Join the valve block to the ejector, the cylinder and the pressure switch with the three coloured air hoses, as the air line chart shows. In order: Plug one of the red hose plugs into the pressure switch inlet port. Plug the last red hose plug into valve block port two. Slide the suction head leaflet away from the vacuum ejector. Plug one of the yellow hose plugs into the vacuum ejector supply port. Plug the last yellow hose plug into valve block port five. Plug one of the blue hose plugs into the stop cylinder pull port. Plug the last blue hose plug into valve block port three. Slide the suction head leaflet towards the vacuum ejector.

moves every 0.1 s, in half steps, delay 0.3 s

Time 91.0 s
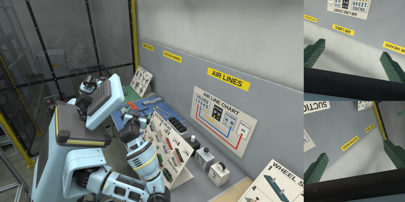C531 R481621433513514598404479516110e506672339 L431616514599507487513497599110e341675547

hold
R500494500 L500494500
R498480499e498486506 L498480499e492478498
R496464499501500498500e496472505 L496464499501500498500e488462497
R499452498e496460505 L496452499e487448496
R501446498e500452508 L498446499e482436499
R498454499e496458505 L500454500e488446499
R498460499e494464500 L500462500e495458496
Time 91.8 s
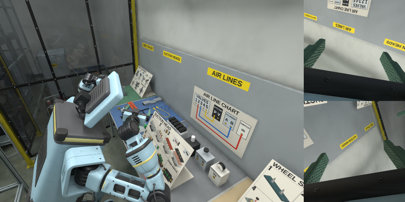C531 R481615433513513598403480516110e506668340 L431610514599506487513497599110e340670547

R500458500e492462498 L500460500e495458496
R502458501e490462497 L500458500e493454496
R501464502e489468495 L502464501e495462495
R501478502e484480489 L504478501e500478494
R503496503499500502500 L505496504499500502500
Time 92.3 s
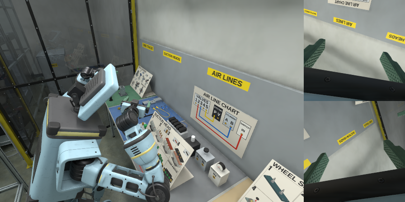C531 R481602433514513598403480516110e504656341 L431597514599506487513497599110e336656546

R504504501 L503504503
hold
hold
hold
R504500499500500500497 L499516496501508511496
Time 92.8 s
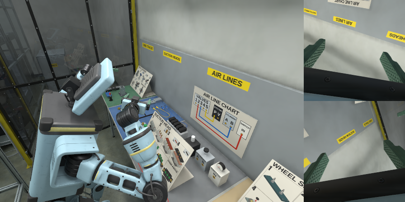C531 R482599433513514598404479516110e502652340 L432594515599507487513497599110e336651545

R509502496500500500492 L500534494504518524488
R512504495 L498554491509528536500
R514506495500500500492 L495568488513536543491
R516508494 L492570490515538544500e493452504
R518508495 L492566492516536540500e518470509
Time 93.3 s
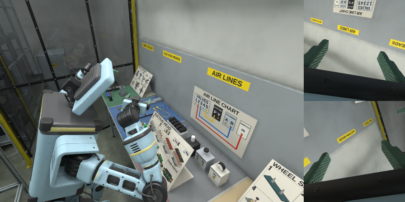C531 R483599433513513598404479516102e502652339 L431599513596519478523497597098e335649545

R521508493500500500491 L492566492518536540491e553496517
R525508492 L490576491525540544500e582504519
R529512491500500500488 L490582491533546544491
R532512488 L489582493538548542500
R534514489500500500490 L487580496543546539491e569486507
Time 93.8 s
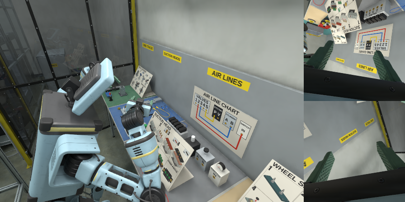C531 R488602431513514598404479516085e500656335 L429618511567558455557498582080e339642547

R532514488 L485578500546546536500e542462505
R530512490500500500491 L486576505550546530491e530454504
R527512491 L490576506551546526500e528460504
R527510491500502500494 L492574506552548521491e529460500
R523510492 L493574509554548515500e523460498
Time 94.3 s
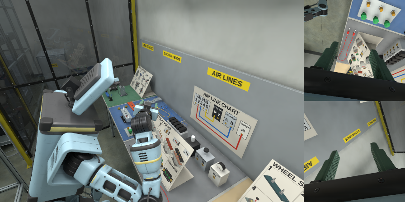C531 R496605428513514598403479516056e496660330 L426640510520592466588498548055e358639550

R519506493500500500496 L495568509553546511492e521460498
R516506496 L498562508550542506500e524468496
R513506497500500500497 L500552506543538502497e520470495
R509506496 L501538504531528500500e513478497
R507502498 L501522502519516499500e509486498
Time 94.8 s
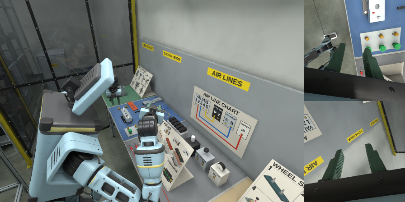C531 R503608426513514598404479516044e494663327 L425659512500599513600499504036e365628550

L500510500509508498500e502492499
R500500500 L500502500
hold
hold
hold
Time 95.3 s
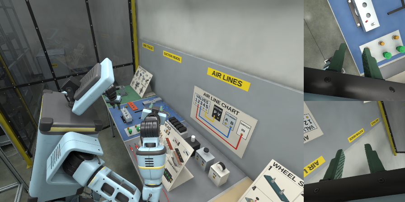C531 R505609425513514598404479516041e493664327 L425667513505594534599500485033e369623549

R497500503500498500500
R490498508501494502500
R480496511503490505500e504502507
R470496517506486508500e503500505
R463494521508482508500e503498505
R456492525508478510500e506496510
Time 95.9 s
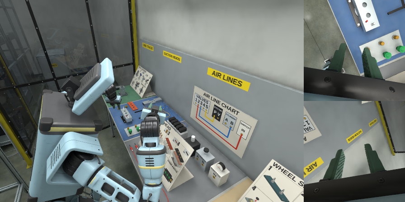C531 R503608426510513599403478513041e493664327 L425667513505594534599500486033e369623549

R447490527508474515500e507496512
R441486525509472519500e506496514
R439484525511470522500e506496516
R435480524511466526500e508496517
R436476522512466530500e509496519
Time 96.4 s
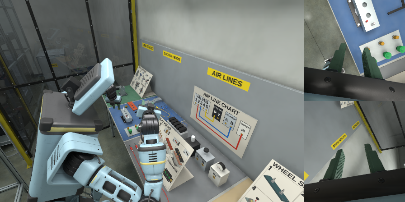C531 R491606433489506599406467492041e495663330 L425667513505594534599500486033e369623549

R436472520511466534500e509494519
R441470519510466538500e510492524
R449468519509468544500e511494522
R457468519507470550500e510492524
R467468522505472551500e510490524
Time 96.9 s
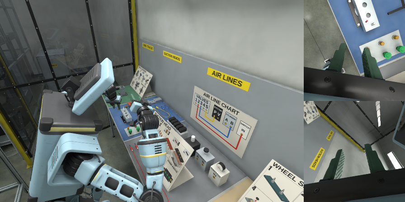C531 R473600439460488591426445460041e497662334 L425667513505594534599500486033e369623549

R478472527500476554500e510490525
R488480534494480559500e508490525
R501490542487482561500e508488525
R511502551481486561500e510486525
R516518561477492560500e510484525
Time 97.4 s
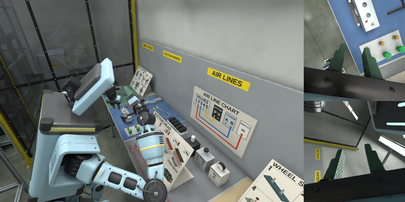C531 R464591446450462578473422444041e500659341 L425667513505594534599500486033e369623549

R521536568471498558500
R522554572463500558500
R521574574457502557500
R518594571451506551500e507476521
R513612564446508545500e506480522
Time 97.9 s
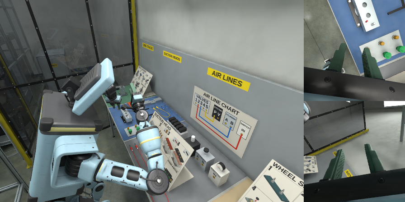C531 R468596462469455584527411462041e502655348 L425667513505594534599500486033e369623549

R508628554443510540500
R505640543440512535500
R501642527440512531500e505476520
R495648509438512529500
R492648492438512522500
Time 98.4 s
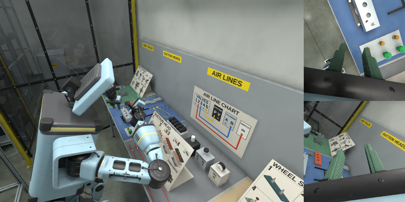C531 R471626480489491599565424500041e504651355 L425667513505594534599500486033e369623549

R490642476437510518500
R487634463440508515500
R488622453442508513500
R488610445445508510500
R488596439448506507500e502480515
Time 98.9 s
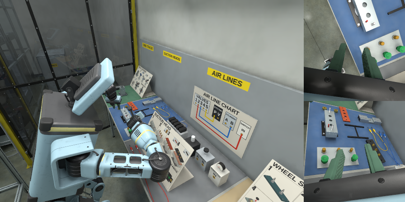C531 R469666479495546589581450530041e505645360 L425667513505594534599500486033e369623549

R488582437453504506500e503476513
R492568440457504505500e501482513
R493556444462504504500e501486511
R493544448468504504500
R495534457472502503500
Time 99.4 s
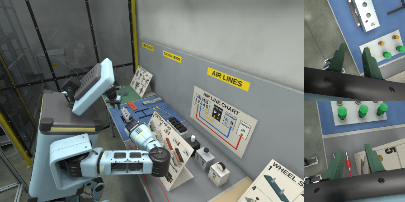C531 R466694463495581558587475543041e506641363 L425667513505594534599500486033e369623549

R497524466479502500500
R498516477485502500500
R498510485491500502500
hold
hold
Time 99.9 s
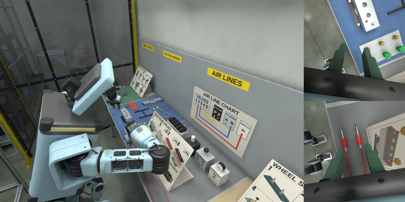C531 R465704451494593535588488545041e506639365 L425667513505594534599500486033e369623549

hold
R502516509
R505532518501502498496e497512518
R506542524
R507544527500502500497
R505542520
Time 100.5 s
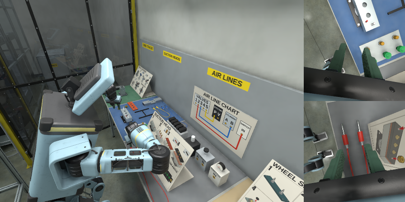C531 R465706451494594533588490546041e506640366 L425667513505594534599500486033e369623549

R502534515501500498497
R499528510
R498522508500500500495
R498512506
R499504502502500501474
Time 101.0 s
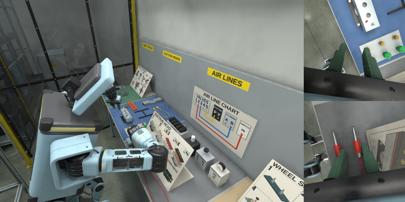C531 R466717456495594533589489545031e504646372 L425667513505594534599500486033e369623549

hold
R501500498500500500500
hold
R502496501
R502480494
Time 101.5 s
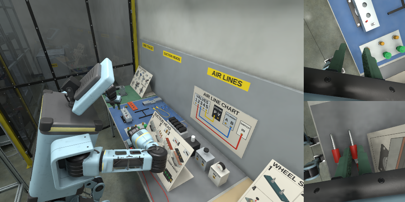C531 R466720458495594534589489545013e503648373 L425667513505594534599500486033e369623549

R502460484
R506436472500502500500e510458472
R508414465499504502500e513440460 L501502496500498500500
R508404455498506506500 L510508480500494500500e528490495
R509404446498508508500 L521516460500490500500e555474488
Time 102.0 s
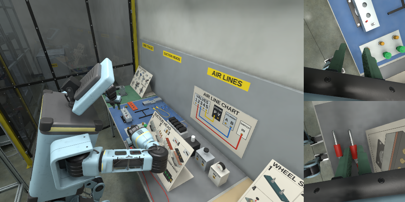C531 R466714455495594533589489545013e504646371 L425667513505594534599500486033e369623549

R513404439498512508500 L537522435499482498500e586460476
R516408436498514508500 L546530417499476498500e612470464
R518408434497516510500 L551536406499474498500e625468447
R521412433497520510500 L552538402499474496500e623482437
R530418429498526506500 L552536400499472496500e617500431
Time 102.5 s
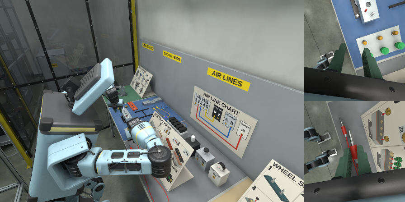C531 R469687441493594534593494537013e506630355 L431671502502594534600499497033e380618547

R541424426499530504500 L553540398499472496500
R550428425499534502500 L555538399499474496500
R552432423499538502500 L552538400497474495500
R555436422500540500500 L552542402497472495500
R554436424498540499500 L551548406499474496500e566532410
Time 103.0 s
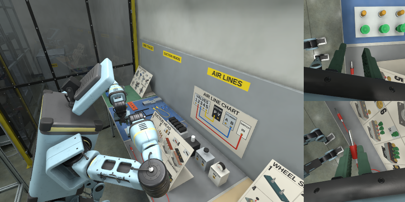C531 R478664422496594534599499514013e501620331 L446681475496594534597496523033e414616528

R551440427498536499500 L542560422501480496500
R547446434500532500500 L529570446501486496500
R534458451500524500500 L516564473499492498500
R523472469500516500500 L505546495
R512488487500508500500 L501526502
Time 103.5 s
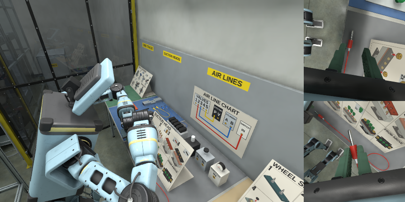C531 R493647401508594534598499479013e490618310 L458695450491594532589494544033e434625504

R503496497 L499508502
hold
R500500500
L500502500
L497516503500502500500
L494532507
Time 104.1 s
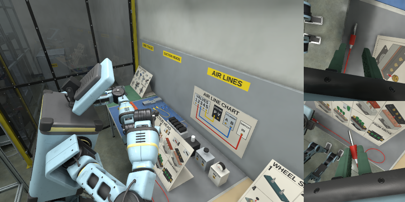C531 R497642395511594533595500469013e486619305 L460704448491595531588493547033e436632500

L493542511501502498500
L493544511501502498497
L493540511
L495534509500500500497
L497526510
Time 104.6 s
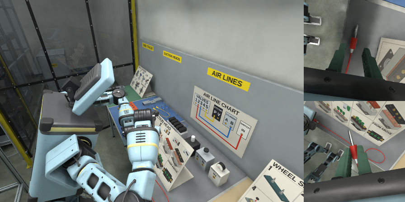C531 R497642395511594533595500469013e486619305 L458711450492595531589492545033e436635501

L498520508498500499495
L499512504
L499504502500502500477
L500500500
hold
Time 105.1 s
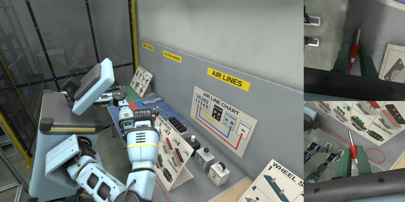C531 R497642395511594533595500469013e486619305 L457719452492595531589493545023e435640502

hold
L501496498
L502478492
R501498498500502500500 L504454487
R504492493500506500500 L504426485
R510484486500508500500 L503402490501504502500
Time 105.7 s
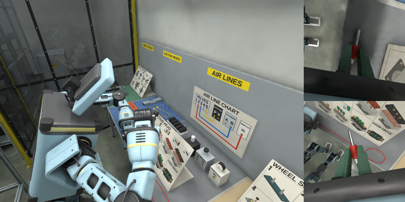C531 R497642395511594533595500469013e486619305 L457719452492595531589493545012e435640502

R515476477502514499500 L499390510501510504500
R519468470502518499500e483494481 L494388529502514507500
R524460465502524499500 L488390544502518507500
R528454458505528497500 L488390553502520507500e461404535
R531450455505528497500e489504489 L487394555504520507500e455392529
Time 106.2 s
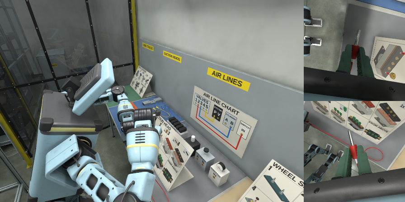C531 R499639392514593533593500463013e485619303 L458697450493595532591493541012e435628504

R532448453503528497500e488498490 L486392556504518507500e447398525
R532450453503530497500 L485396562505518505500e438414529
R531446455504530495500 L483398568507520504500e429418530
R535448456504530495500 L480406573507522504500e426438534
R539450457504532495500 L479408575508522502500
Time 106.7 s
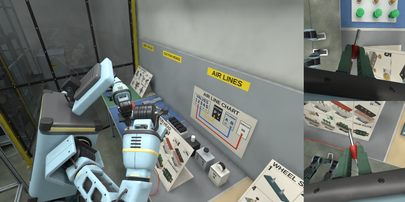C531 R507626380523592532581500441013e480618299 L454667464493593536597498523012e423603513

R544450460504534495500 L479408577508520502500
R549450466504534493500 L478406579508520500500
R555454474502534492500 L478410579508520500500
R560454477502536492500 L481410578508522500500
R563456482502536492500 L484410581508522500500e431486525
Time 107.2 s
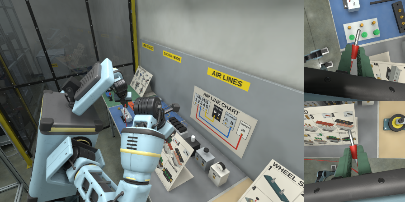C531 R517611368536589527559500419013e480615299 L449640484499591542600500503012e403588523

R567460490502534492500 L487412584508520500500e435486519
R568464494502534492500 L494416588509520498500e440490515
R569468496500534492500 L504420592509522498500e449494511
R568468500500534492500 L513424597511520499500e462498508
R564468501500532492500 L518430598511518497500
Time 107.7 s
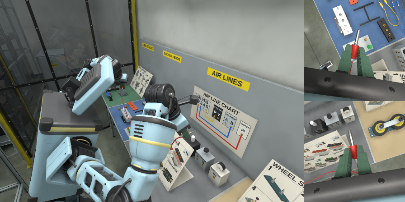C531 R534599362548586515530500405013e484608306 L444615506509588547598500482012e383584532

R554474498500526494500 L524438594509518496500
R544480500500520494500 L524444586509516498500
R534486499499516496500 L517458565507512498500
R521490500499512498500 L513472543505510497500
R510494501 L507486521
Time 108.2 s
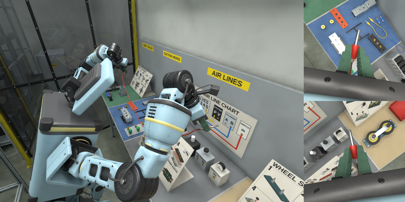C531 R551591361555583500500500400013e489600317 L448595532520584551593499464012e374584534

L503496505
hold
hold
hold
R500500500
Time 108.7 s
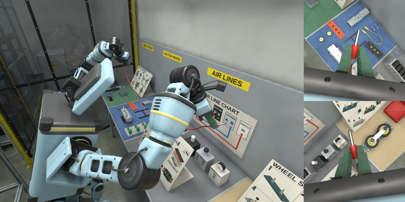C531 R556588361557582494491499400013e490598322 L450588543525582552591499458012e374584534

hold
hold
hold
hold
hold
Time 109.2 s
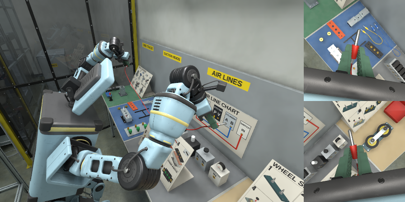C531 R556588361557582494491499400013e490598322 L450589542525582552591499458012e374584534

hold
hold
hold
hold
hold
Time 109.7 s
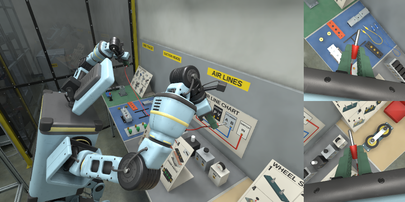C531 R556588361557582494491499400013e490598322 L451589542525582552591499458012e374584534

hold
hold
hold
hold
hold
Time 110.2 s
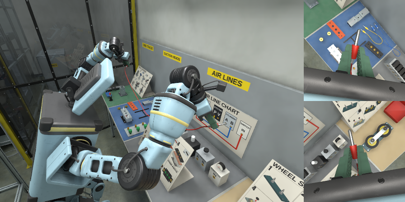C531 R556588361557582494491499400013e490598322 L451589542525582552591499458012e374584534

hold
hold
hold
hold
hold
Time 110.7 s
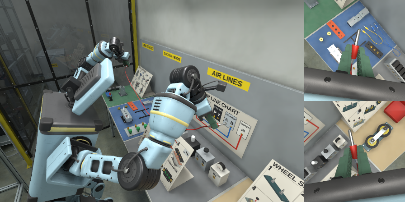C531 R556588361557582494491499400013e490598322 L451589542525582552591499458012e374584534

B502499500
B511496498
B525491495
B539486492
B548482490
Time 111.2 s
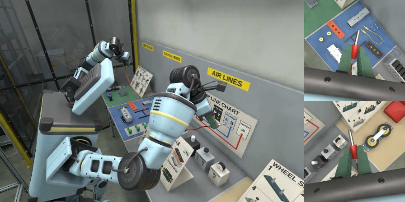C531 R556588361557582494491499400013e490598322 L451588542525582552591499458012e374584534

B552481490
B551481490
B546483491
B536487493
B522492495
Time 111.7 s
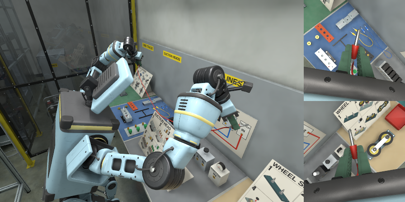C531 R578589360556582493488499401013e510598322 L478589544526582551589500455012e400584538

L492498500
hold
hold
hold
R508504500500500500500
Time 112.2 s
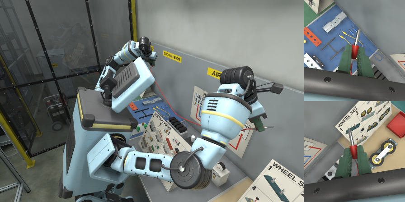C531 R595589358556582491486499401013e526598322 L500589545527582550588500453012e421584540

R506504499
hold
hold
hold
hold
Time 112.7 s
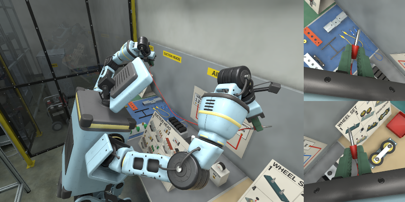C531 R593589358557582491486499401013e525598322 L498589545527582550588499453012e420584540

hold
hold
hold
hold
hold
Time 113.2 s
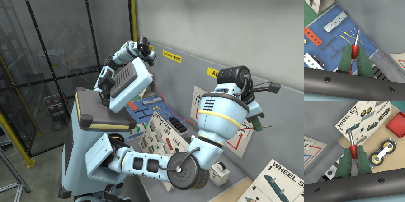C531 R593589358557582491486499401013e525598322 L497589545528582550588499453012e420584540

hold
hold
hold
hold
hold
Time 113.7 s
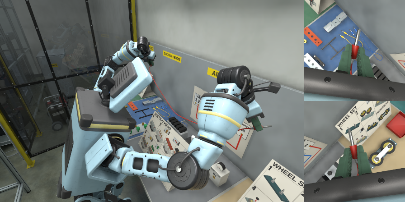C531 R593588358557582491486499401013e525598322 L497589545528582550588499453012e420584540

hold
hold
hold
hold
hold
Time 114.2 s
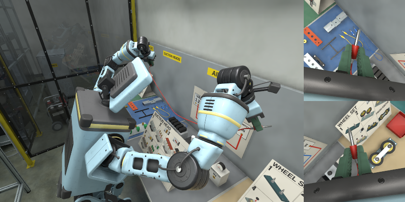C531 R593588358557582491486499401013e525598322 L497589545528582550588499453012e420584540

hold
R508520510500496502500 L506508501
R516542520502492502500 L514518503498502502500
R522570531503488505500 L521530505497504503500
R522590538503484507500 L526538504497506503500
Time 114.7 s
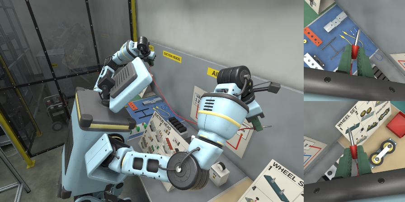C531 R593588358557582491486499401013e525598322 L497589545528582550588499453012e420584540

R518606541504482509500 L528548502496508501500
R510614539506480510500e503544478 L528556502495508503500
R498616536506478511500e496544472 L529564500495508503500
R489616532508478512500e494544472 L526568495495508503500
R485618530508478512500 L520570494493508505500
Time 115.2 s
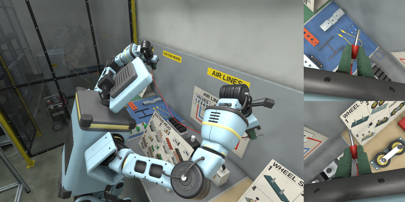C531 R598609366553585500498501400013e528608319 L503597545528584547586500449012e423588542

R479616528508478512500 L516570491493508505500
R476616527508478512500 L513570488495508505500
R472616525506478511500 L509570488495508505500
R466614523504478511500 L505572485493508503500
R458612522504480511500e486526481 L504572482493508503500e495524511
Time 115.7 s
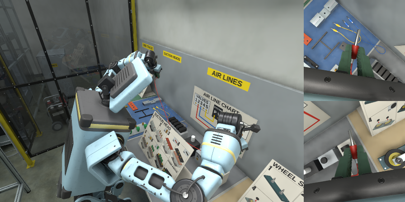C531 R596638375543589513516507402013e526620312 L509614545528587541582500443012e426596546

R449608517504482509500e482522478 L501570484495508505500e496520509
R444604514503484507500e480524477 L502570482495508505500
R440604511503486507500e483524482 L502568482495508503500
R441604509501488506500e487524487 L501564486495506503500
R453602508501490506500e495520495 L501554488495506503500
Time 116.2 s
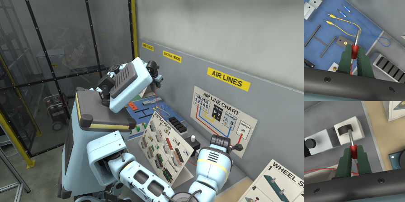C531 R585673382529592525535514408013e522629306 L511636540527590534578500437012e426603549

R470594506501492504500 L502540490495506503500
R485574503 L502532492497504503500
R496550501 L501518494
R498526500 L499512496
hold
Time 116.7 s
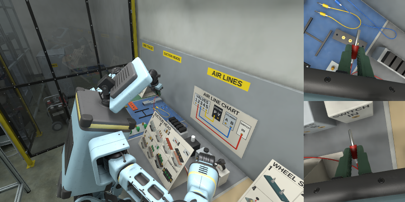C531 R572699384522593529544517412013e520635304 L512651537526592529574500433012e426610551

R500500500
hold
hold
hold
R513504499
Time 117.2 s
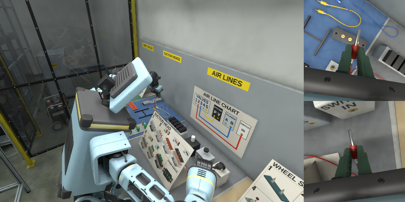C531 R571708384521593529545517412013e520637304 L512655536526593528573500432012e427611551

R525508499
R529510500500500502500
R528510502
R524506503
R520502504
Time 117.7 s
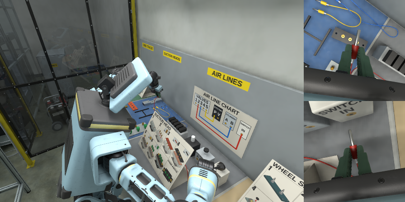C531 R573709384521593529544517412013e521638305 L512654536526593528573500432012e427611551

R515500507
R514500509
R518500510
R522500511
R522500511
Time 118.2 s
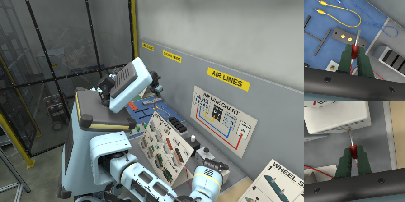C531 R580711385520593529544518412013e524639309 L512654536526593528573500432012e427611551

R524500511
R526500512
R528502512500502498500
R522502511
R513502505
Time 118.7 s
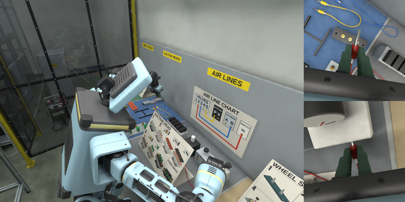C531 R584710388520594529544518412013e527639313 L512654536526593528573500432012e427611551

R510500502
R506500501
R502500500
R498500498
hold
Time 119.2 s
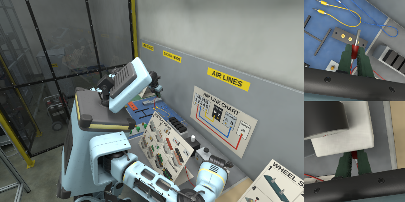C531 R586710389519594528544518412013e529640315 L512654536526593528573500432012e427611551

hold
hold
hold
R498500498500500500515
hold
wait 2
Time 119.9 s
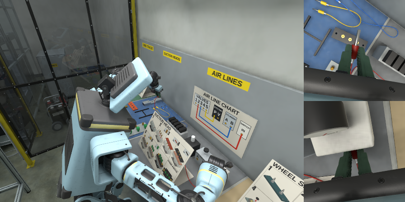C531 R586711389520594529544518412013e528640314 L512654536526593528573500432012e427611551

R498488498
R493470492
R491448486e488476481
R489428483500498498500
R495412487498494498500
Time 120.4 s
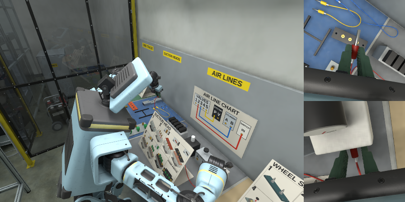C531 R586710388520594529544518412028e528639314 L512655536526593528573500432012e427611551

R502398490498488498500
R507386495498486498500
R509382496498486498500
R503382505500480498500e505466507
R492386517502470498500
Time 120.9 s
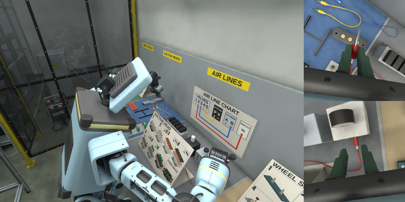C531 R584688385521593529548516414028e524633308 L512654536526593528573500432012e427611551

R472392533504458499500
R452406551507448504500
R439414562511440506500
R432420565510436508500
R428426568510436510500e530472552
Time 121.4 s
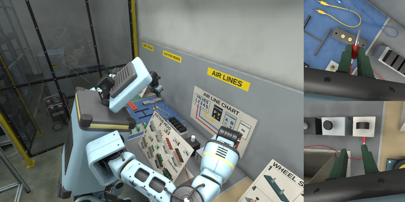C531 R582657388515592535569516429028e526625311 L512654536526593528573500432012e427610551

R423434571509434514500e531472562
R418458574508436518507e532482568
R413494577506440520500e530500568
R413524577504444519507e531510574
R416538576502448521500e527520573
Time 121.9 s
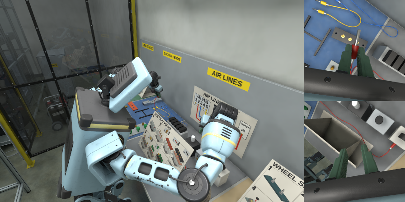C531 R563635406482588544594528483028e533618324 L512654536526593528573500432012e427610551

R423546569500454520505e524522577
R432556559496460518500
R452552541497472512500
R478550518499488506500
R495534503
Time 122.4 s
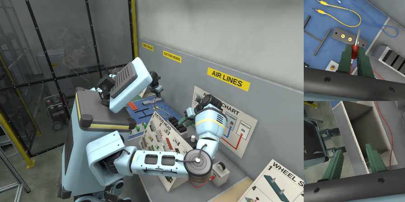C531 R540641427446580527583545532045e541621344 L512655536525593528573500432012e427611551

R500514500
hold
hold
hold
R489514502500500500497
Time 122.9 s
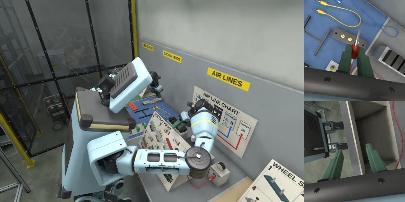C531 R533651432439577518576550541045e542627351 L512654536526593528573500432012e427611551

R478530505500500500493
R471538510
R471540512500500500497e499512496
R473536510
R480528506
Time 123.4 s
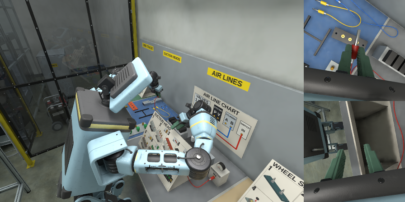C531 R531654433439577518576550541038e543628351 L512654536526593528573500432012e427611551

R489516504502500500500
hold
hold
R500498500500500500465
hold
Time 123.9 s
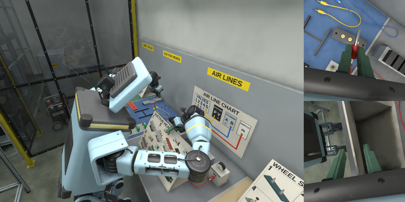C531 R525662435439577518576550542035e542632350 L512655536526593528573500432012e427610551

R500500500
hold
hold
hold
R496498499
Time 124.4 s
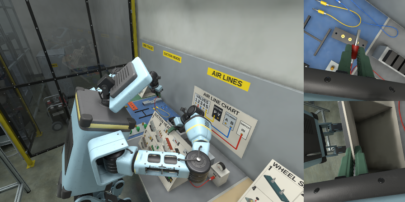C531 R525662435439577519576550542003e542632350 L512654536526593528573500432012e427610551

R482500498
R466500499500502500500
R455500498 L500500500
R449500497
R447500497500500500500
R447500499500502500500e499494494
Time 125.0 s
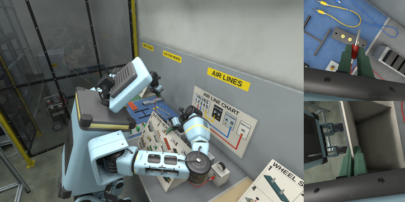C531 R521662435439577519576550541003e542632349 L512654536526593528573500432012e427610551

R449500499e499492494
R451500498500502500500e500496500
R457500499e500498500
R466500499
R480500500
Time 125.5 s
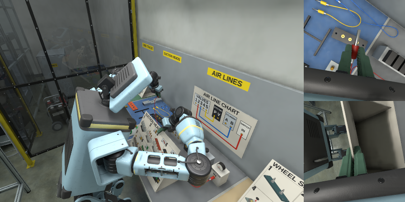C531 R507662435440577520577550540003e542631347 L512655536526593528573500432012e427610551

hold
hold
hold
R500500500500500500525
hold
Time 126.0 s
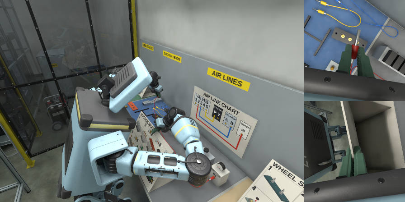C531 R499662434440577520577550539003e542631347 L512655536526593528573500432012e427610551

hold
hold
R504494499 L505504489500502500500
R511486496 L513510470498508500500
R518478494 L523520444496512501500
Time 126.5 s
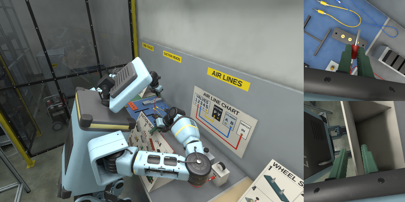C531 R499662434440577520577550539028e542631347 L512654536526593528573500432012e427610551

R524470491 L532530419494516501500
R533466491501502496500 L540538402494520501500
R540466494501502494500 L543540397494524499500e564508471
R551468499503504488503 L544540395494524499500e565506467
R565472504504508480500e496472491 L540542394494524501500e570512462
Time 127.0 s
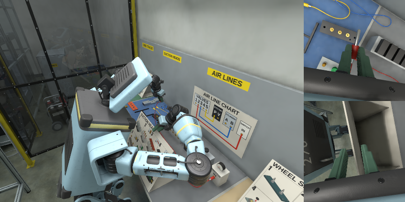C531 R504657433440577521577550539028e542630346 L518660521528594522566498425012e434612549

R572476508506510475500e495470493 L531554398494522501500e561522464
R576476509506512473500e495472493 L514570409494518501500
R577478511506512473500e497476497 L491588430496512501500
R576478510504512472500 L471598455498506500500
R566478508504510474503 L467604474
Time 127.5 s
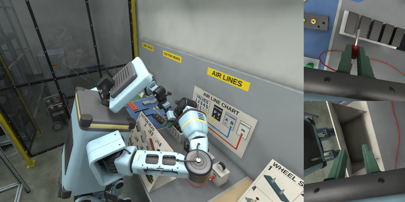C531 R521649433455585527587534535031e541623344 L528673493531595510548494413012e451615539

R554482506502508480500 L472602486
R544488506501508484500 L481588492
R532492505501506488500 L491564496
R518494502500504492503 L496536499
R506496499501502496503 L498514500e500500500
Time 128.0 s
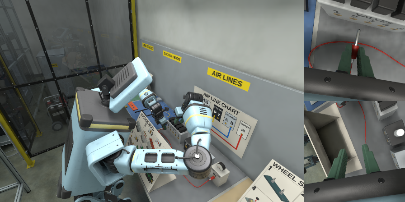C531 R539643435478592534595513527031e540618344 L521700484531595508545493411012e457629537

R500500500
hold
hold
hold
hold
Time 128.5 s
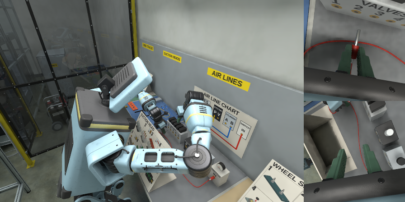C531 R542642436483592535596508525034e540616344 L521707483531595508545493411012e457633537

L506506510500500502500
L514510519
L516512522
L516510520498500502500
L515506516
L514502509500498500500
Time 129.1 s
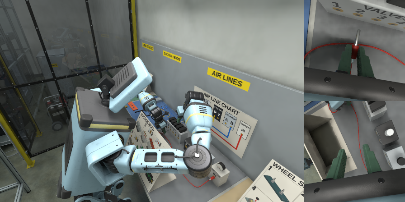C531 R542642436483592535596508525034e540617344 L522708485530595508545493411012e457634537

L515500507
L517500508
L518500510
L520500513
L520500513
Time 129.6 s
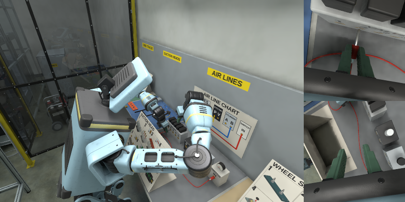C531 R542642436483592535596508525034e540617345 L526710489529595507546493412012e457635537

L524502513
L523502515
L525502516502500498500
L520502513
hold
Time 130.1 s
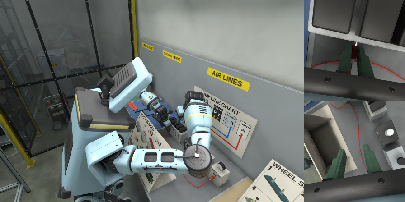C531 R542642436483592535596508525034e540617345 L531710491529596507546492411012e459635536

L507502508
L503502505
L500502502
L496502501
hold
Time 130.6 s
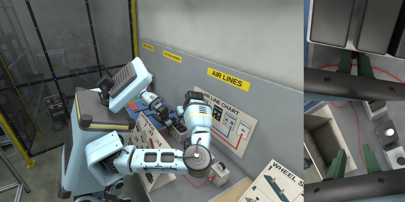C531 R542642436483592535596508525034e540617345 L533710492529596507545493411012e460635535

hold
hold
L500500500500500500500
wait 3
L498500500500500500516
hold
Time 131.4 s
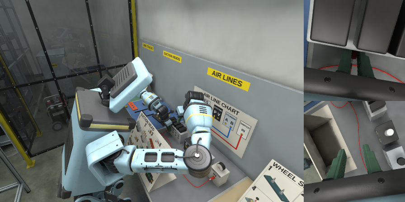C531 R542642436483592535596508525034e540617345 L533710492530595507545493411012e459635535

hold
hold
R502500502 L498492500
R501502506 L490474498
R497506512 L484454497500498502500
R499510516498500498500 L484436497
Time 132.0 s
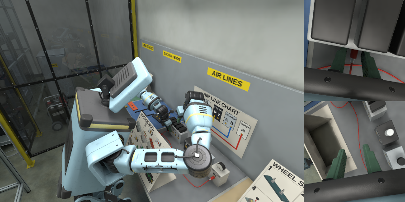C531 R542642436483592535596508525034e540617345 L533710492530595507545493411028e459635535

R500512518 L488422497
R500514520500498498500 L498404498
R499516524501498496500 L504394501500498500500
R500516529499500496500 L503388507500494500500
R499518533499500496500 L487396520502486500500e481442504
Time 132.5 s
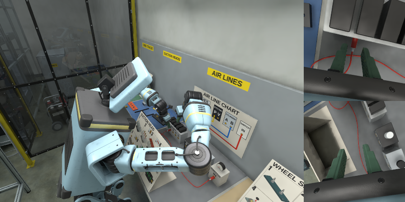C531 R542644439484593534597507525034e541617348 L529696491529595507546493411028e456628538

R498520536 L460414540502470500500e462444516
R498520536499500496500 L434438557504458501503
R499516534 L419456568506450501500
R497518530501500496500 L410472572506444501500
R501516525501500496500 L408474574505444503500
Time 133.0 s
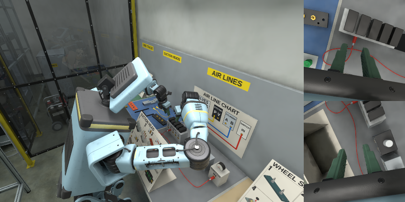C531 R542649446486593533596505526034e542618355 L527670494529595511553494415028e451613539

R500514520 L410476572503446503500
R498510518500500498500 L416478565503448503500e434488522
R499508516 L428482556503456505500
R502504511498500498500 L448486542503468505500
R503504507 L468492526502480502500
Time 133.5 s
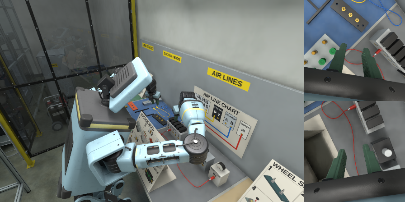C531 R541654455490594533597502526034e542619362 L502658515517594528589498454031e432608549

L485496511502490500500
hold
hold
hold
hold
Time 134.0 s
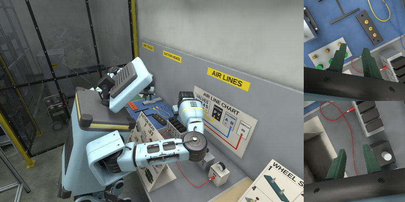C531 R541655458491594532597500526034e542619365 L489655525507594533598500479031e422607551

Re499494496
Re497478497
R498500500e493464492
Re491454494
Re489452495 Le500500500
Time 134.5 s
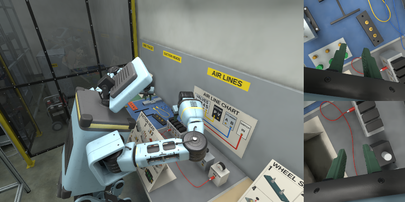C531 R541655458491594533597500526034e542619364 L489655525507594534598500480031e422607551

Re486452497
Re486456499
Re485458501
Re487466501
hold
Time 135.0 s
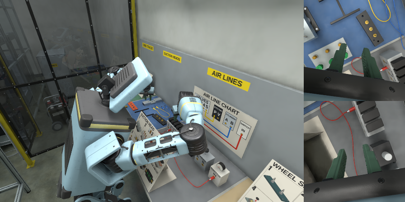C531 R541655458491594532597500526034e539607363 L489655525507594534598500479031e422607551

hold
hold
hold
B501502500
B502505500
B502508501
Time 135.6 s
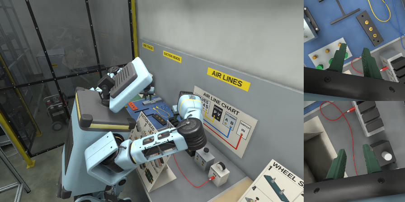C531 R541655458491594533597500526034e537600363 L489655525507594534598500479031e422607551

B503512502
B504515502
B506519502
B507522502
B507525503
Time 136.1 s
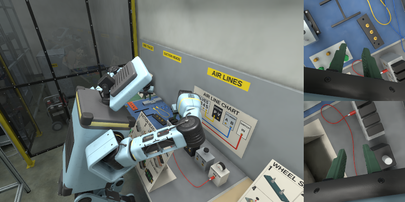C531 R540655462491594533596500526034e537600367 L488655529507594534598500480031e421607555

L500502502 B507527503
B508529503
B509532504
B510534504
B510535504
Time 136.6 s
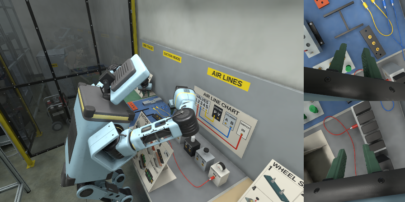C531 R537655478491594532596500527034e535600381 L484655544506594534598500481031e417607568

B510536504
B511537504
B511538504
B511539504
B511538505
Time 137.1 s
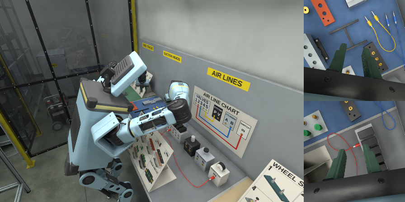C531 R532655499490594532596500529034e531600402 L478655565506594534598500482031e411607587

B511537505
B510537504
B510536504
B510534504
B509533504
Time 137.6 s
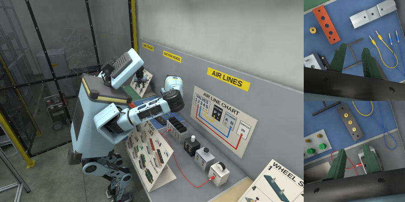C531 R526655523490594532595500531034e527600426 L471655587505594534599500484031e404607608

B509531503
B508528503
B507525503
B506522503
B506520502
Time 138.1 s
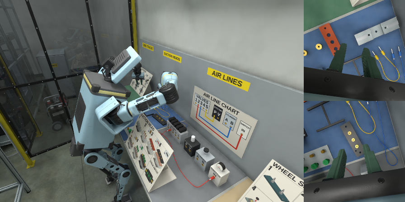C531 R521655543489594532595500532034e523600446 L465655607505594534599500485031e397607627

B505517502
B504513501
B503509501
B502506501
hold
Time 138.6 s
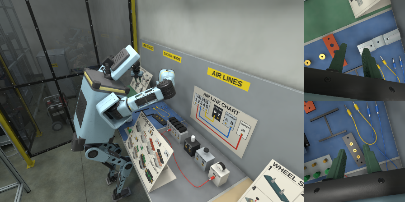C531 R517655555489594532594500533034e520600459 L461655619504594534599500486031e393607639

hold
hold
R501518511
R503538526501498498500
R506560543501496496500
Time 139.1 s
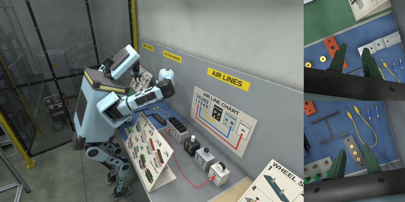C531 R517655557489594532594500533034e520600463 L460655621504594534599500487031e392607642

R509578555503498497500e503534553
R510590559503498497500e501542559
R511592562504496495500e498550564
R511596562504496495500e495558565
R514598558504498495500e492564562
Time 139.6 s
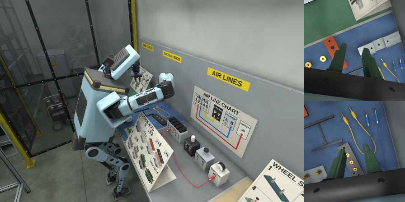C531 R518667566490594532594498535034e520606471 L460655621504594534599500487031e392607642

R521594548503498497500e490566553
R527582537503498497500e489558538
R525566522e491546524
R519542512e493530517
R509522505
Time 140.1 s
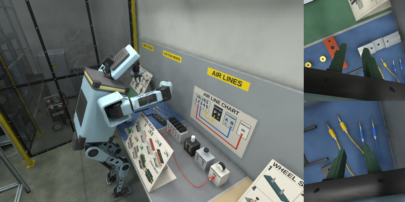C531 R522696583492594534592494538034e519623488 L460655621504594534599500487031e392607642

R504506501
hold
hold
R500516508
R499532516502502501497
R498544522
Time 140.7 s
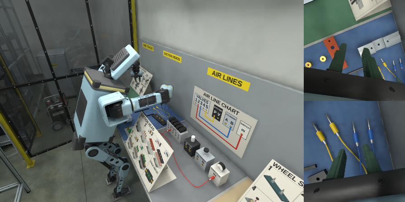C531 R526704585493593535592493538034e517630493 L460655621504594534599500487031e392607642

R500546523500502500500
R498544520500502500500
R497536516500502500495
R499528512
R498522508501500498496
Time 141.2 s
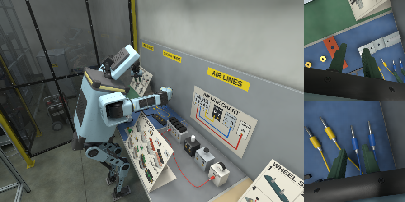C531 R525713589493593535593493537031e514637498 L460655621504594534599500487031e392607642

R499514504
R499504502500500500478
R500500500
hold
hold
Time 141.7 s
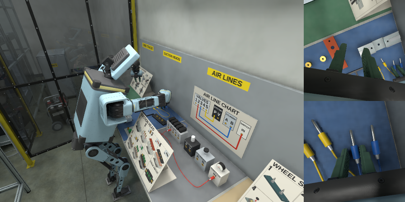C531 R525720592494593536593493536022e511643502 L460655621504594534599500487031e392607642

R500496500
R500480500e505480497
R497464495500496500500e511468493
R487462481500484500500
R475470465500472500500
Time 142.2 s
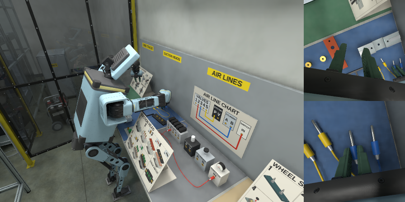C531 R525719592493593536593493536013e511643502 L460655621504594534599500487031e392607642

R467486457500464500500
R467500457499462502500
R474518467499470502500
R484532483499482502500
R492534491500492500500
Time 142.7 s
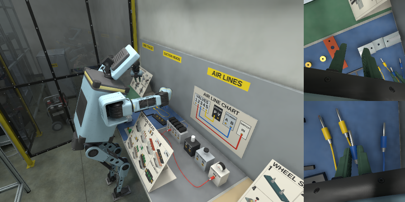C531 R519712585486593533583492556013e516636494 L460655621504594534599500487031e392607642

R497530497500498500514
R500518500500500500510e496504505
hold
hold
R501498498
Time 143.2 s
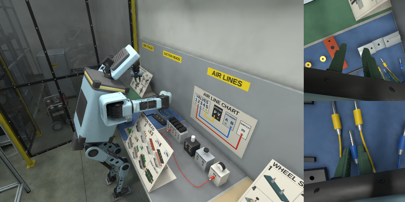C531 R516719581482593531575493565015e517641491 L460655621504594534599500487031e392607642

R504486495
R507470492500500500503
R502456499
R496448513500500500505
R488450534500502500500
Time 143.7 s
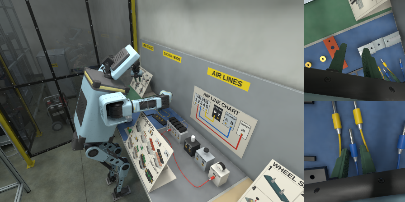C531 R516718580482593531575493565025e517640491 L460655621504594534599500487031e392607642

R483458549
R483472543e480484540
R489482530
R496490513
R499496504500500500503
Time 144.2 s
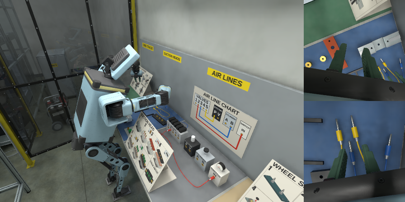C531 R514705588482593532576493565031e516635495 L460655621504594534599500487031e392607642

R500500500
hold
hold
hold
R496518505
R493536510
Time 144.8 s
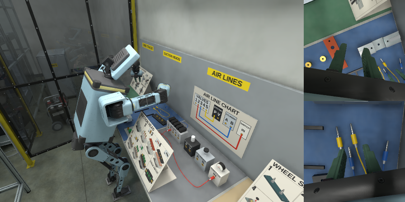C531 R513703590482593531576493565034e514633499 L460655621504594534599500487031e392607642

R489546516498498499500
R489548517498498499497
R489544516500498500500
R492536512
R495528509501500498500
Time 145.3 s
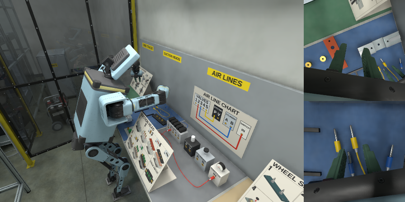C531 R511711593482593530575494565032e512638502 L460655621504594534599500487031e392607642

R496524507501500498492
R497514503
R498504501500500500477
hold
hold
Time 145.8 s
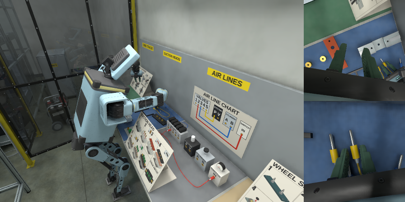C531 R509720596482593531575493566023e508645506 L460655621504594534599500487031e392607642

hold
R502496499
R504478493e510478495
R508456486
R518432474498502501500
R523414463497506503500 L502502499
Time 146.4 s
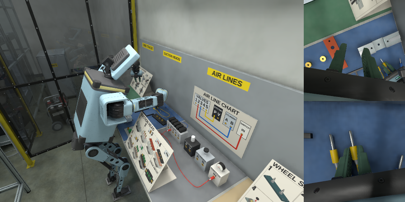C531 R509719595482593530575493566013e508645506 L460655621504594534599500487031e392607642

R533404453497512503500e534432448 L512510489500492500500
R537406444494520505500e530430440 L526522476501484498500
R544420430494530507500e530438426 L545534461501476498500
R550438417496538507500e531446411 L558544451499470498500
R553460405496544505500 L565554442499466496500
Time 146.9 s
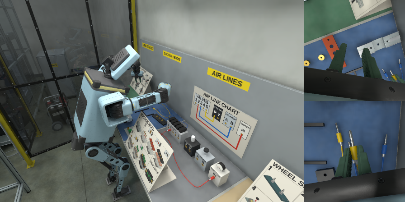C531 R516698586483594530580495560013e515631496 L462657619503594534600500491031e393607642

R553474399498546501500 L568556439501462496500
R550484402500546500500 L570556439501462496500
R545490411500542500500e505472412 L570556439502462494500e594524442
R534492433500532500500 L570558439502462494500e588524436
R521494456500522500500 L570558439500462494500e582534433
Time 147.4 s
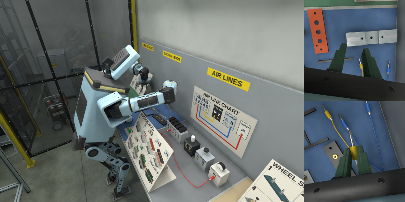C531 R530685561492594533597500525013e523617471 L479670604494594534597498522031e417610633

R511498476498512501500 L568562441500464494500
L564564446501466496500
L549572460501474496500
L531574474501484496500
L514562489501492498500
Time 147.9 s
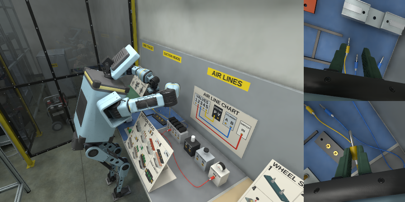C531 R536683548499594534600500503013e524612455 L498686587486594531583494556031e441619616

L505544497
L502522501
hold
hold
hold
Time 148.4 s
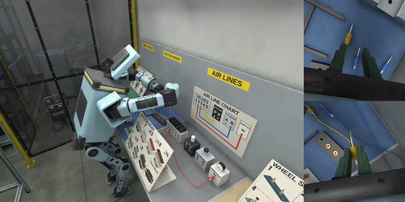C531 R536683548499594534600500503013e524612456 L504703582483594529576494565031e449631605

hold
L491516502500506500500
L485534502500510500500
L481546501500512500500
L481550501500512500500
R500500500 L484546504500510500500
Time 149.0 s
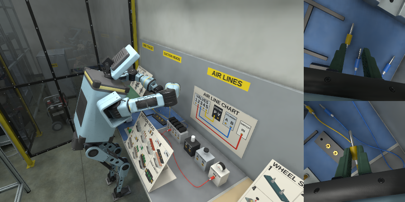C531 R536683548499594534600500503013e524612456 L503705582484594530578493563031e449632606

L490536505500506500497
L494528507
L495524509500500500495
L498514506
L499504502500500500477
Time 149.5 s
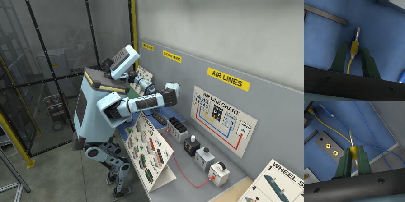C531 R536683548499594534600500503013e524612456 L499717583487594531583493556028e448637608

hold
hold
hold
R500498500 L501496498
R499490496501504498500 L504478493
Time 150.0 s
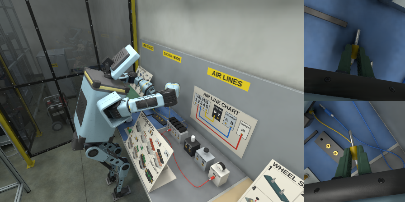C531 R536683548499594534600500503013e524612456 L498719584487594531582493556013e447639609

R500480492501510498500 L508456486
R500470487500516500500 L506426485500504500500
R500460485500522500500 L505402489499512502500
R499448481500528500500 L498390508498524506500
R500442477500532500500e485460473 L490390526498534508500
R502438473500534500500e482456476 L485390537498540508500
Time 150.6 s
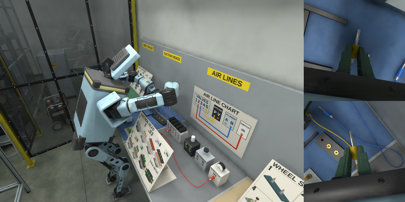C531 R536679546502594534600500496013e523610453 L500710581488594532583493555013e448634608

R500436471500538500500e479456471 L487390538500548508500
R501438467500542500500e479460473 L495394525500560506500
R504438466500544500500e483472472 L503398509501568504500
R504442464500544500500e489486474 L513410491501574504500
R504446464500544500500e491492474 L521422479501576502500
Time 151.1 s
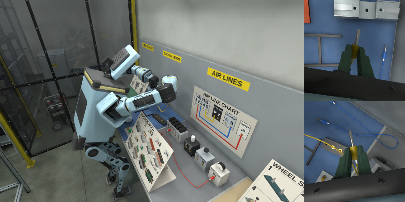C531 R537665541511594533595500469013e519599446 L497682587493594533596497528013e440616616

R506452464500542500500e493494481 L523428473502576501500
R504456466500540500500e496498486 L523428471500576500500
R502462471498534499500e499502489 L521430473500572500500
R502472478498528499500 L518440476499564502500
R503478484500520500500 L514452481500550500500
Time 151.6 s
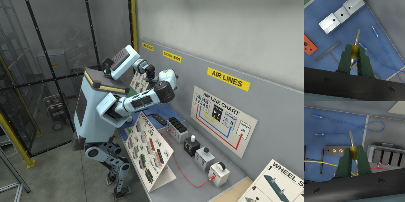C531 R538648530524594525571500430013e515594439 L501655586516594531589500455013e433604619

R503486488500514500500e499502496 L508470488500534500500
R502492494 L504484493500516500500
hold
hold
hold
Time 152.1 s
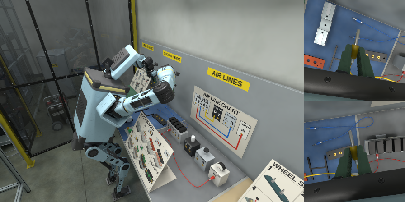C531 R538640524530594518552500415013e515594437 L504640580529594518553500415013e430600620

hold
hold
B500498500
B499495500
B498491500
B498487499
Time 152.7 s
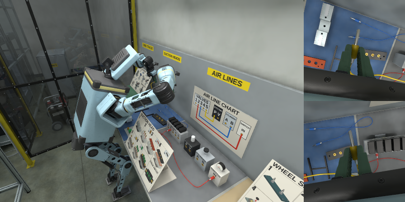C531 R538640524530594518552500415013e515594437 L505639579530594518552500415013e430600620

B497483499
B496479499
B496476499
B495474499
B495471499
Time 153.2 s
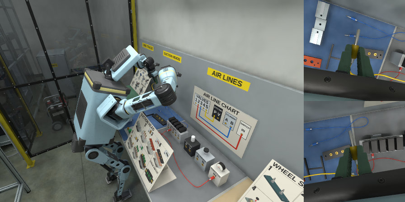C531 R541640517530594518552500414013e517594432 L507640573530594517552500415013e432600614

B495469499
R501500498 B494467499
B493465499
B493464498
B493463498
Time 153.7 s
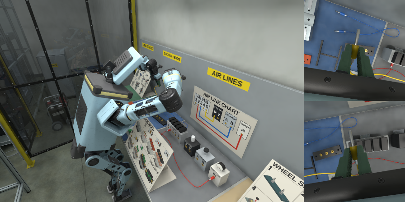C531 R547640502530594518551500414013e522594417 L513640557530594517552500414013e438600600

B494462498
B494462499
B493463499
B493463499
B494464498
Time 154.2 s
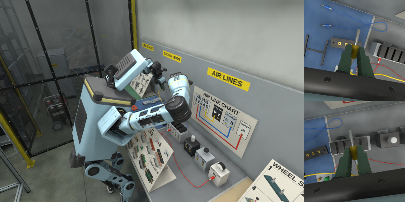C531 R554640481530594517551500414013e529594397 L521639537530594517551500414013e446600580

B494466498
B494468499
B494470499
B495472499
B496475499
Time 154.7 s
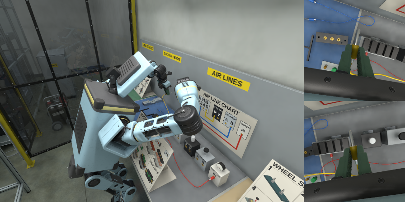C531 R561640461530594517550500414013e535594377 L529640517530594517551500414013e454600561

B496478499
B497481499
B497485499
B498489500
B499493500
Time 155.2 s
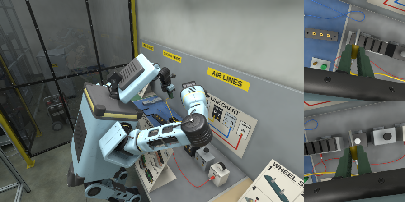C531 R566640447530594517550500413013e540594362 L534640504530594517550500414013e460600547

B499496500
hold
hold
hold
hold
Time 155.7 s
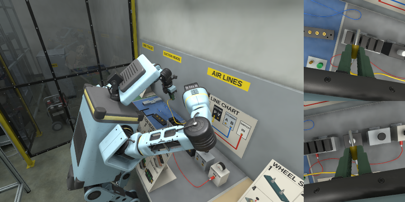C531 R568640443530594517550500413013e542594357 L535640499530594517550500413013e462600541

hold
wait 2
R502514486 L504514485
R502530469500502500500 L509532465498502499500
R505548452 L513552444496504499500
R507560438500502500500 L517566428496504499500
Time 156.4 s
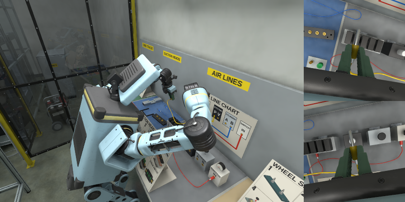C531 R568640443530594517550500413013e542594357 L535640499530594517550500413013e462600541

R507570429499504502500 L520574418497504497500
R506574425499504502500e485546432 L521576415497504497500
R506578425500504500500e480548430 L519580416496504499500
R503578426500504500500e477552434 L514584419494504498500
R497584435499502502500e476550442 L500590430496504499500
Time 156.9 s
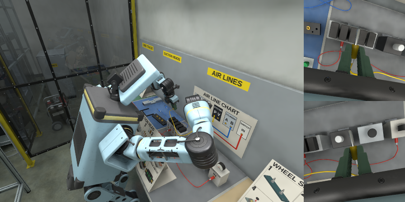C531 R569653429530594516548500412013e541604343 L539654483531594514548497412013e471606534

R492590444499502502500 L487596441496504499500
R482596458497502503500 L472602457
R475598468496500505500 L462606473
R475592477 L469602485e508546494
R478582482499500504500 L480594490
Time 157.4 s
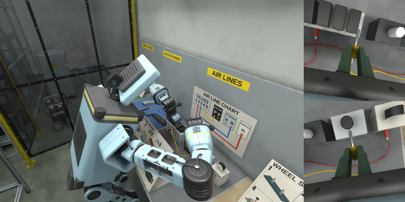C531 R569676410530594515546500411013e535618326 L541678463532594510545494411013e481618523

R483562485 L487572494
R488540491499500502500 L494550498
R493520496 L498524499
hold
hold
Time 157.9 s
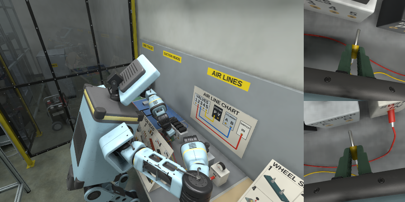C531 R563700403527595513545500411013e534626323 L534704458533594509545493411013e484631520

hold
L503508513
L507512527
L511512528
L513506522499498502500
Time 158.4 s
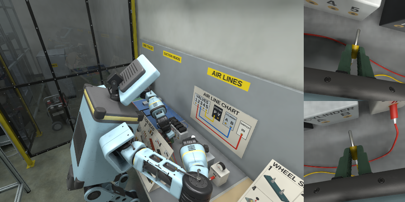C531 R563703403526596513545500411013e534627323 L534708458533594509545493411013e484633520

L515502514
L518500511
L520500510
L522500512501500498500
L528500518
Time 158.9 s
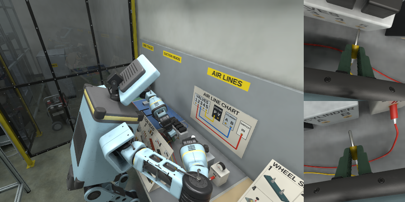C531 R563702403526596513545500411013e534627323 L537710464531594509546493412013e482634523

L526502518
L526502518
L526502518
L523502515
L514502510
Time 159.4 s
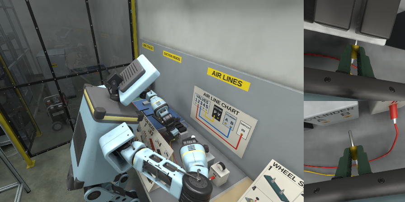C531 R562702403526596513545500411013e534627323 L542709467532594509546493411013e483635523

L506502508
L503502505
L499502502
L496502501
hold
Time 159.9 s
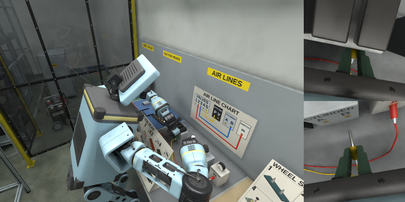C531 R562702403526596513545500411013e534627323 L545709468532594508546493411013e483635522

L496502501
hold
hold
R500500500 L500500500500500500500
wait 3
L498500499500500500515
hold
hold
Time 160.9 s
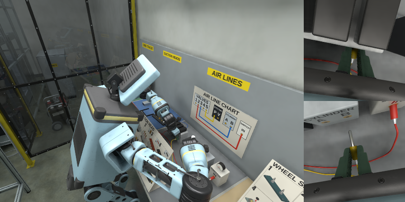C531 R563703403526596513546500411013e534627323 L545710468533594509546492411013e483635523

hold
L498492499
L490476499499500502500
L482456499
L479438501502498501500
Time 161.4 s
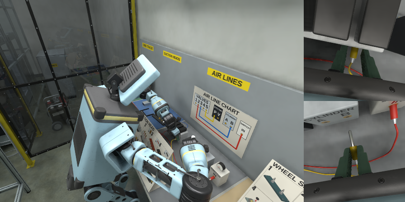C531 R563703403526596513545500411013e534627323 L544709468533594509546492411028e483635523

R499500502500504500500 L481422507504498501500
R499504512501510498500 L483410524505500504500
R496508524501518498500e522504527 L485402541505500504500
R495512534501526496500e531508539 L483400554505498504500
R495514542501530496500 L477408562505490504500
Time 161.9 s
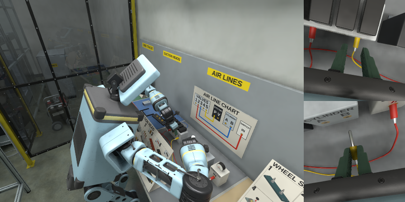C531 R563703403527596513543500410013e534627323 L539693469532594511546495411028e481626526

R491514549501532496500 L466426574505480504500
R487514555501530496500 L454444587504470501503
R485514556501522496500 L445464595502462501500
R480512557501512496500 L440474598500458500500e435480557
R477508556 L438478599499456502500e432480552
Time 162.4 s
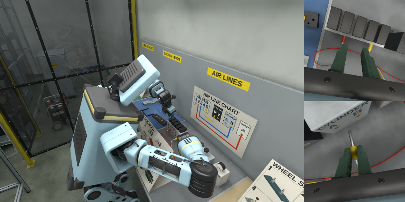C531 R560706414532595506519500402013e543628336 L532669486528594519555500417028e471611536

R476506558500496500500 L438478599499456502500
R474506557500488500500e516498564 L438480597500456500500
R470504558502482501500 L438478597502456501500
R464500557504476501500 L438476597502456501500
R462498550508470502500 L439478593500458500503
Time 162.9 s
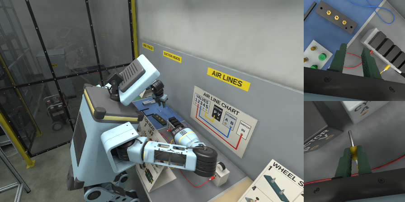C531 R554709430534594504513500401013e551630356 L516662513518594528583500445031e453606551

R465496536508468500500 L443480588499460502500
R473498524508472500500 L452482576501466502500e445500518
R481498516506480502500 L466488555502474501500e462498510
R487498509503488503500 L478492534502484501500e476498506
L490496514
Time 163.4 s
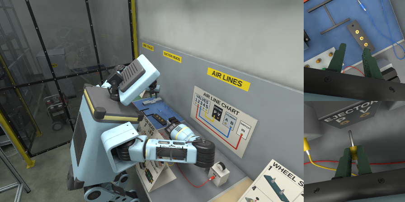C531 R545709443531593517538505407013e553630366 L499656539506594533598501481034e432607562

R500500500500498500500 L497500503500498500500
hold
R500500500
R504504499
R516510496499500502500
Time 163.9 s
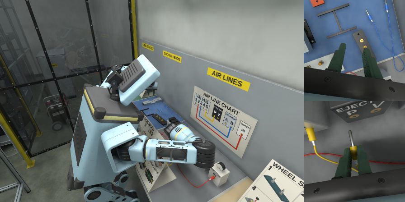C531 R543708445528593522545507411013e553630365 L495655545502594534600501492034e426607563

R524512494
R526510497499500502500
R522506502e500492500
R519502505e501492504
R516500509
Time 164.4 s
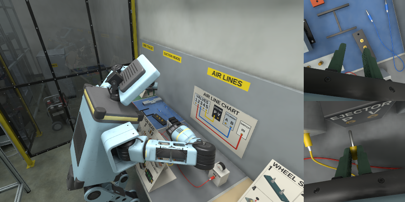C531 R547710444527594521545507411013e553631364 L495655545502594534600501491034e426607564

R520500510
R524498513500500500500
R531502515 L502500501
R527502514
R525502513
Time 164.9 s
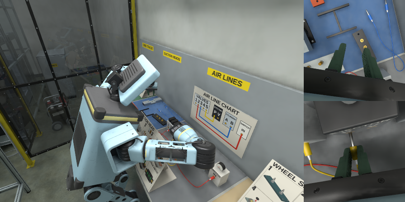C531 R551711446527594521545507411013e553630364 L495654545502594534600501491034e426607564

R527502514
hold
hold
R507502504
R504502501
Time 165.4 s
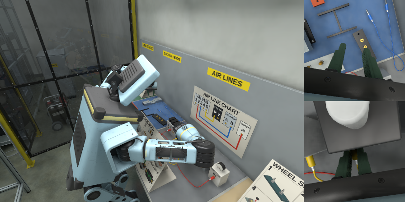C531 R556711448526594521545507411013e553630366 L495654545502594534600501491034e426607563

R500502500
R496502499
hold
hold
R496502499499500502515 L500500500
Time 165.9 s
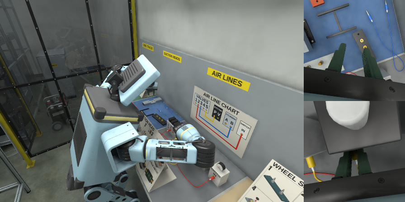C531 R556711448527594521545507411013e553630366 L495654545502594534600501491034e426607564

hold
hold
R500500500
R499492498
R493472494e498478493
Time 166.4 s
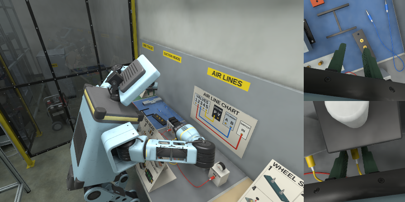C531 R556711448527594521545507411028e553631366 L496655545502594534600501491034e426607563

R488450491
R486432490
R489416493
R498396499e490446483
R504386507500496500500e489440489
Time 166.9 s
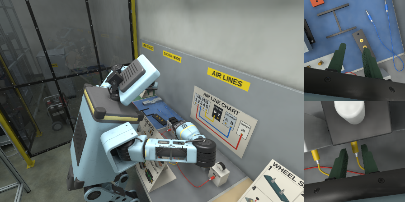C531 R554703447527594521545507411028e553627364 L496654545502594534600501491034e426607563

R504384518498488499500e488444497 Le500500500
R498396529498472499500e490452508
R489428547498448499500
R484452560499430498503
R479470563497424497500
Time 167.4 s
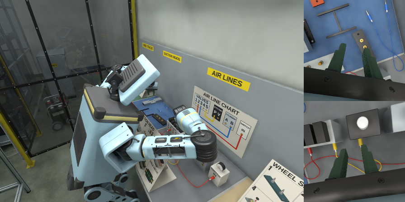C531 R554677448526594522548507413028e550613360 L496654545502594534600501491034e426606563

R479476563499422498500
R479478563499422498500e506504547
R477480560499422498500e505504551
R476478558501422496500e503506557
R478478556501424496503e502508554
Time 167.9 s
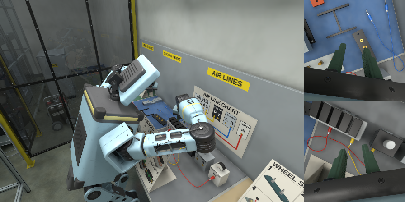C531 R548662465508594533593505465031e550610368 L496655545502594534600501491034e426607563

R480480552501430496500e500510560
R482484545502438499500e497508555
R487488534502454499500e496506545
R492492521501472498500
R498496508500488500500
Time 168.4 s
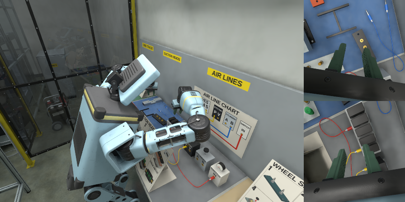C531 R542656480487594532594501533034e551612384 L496655545502594534600501491034e426606563

R499500502
hold
hold
hold
Re495476496
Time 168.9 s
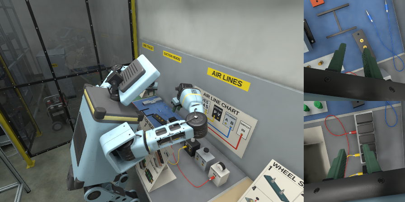C531 R541655484482594529586501550034e550613391 L496654545502594534600501491034e426607563

Re489458495 Le501494498
Re486454496
Re486460498
Re484456500
hold
hold
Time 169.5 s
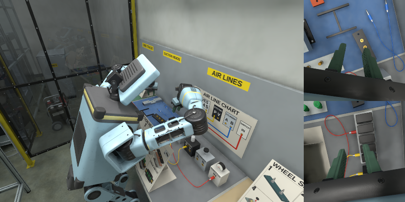C531 R541656484482594529587501550034e548606390 L495655545502594534600501491034e426606563

hold
hold
hold
hold
B501502500
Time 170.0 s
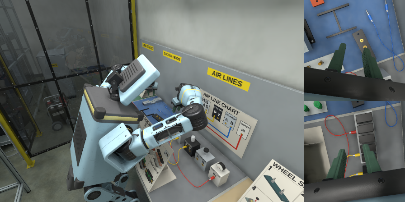C531 R541655484482594529587501550034e546601390 L496655545502594534600501491034e426606563

B501506499
B501510499
B502514499
B503518499
B503521498
B503524497
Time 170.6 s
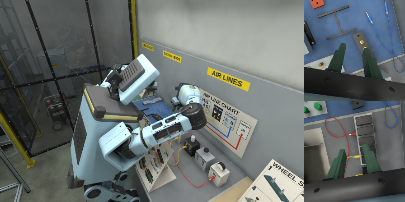C531 R540655486482594530587501550034e546601392 L495654548502594534600501491034e426606566

B504527497
B504530497
B504532497
B505534497
B505536497
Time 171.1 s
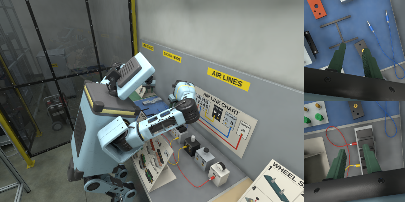C531 R536655498483594530587501549034e541601403 L491654559503594534600501490034e422606577

B505537497
B506537497
B506538496
B505538496
B505537497
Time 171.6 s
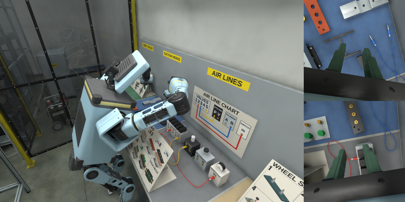C531 R529655515483594530588501548034e533601420 L485654577503594534599501489034e417606595

B505536497
B505534497
B505533497
B505531497
B504528497
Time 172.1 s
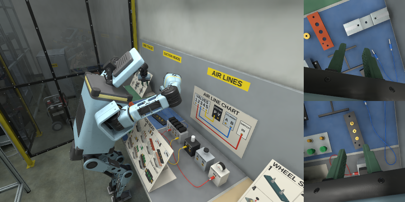C531 R523655533483594530588501547034e526601438 L480654596504594534599501488034e411606615

B503525497
B503522498
B503519498
B502516499
B502512499
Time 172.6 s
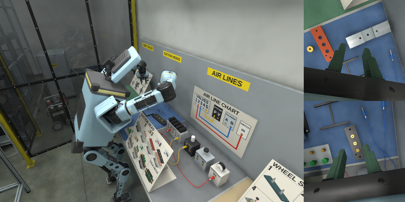C531 R518655547484594530589501546034e520601452 L476655610504594534599501487034e407606630

B501508499
hold
hold
R500502500
R498518510500496500500
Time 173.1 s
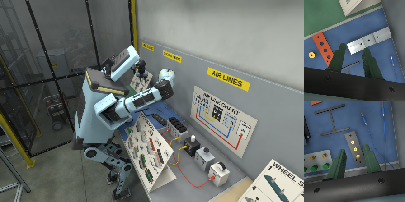C531 R516655553484594530589501545034e517601459 L474655616504594534599501486034e406606638

R495538522500494498500
R495560534503490497500
R493576541503486497500e505538544
R491590549503484497500e503544554
R493594552505484495500e500552555
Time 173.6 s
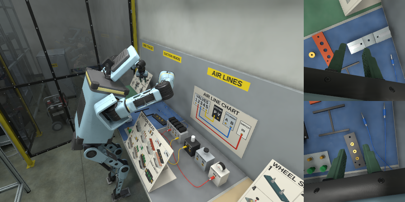C531 R515661556484594530588500548034e517603461 L474655616504594534599501486034e406606638

R495596552505484495500e498562555
R502598547503486495500e494566554
R510594539503490497500e492562545
R518582529e492558537
R520560519502498498500e493544525
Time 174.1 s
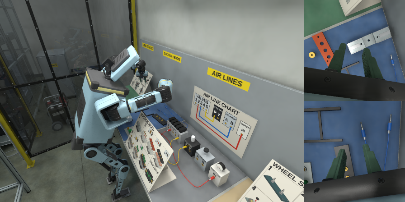C531 R514686569483594530579495561034e518617476 L474654616504594534599501486034e406606638

R516540510e495528515
R509520504
hold
hold
hold
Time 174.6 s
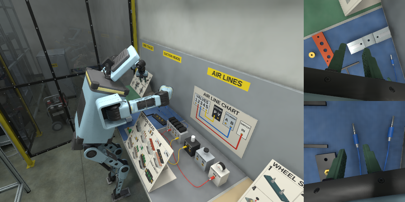C531 R518704575483593531577493564034e516630485 L474654616504594534599501486034e406606638

R499516506
R495534513500502500500
R492546517
R492548517500502500497
R493544515
R493536513500500500495
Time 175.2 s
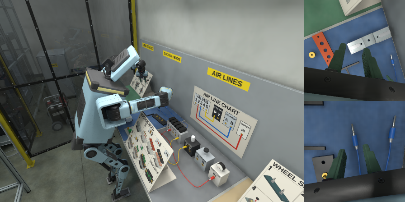C531 R517707577483593531577493563034e515633487 L474654616504594534599501486034e406606638

R496528509
R496522507500500500495e491508514
R497512505e494502509
R500502502500502500477
hold
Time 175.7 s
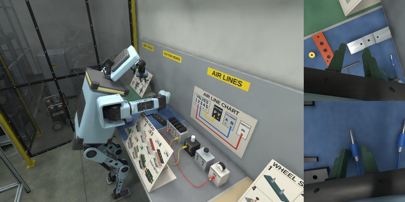C531 R516718581483593531577493563028e511642492 L474654616504594534599501486034e406606638

R500500500
hold
R500498498
R504480493
R507458485
R513432476
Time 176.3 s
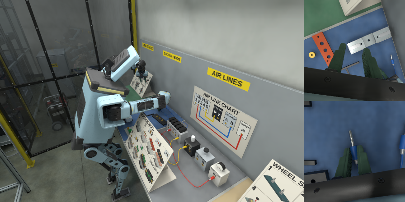C531 R515720581483593531578493562013e511642493 L474654616504594534599501486034e406606638

R519414469498504502500e521440460 L502502498500500500504
R524402464497508503500e519432459 L515510489500496500500
R527400459497510503500e518436455 L529522478500490500510
R532400456495514505500e514442454 L548538465500484498500
R534402454494518507500e508442453 L563550456500480498510
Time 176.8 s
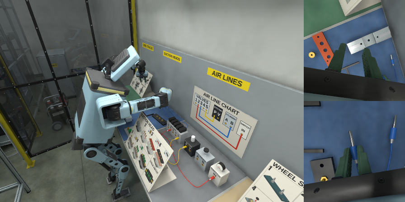C531 R518706576484594531579493561013e515632486 L474655616504594534599501486036e406606638

R538406447497524505500 L572554450500478498500
R544416438497530503500 L575556445502476498510
R548428429498538502500 L578558443503476497500
R552436421500542502500e501452420 L580558444501476496510
R553442417500544502500 L577560445501476496500
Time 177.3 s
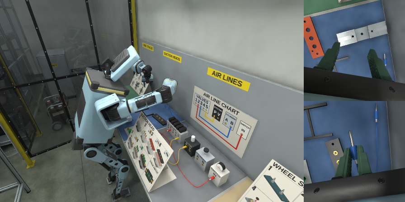C531 R527679564485594531588499548013e519615472 L488665606499594534600500502056e424608630

R553444417500546500500 L577560447503476497509
R550450421498542500500 L576564451503478497500
R544452428498538500500e486470442 L575566457501480496503
R534466446498530500500e487476458 L565570473501484496500
R522476464500520500500e491486474 L553570491
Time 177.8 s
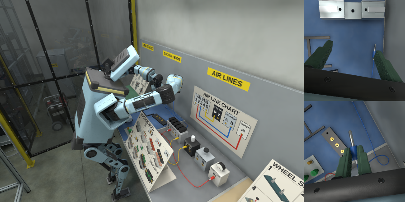C531 R541661542497594534600500509013e519604450 L510682590492593535597498526085e449618611

R512488484 L536558504500498498500
L520540511
L510520508
hold
hold
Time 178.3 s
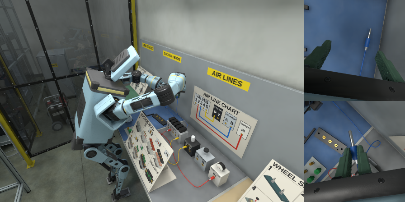C531 R550652529505594534599500486013e516599439 L525700583489593534593497538088e461633592

hold
L503518507
L503536513
L503548515502500500500
L503550515502500498497
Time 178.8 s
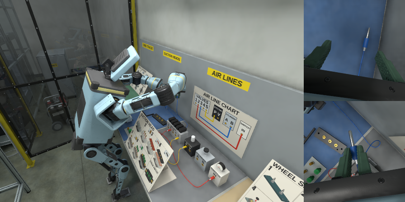C531 R550652529505594534599500486013e516599439 L527703584489594534593497538088e461635591

L501546513
L499538514
L497530512500502500500
L498524510500502500493
L499514506500500500500
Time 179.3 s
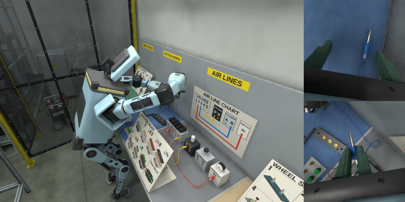C531 R550652529504594534599500486013e516599440 L527715588490593535592496538085e461642589

L500504502500500500460
L500504500500500500460
L503504503500500498460
L503502503500500498460
L503502503500500498464
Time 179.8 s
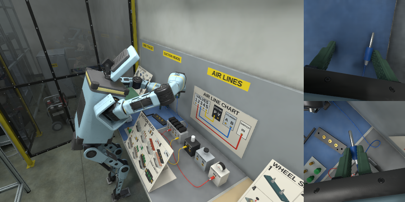C531 R549652529505594534599500486013e516599439 L527720590489593534593497537065e461645589

R500500500
hold
hold
L500498498
L498484491
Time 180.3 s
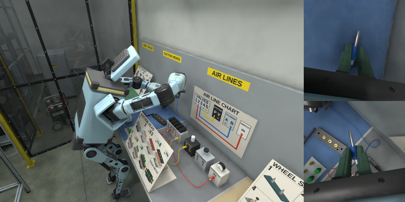C531 R550652529504594534599500486013e516599439 L527720590490593534593496537013e461645589

R500498498500502500500 L494462482
R504492491500506500500 L489438473
R510486482500510500500 L486418470500502502500
R514476472500514500500 L484402478500506502500e493428523
R518470463500520500500 L481396492498510502500e485426533
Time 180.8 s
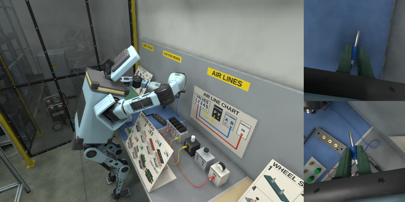C531 R550652529505594534599500485013e516599439 L526716588490593535593496537013e461642591

R524464454498526500500 L480392506497514503500
R527458449498528500500 L479394514497518503500
R528454445500530500500 L480392518499520504500
R525456440500532500500e488496463 L480392518499520504500
R522460435500534498500e488502459 L476394517499526504500
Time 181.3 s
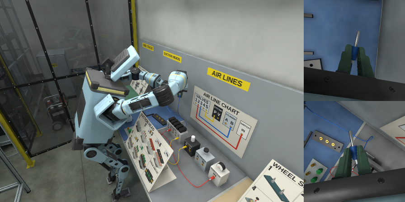C531 R554645520510594532595500469013e514596433 L522689584492593535596497529013e457624599

R519464432500534498500e489508457 L471396518499536504500
R511466431500534498500e489514455 L465402519502550502500
R505470428500534498500e488520450 L460408516502560502500
R498480426500532498500e489530446 L456422513502566502500
R492486425502532498500e487532446 L457434511502570502500
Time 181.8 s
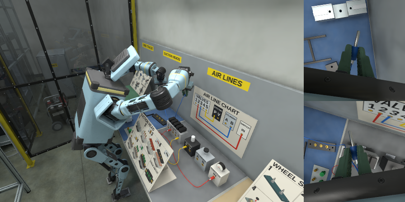C531 R561634503520594528581500442013e510596422 L515660589499594535600499504013e448607608

R489490426502530498500e483534445 L459442510504570501500
R487492430500528498500 L459444510502570500500
R486496440500524498500 L459448508502566500500
R490496453500520498500e486522468 L464454506502558498500
R493498466500514498500 L474464505500544498500
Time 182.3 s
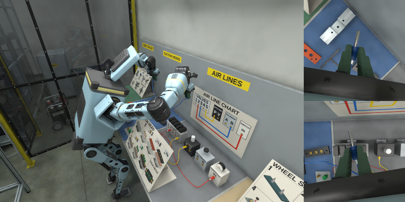C531 R560628483530593523560500420013e506604408 L503639593521593531583500444013e430598622

R495500476500510500500 L483476502500528500500
R499500487 L492490500502514502500
hold
R500500500 L500500500500500500500
hold
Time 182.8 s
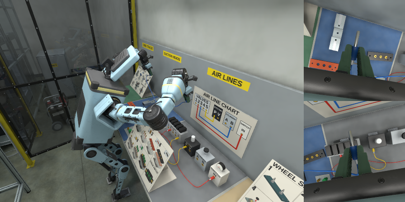C531 R557627470535592518545500411013e503608400 L495628595535592518547500412013e416598630

hold
hold
hold
hold
hold
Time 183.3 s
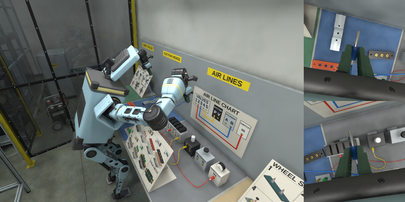C531 R557627470535592517545500411013e503608399 L494627595535592518545500411013e416598630

hold
hold
hold
hold
hold
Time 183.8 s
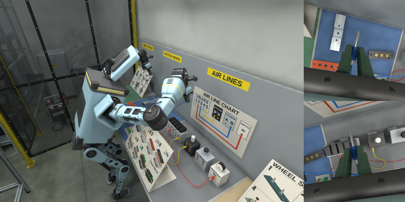C531 R557627470535592517545500411013e503608399 L494627595535592518545500411013e416598630

hold
hold
hold
hold
B500498500
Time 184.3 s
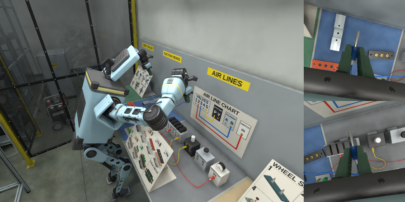C531 R557627470535592517545500411013e503608399 L494627595535592518545500411013e416598630

B499494500
B498489501
B497485501
B497481501
R500500498 B497478501
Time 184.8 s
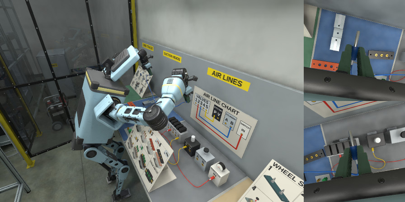C531 R557627469535592517545500411013e503608398 L494627594535592518545500411013e416598629

B496475502
B495472502
B495469502
B495467502
B494466502
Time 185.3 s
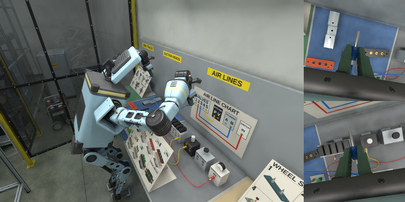C531 R561627460535592517545500411013e507608388 L497627584535592518546500411013e419598619

L502500500 B494465502
B494463502
B494462502
B494462503
B494463503
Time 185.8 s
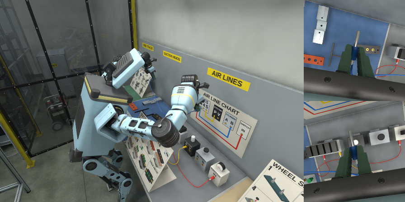C531 R567627443534592518546500411013e513608372 L502627567535592519546500411013e424598601

B494464502
B494465502
B494466502
B495468502
B495470502
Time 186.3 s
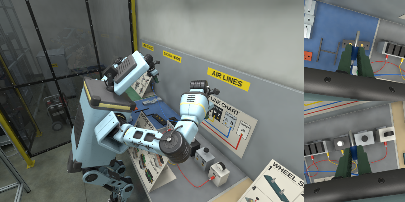C531 R573627426534592518547500412013e521608353 L508627549535592519547501412013e429598582

B496473502
B496476501
B496479501
B497483501
B498486501
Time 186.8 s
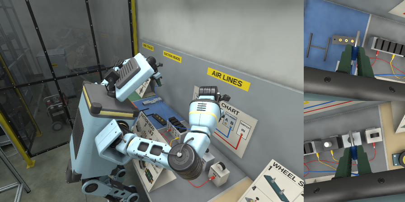C531 R580627409534592518547500412013e527608337 L513627532534592519548501412013e434598565

B499490501
B499494501
hold
hold
hold
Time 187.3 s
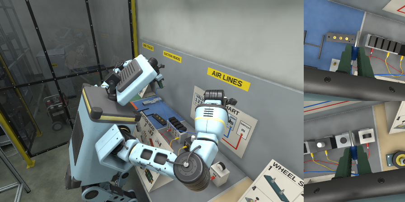C531 R583627401534592519548500412013e531608329 L516627523534592519548501412013e436598557

hold
hold
hold
hold
hold
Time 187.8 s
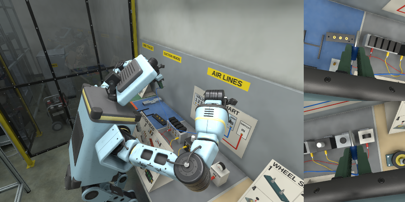C531 R583627401534592519548500412013e531608328 L516627523534592519548500412013e436598556

hold
R500502500 L500502498
R495518503 L506516485
R490538508 L514534469498500500500
R486560515500502502500 L523554448496502499500
R482576520 L532570432
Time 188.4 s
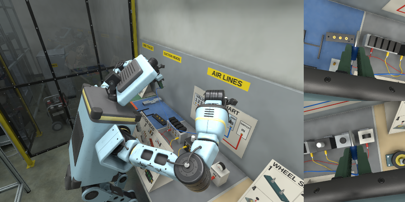C531 R583627401534592519548500412013e531608328 L516627523534592519548500412013e436598556

R480590522500500502500 L534580424496502501500
R476596523500500502500e503522495 L535582420496502501500e561524470
R473598524500502502500e504518499 L535582418494502499500e563524464
R474598522500502502500 L535584420494504499500e564528460
R473600518499502504500 L534586422
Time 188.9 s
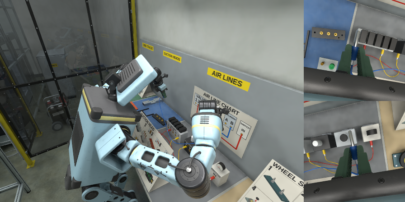C531 R579645405533593517547500412013e531614326 L522643508534592517547498412013e448602552

R470598513 L530588423496502499500
R466598504 L514594429496502501500
R463596493 L499598440496502499500
R462596486 L478606455
R467594485e494528490 L464608470498502500500
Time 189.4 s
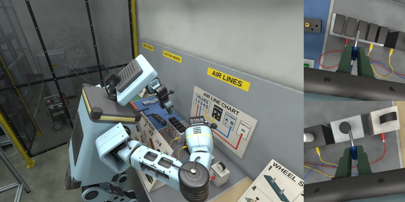C531 R571673410531594516545500411013e533621327 L532667486534593512546495411013e465611541

R476588490e500524500 L467606483
R485580494e505520505 L478598490e510550492
R493562496 L487578495
R499540498 L493550496
R499520498 L496526499
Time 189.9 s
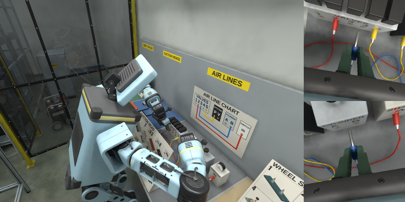C531 R562699408531594516545500411013e532629325 L527695475535593510545493411013e472627536

hold
hold
hold
L505504512500500502500
R502500500 L513508522
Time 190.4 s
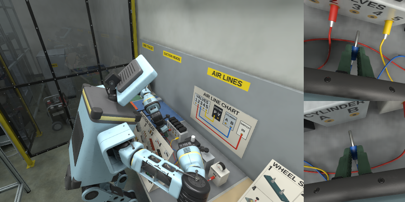C531 R561709407531594516545500411013e533632326 L525708474535593510545493411013e473633535

R513504497500500502500 L514508526500500502500
R524508494 L514508524500500502500
R528508495500502502500 L516504518
R527506501 L515502512
R523502506 L516500508
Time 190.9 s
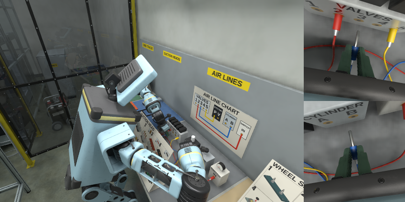C531 R563709406531594516545500411013e533632326 L528709479533594510545493411013e472634537

R519500507 L515500508
R518500509 L516500508
R520500511 L521500514
R524500512 L523500514
R526500513 L523500516
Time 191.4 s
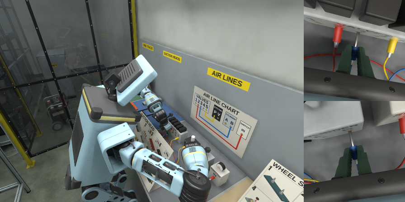C531 R570711407530594515545500410013e535632328 L532710482533594509545493411013e472634537

R528500513 L525502517
R528502513 L527502517
R526502513 L525502517
hold
R509500504 L510502509
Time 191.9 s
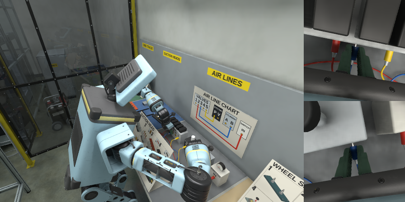C531 R574710409529595515545500410013e537632332 L536710483532594508545493411013e472635537

R503500503e500494500 L504502507
R500500500 L501502504
R496500499 L499502504
hold
R496500499
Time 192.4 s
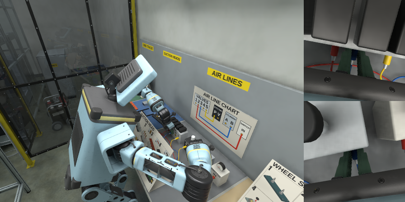C531 R576710410530594515545500410013e538632333 L537710484533594509545492411013e472635537

L499500504
hold
L499500504502498500514
L499500504502498500507
hold
L500500500
L498500500
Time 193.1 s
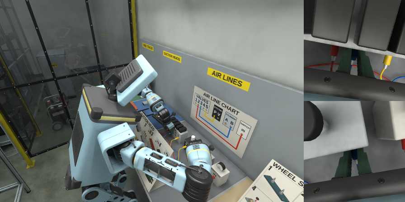C531 R576711410531594516545500411013e538631332 L537710484533594509545493411015e472635537

L497500497
L493500494
hold
hold
hold
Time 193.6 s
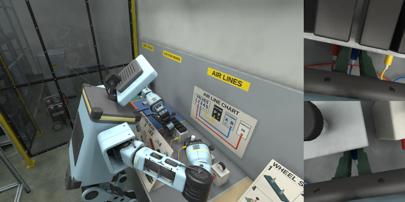C531 R576711410531594515545500410013e538631332 L536710484533594510546493411020e472635537

L500500500498500500480
hold
hold
hold
hold
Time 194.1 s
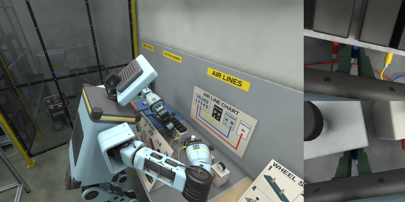C531 R576711410531594516545500410013e538631332 L536710484533594509546493411013e472635537

L503500503
L509500506502500500500
L512500509
L512500509
L511500507
L509500506
L505500505
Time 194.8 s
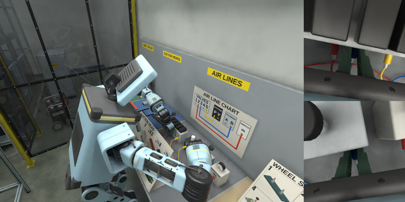C531 R576711410531594516545500411013e538632332 L537710484532594509545493411013e472635536

L500500502
L496500499
L494500499
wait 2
L498500500500500500500
hold
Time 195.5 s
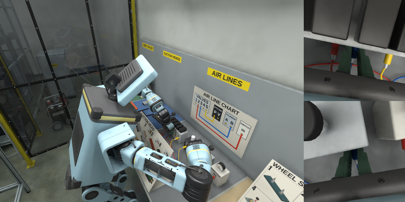C531 R576711410531594516545500411013e538631332 L537710484533594510546493411013e472635537

hold
hold
L500500500
hold
hold
hold
R496500499500500502515 L500500500500500500515
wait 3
R499496498 L498496500
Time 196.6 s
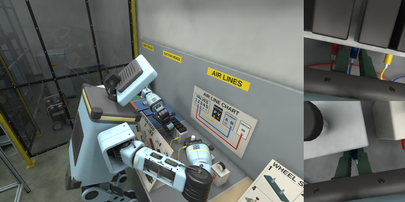C531 R576711410530594515545500411021e538631332 L537710484533594510546493411026e472635537

R493478496 L490482498
R485454494 L483464496
R484434492498496500500 L481448495
R487418495498494500500 L484436498
R494402500500490500500 L491422502501500502500
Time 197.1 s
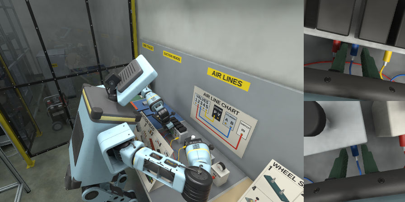C531 R574707410530594515545501410028e537631331 L535707483533594510545493411028e472634537

R501388504500484500500e489466487 L496412509503500503500
R502382509500478502500e493462494 L499404512505500503500
R494384515503474503500e494466499 L500402516505498503500e494464499
R473390524509462506500e493472496 L491404527505498503500e479446511
R450398533512448509500e493480496 L477412535503500503500
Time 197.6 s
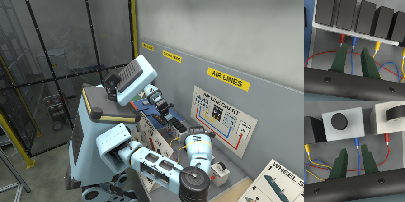C531 R572681409529594518554500416028e533625326 L532686484533594511545495411028e469623540

R430402540517438513500e496480501 L462418546
R416414545518432519500 L447438555501500502503
R410418545515428522500 L442446560
R403426541513428524505 L439448561
R391448539512430528500 L437450562
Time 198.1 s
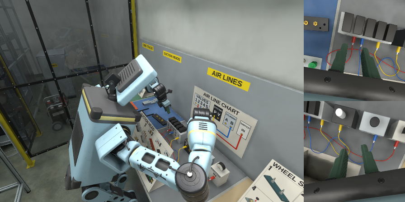C531 R560652417508592537585514449028e531617325 L525662494531594515545499411028e461608544

R382476534507434529510e524488543 L435452560
R379504529504440526500e524494543 L435452560
R380526525502448525505e524502543 L437452560500498502503
R392540520498456522500 L445456556
R412548515498464518500 L453464546
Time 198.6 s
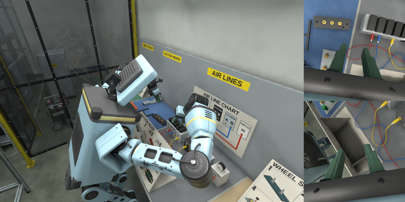C531 R530638428461585536592537512040e536613334 L508648510531594515545500411031e440604557

R449548508497480512500 L465472532500500500500
R483542502499494506500 L478482521
R498524500 L491490510
hold
L500500500
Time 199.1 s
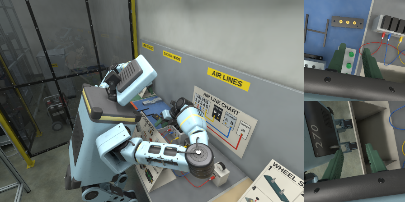C531 R508649432439577519577551539045e542615344 L495638523531594515545499411034e421604564

hold
R498504500500500500497
R489516503
R478530507500500498496
R471540509
R468542511500500500497e506506510
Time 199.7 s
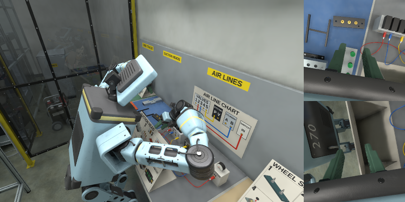C531 R507651432439577520577551539042e542617344 L494637524530594515545500411034e420605564

R473536510
R482526508
R491514504
hold
hold
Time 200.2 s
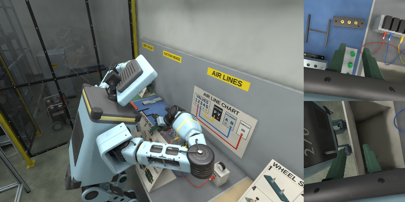C531 R500661434439577519577551539035e544619347 L494637524530594515545500411034e420605564

R500500500500500498465
hold
hold
hold
hold
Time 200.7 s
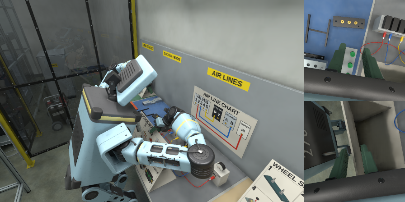C531 R499662435440578520577550539019e544620347 L494637524530594515545500411034e420605564

hold
R502500499
R515500498
R530500497
R539500500
R544500499500498500500
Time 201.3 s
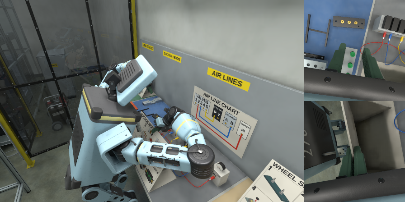C531 R500662435440577520577550539003e544620347 L494637524530594515545500411034e420605564

R544500499
R544500499
R544500499500498500500e500496500
R542500498 Le496494499
R535500501
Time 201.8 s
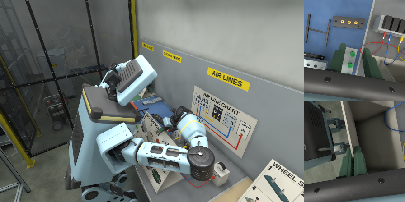C531 R511662434440577519577550540003e544622346 L494637524530594515545500411034e420605564

R525500500
R513500499
hold
hold
R500500500500500500525
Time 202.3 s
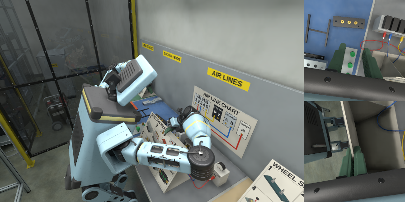C531 R520662434440577518576550541003e544621347 L494637524530594515545500411034e419604564

hold
hold
hold
hold
R507490498
R517478496
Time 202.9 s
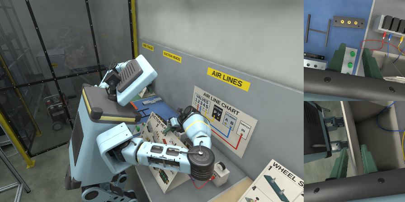C531 R520662434440577518576550541028e544621347 L494637524530594515545500411034e419604564

R531464493
R538452489500504498503
R548442483504516491500
R559436480504532483500
R567430478504542476500e471466453
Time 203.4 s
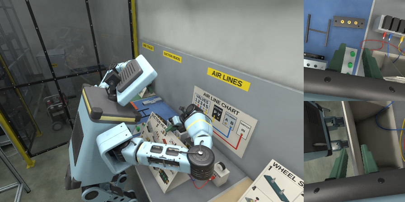C531 R524658433440577519576550541028e544620347 L494637524530594515545500411034e419604564

R570428474503548472505
R570430474501550471500
R564436477500546475500
R552450480497536481500
R536466487496524484500
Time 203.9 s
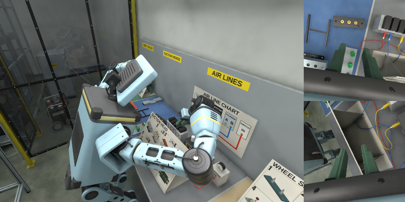C531 R540640427463585537593534516033e538613336 L494637524530594515545500411034e419604564

R520480493498514491500
hold
L500500500
hold
hold
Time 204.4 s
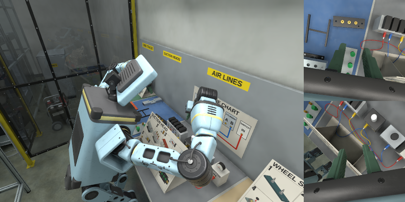C531 R552628423489590543598518488033e534609332 L494637524530594515545500411034e419604564

hold
hold
hold
hold
hold
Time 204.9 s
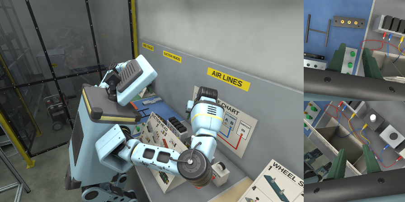C531 R553627422490590543597518486033e534609332 L494637524530594515545500411034e419604564

hold
hold
hold
hold
hold
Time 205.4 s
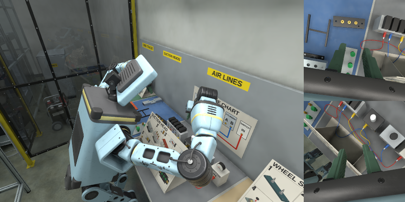C531 R553627422490590543597518486033e534609332 L494637524530594515545500411034e419604564

done
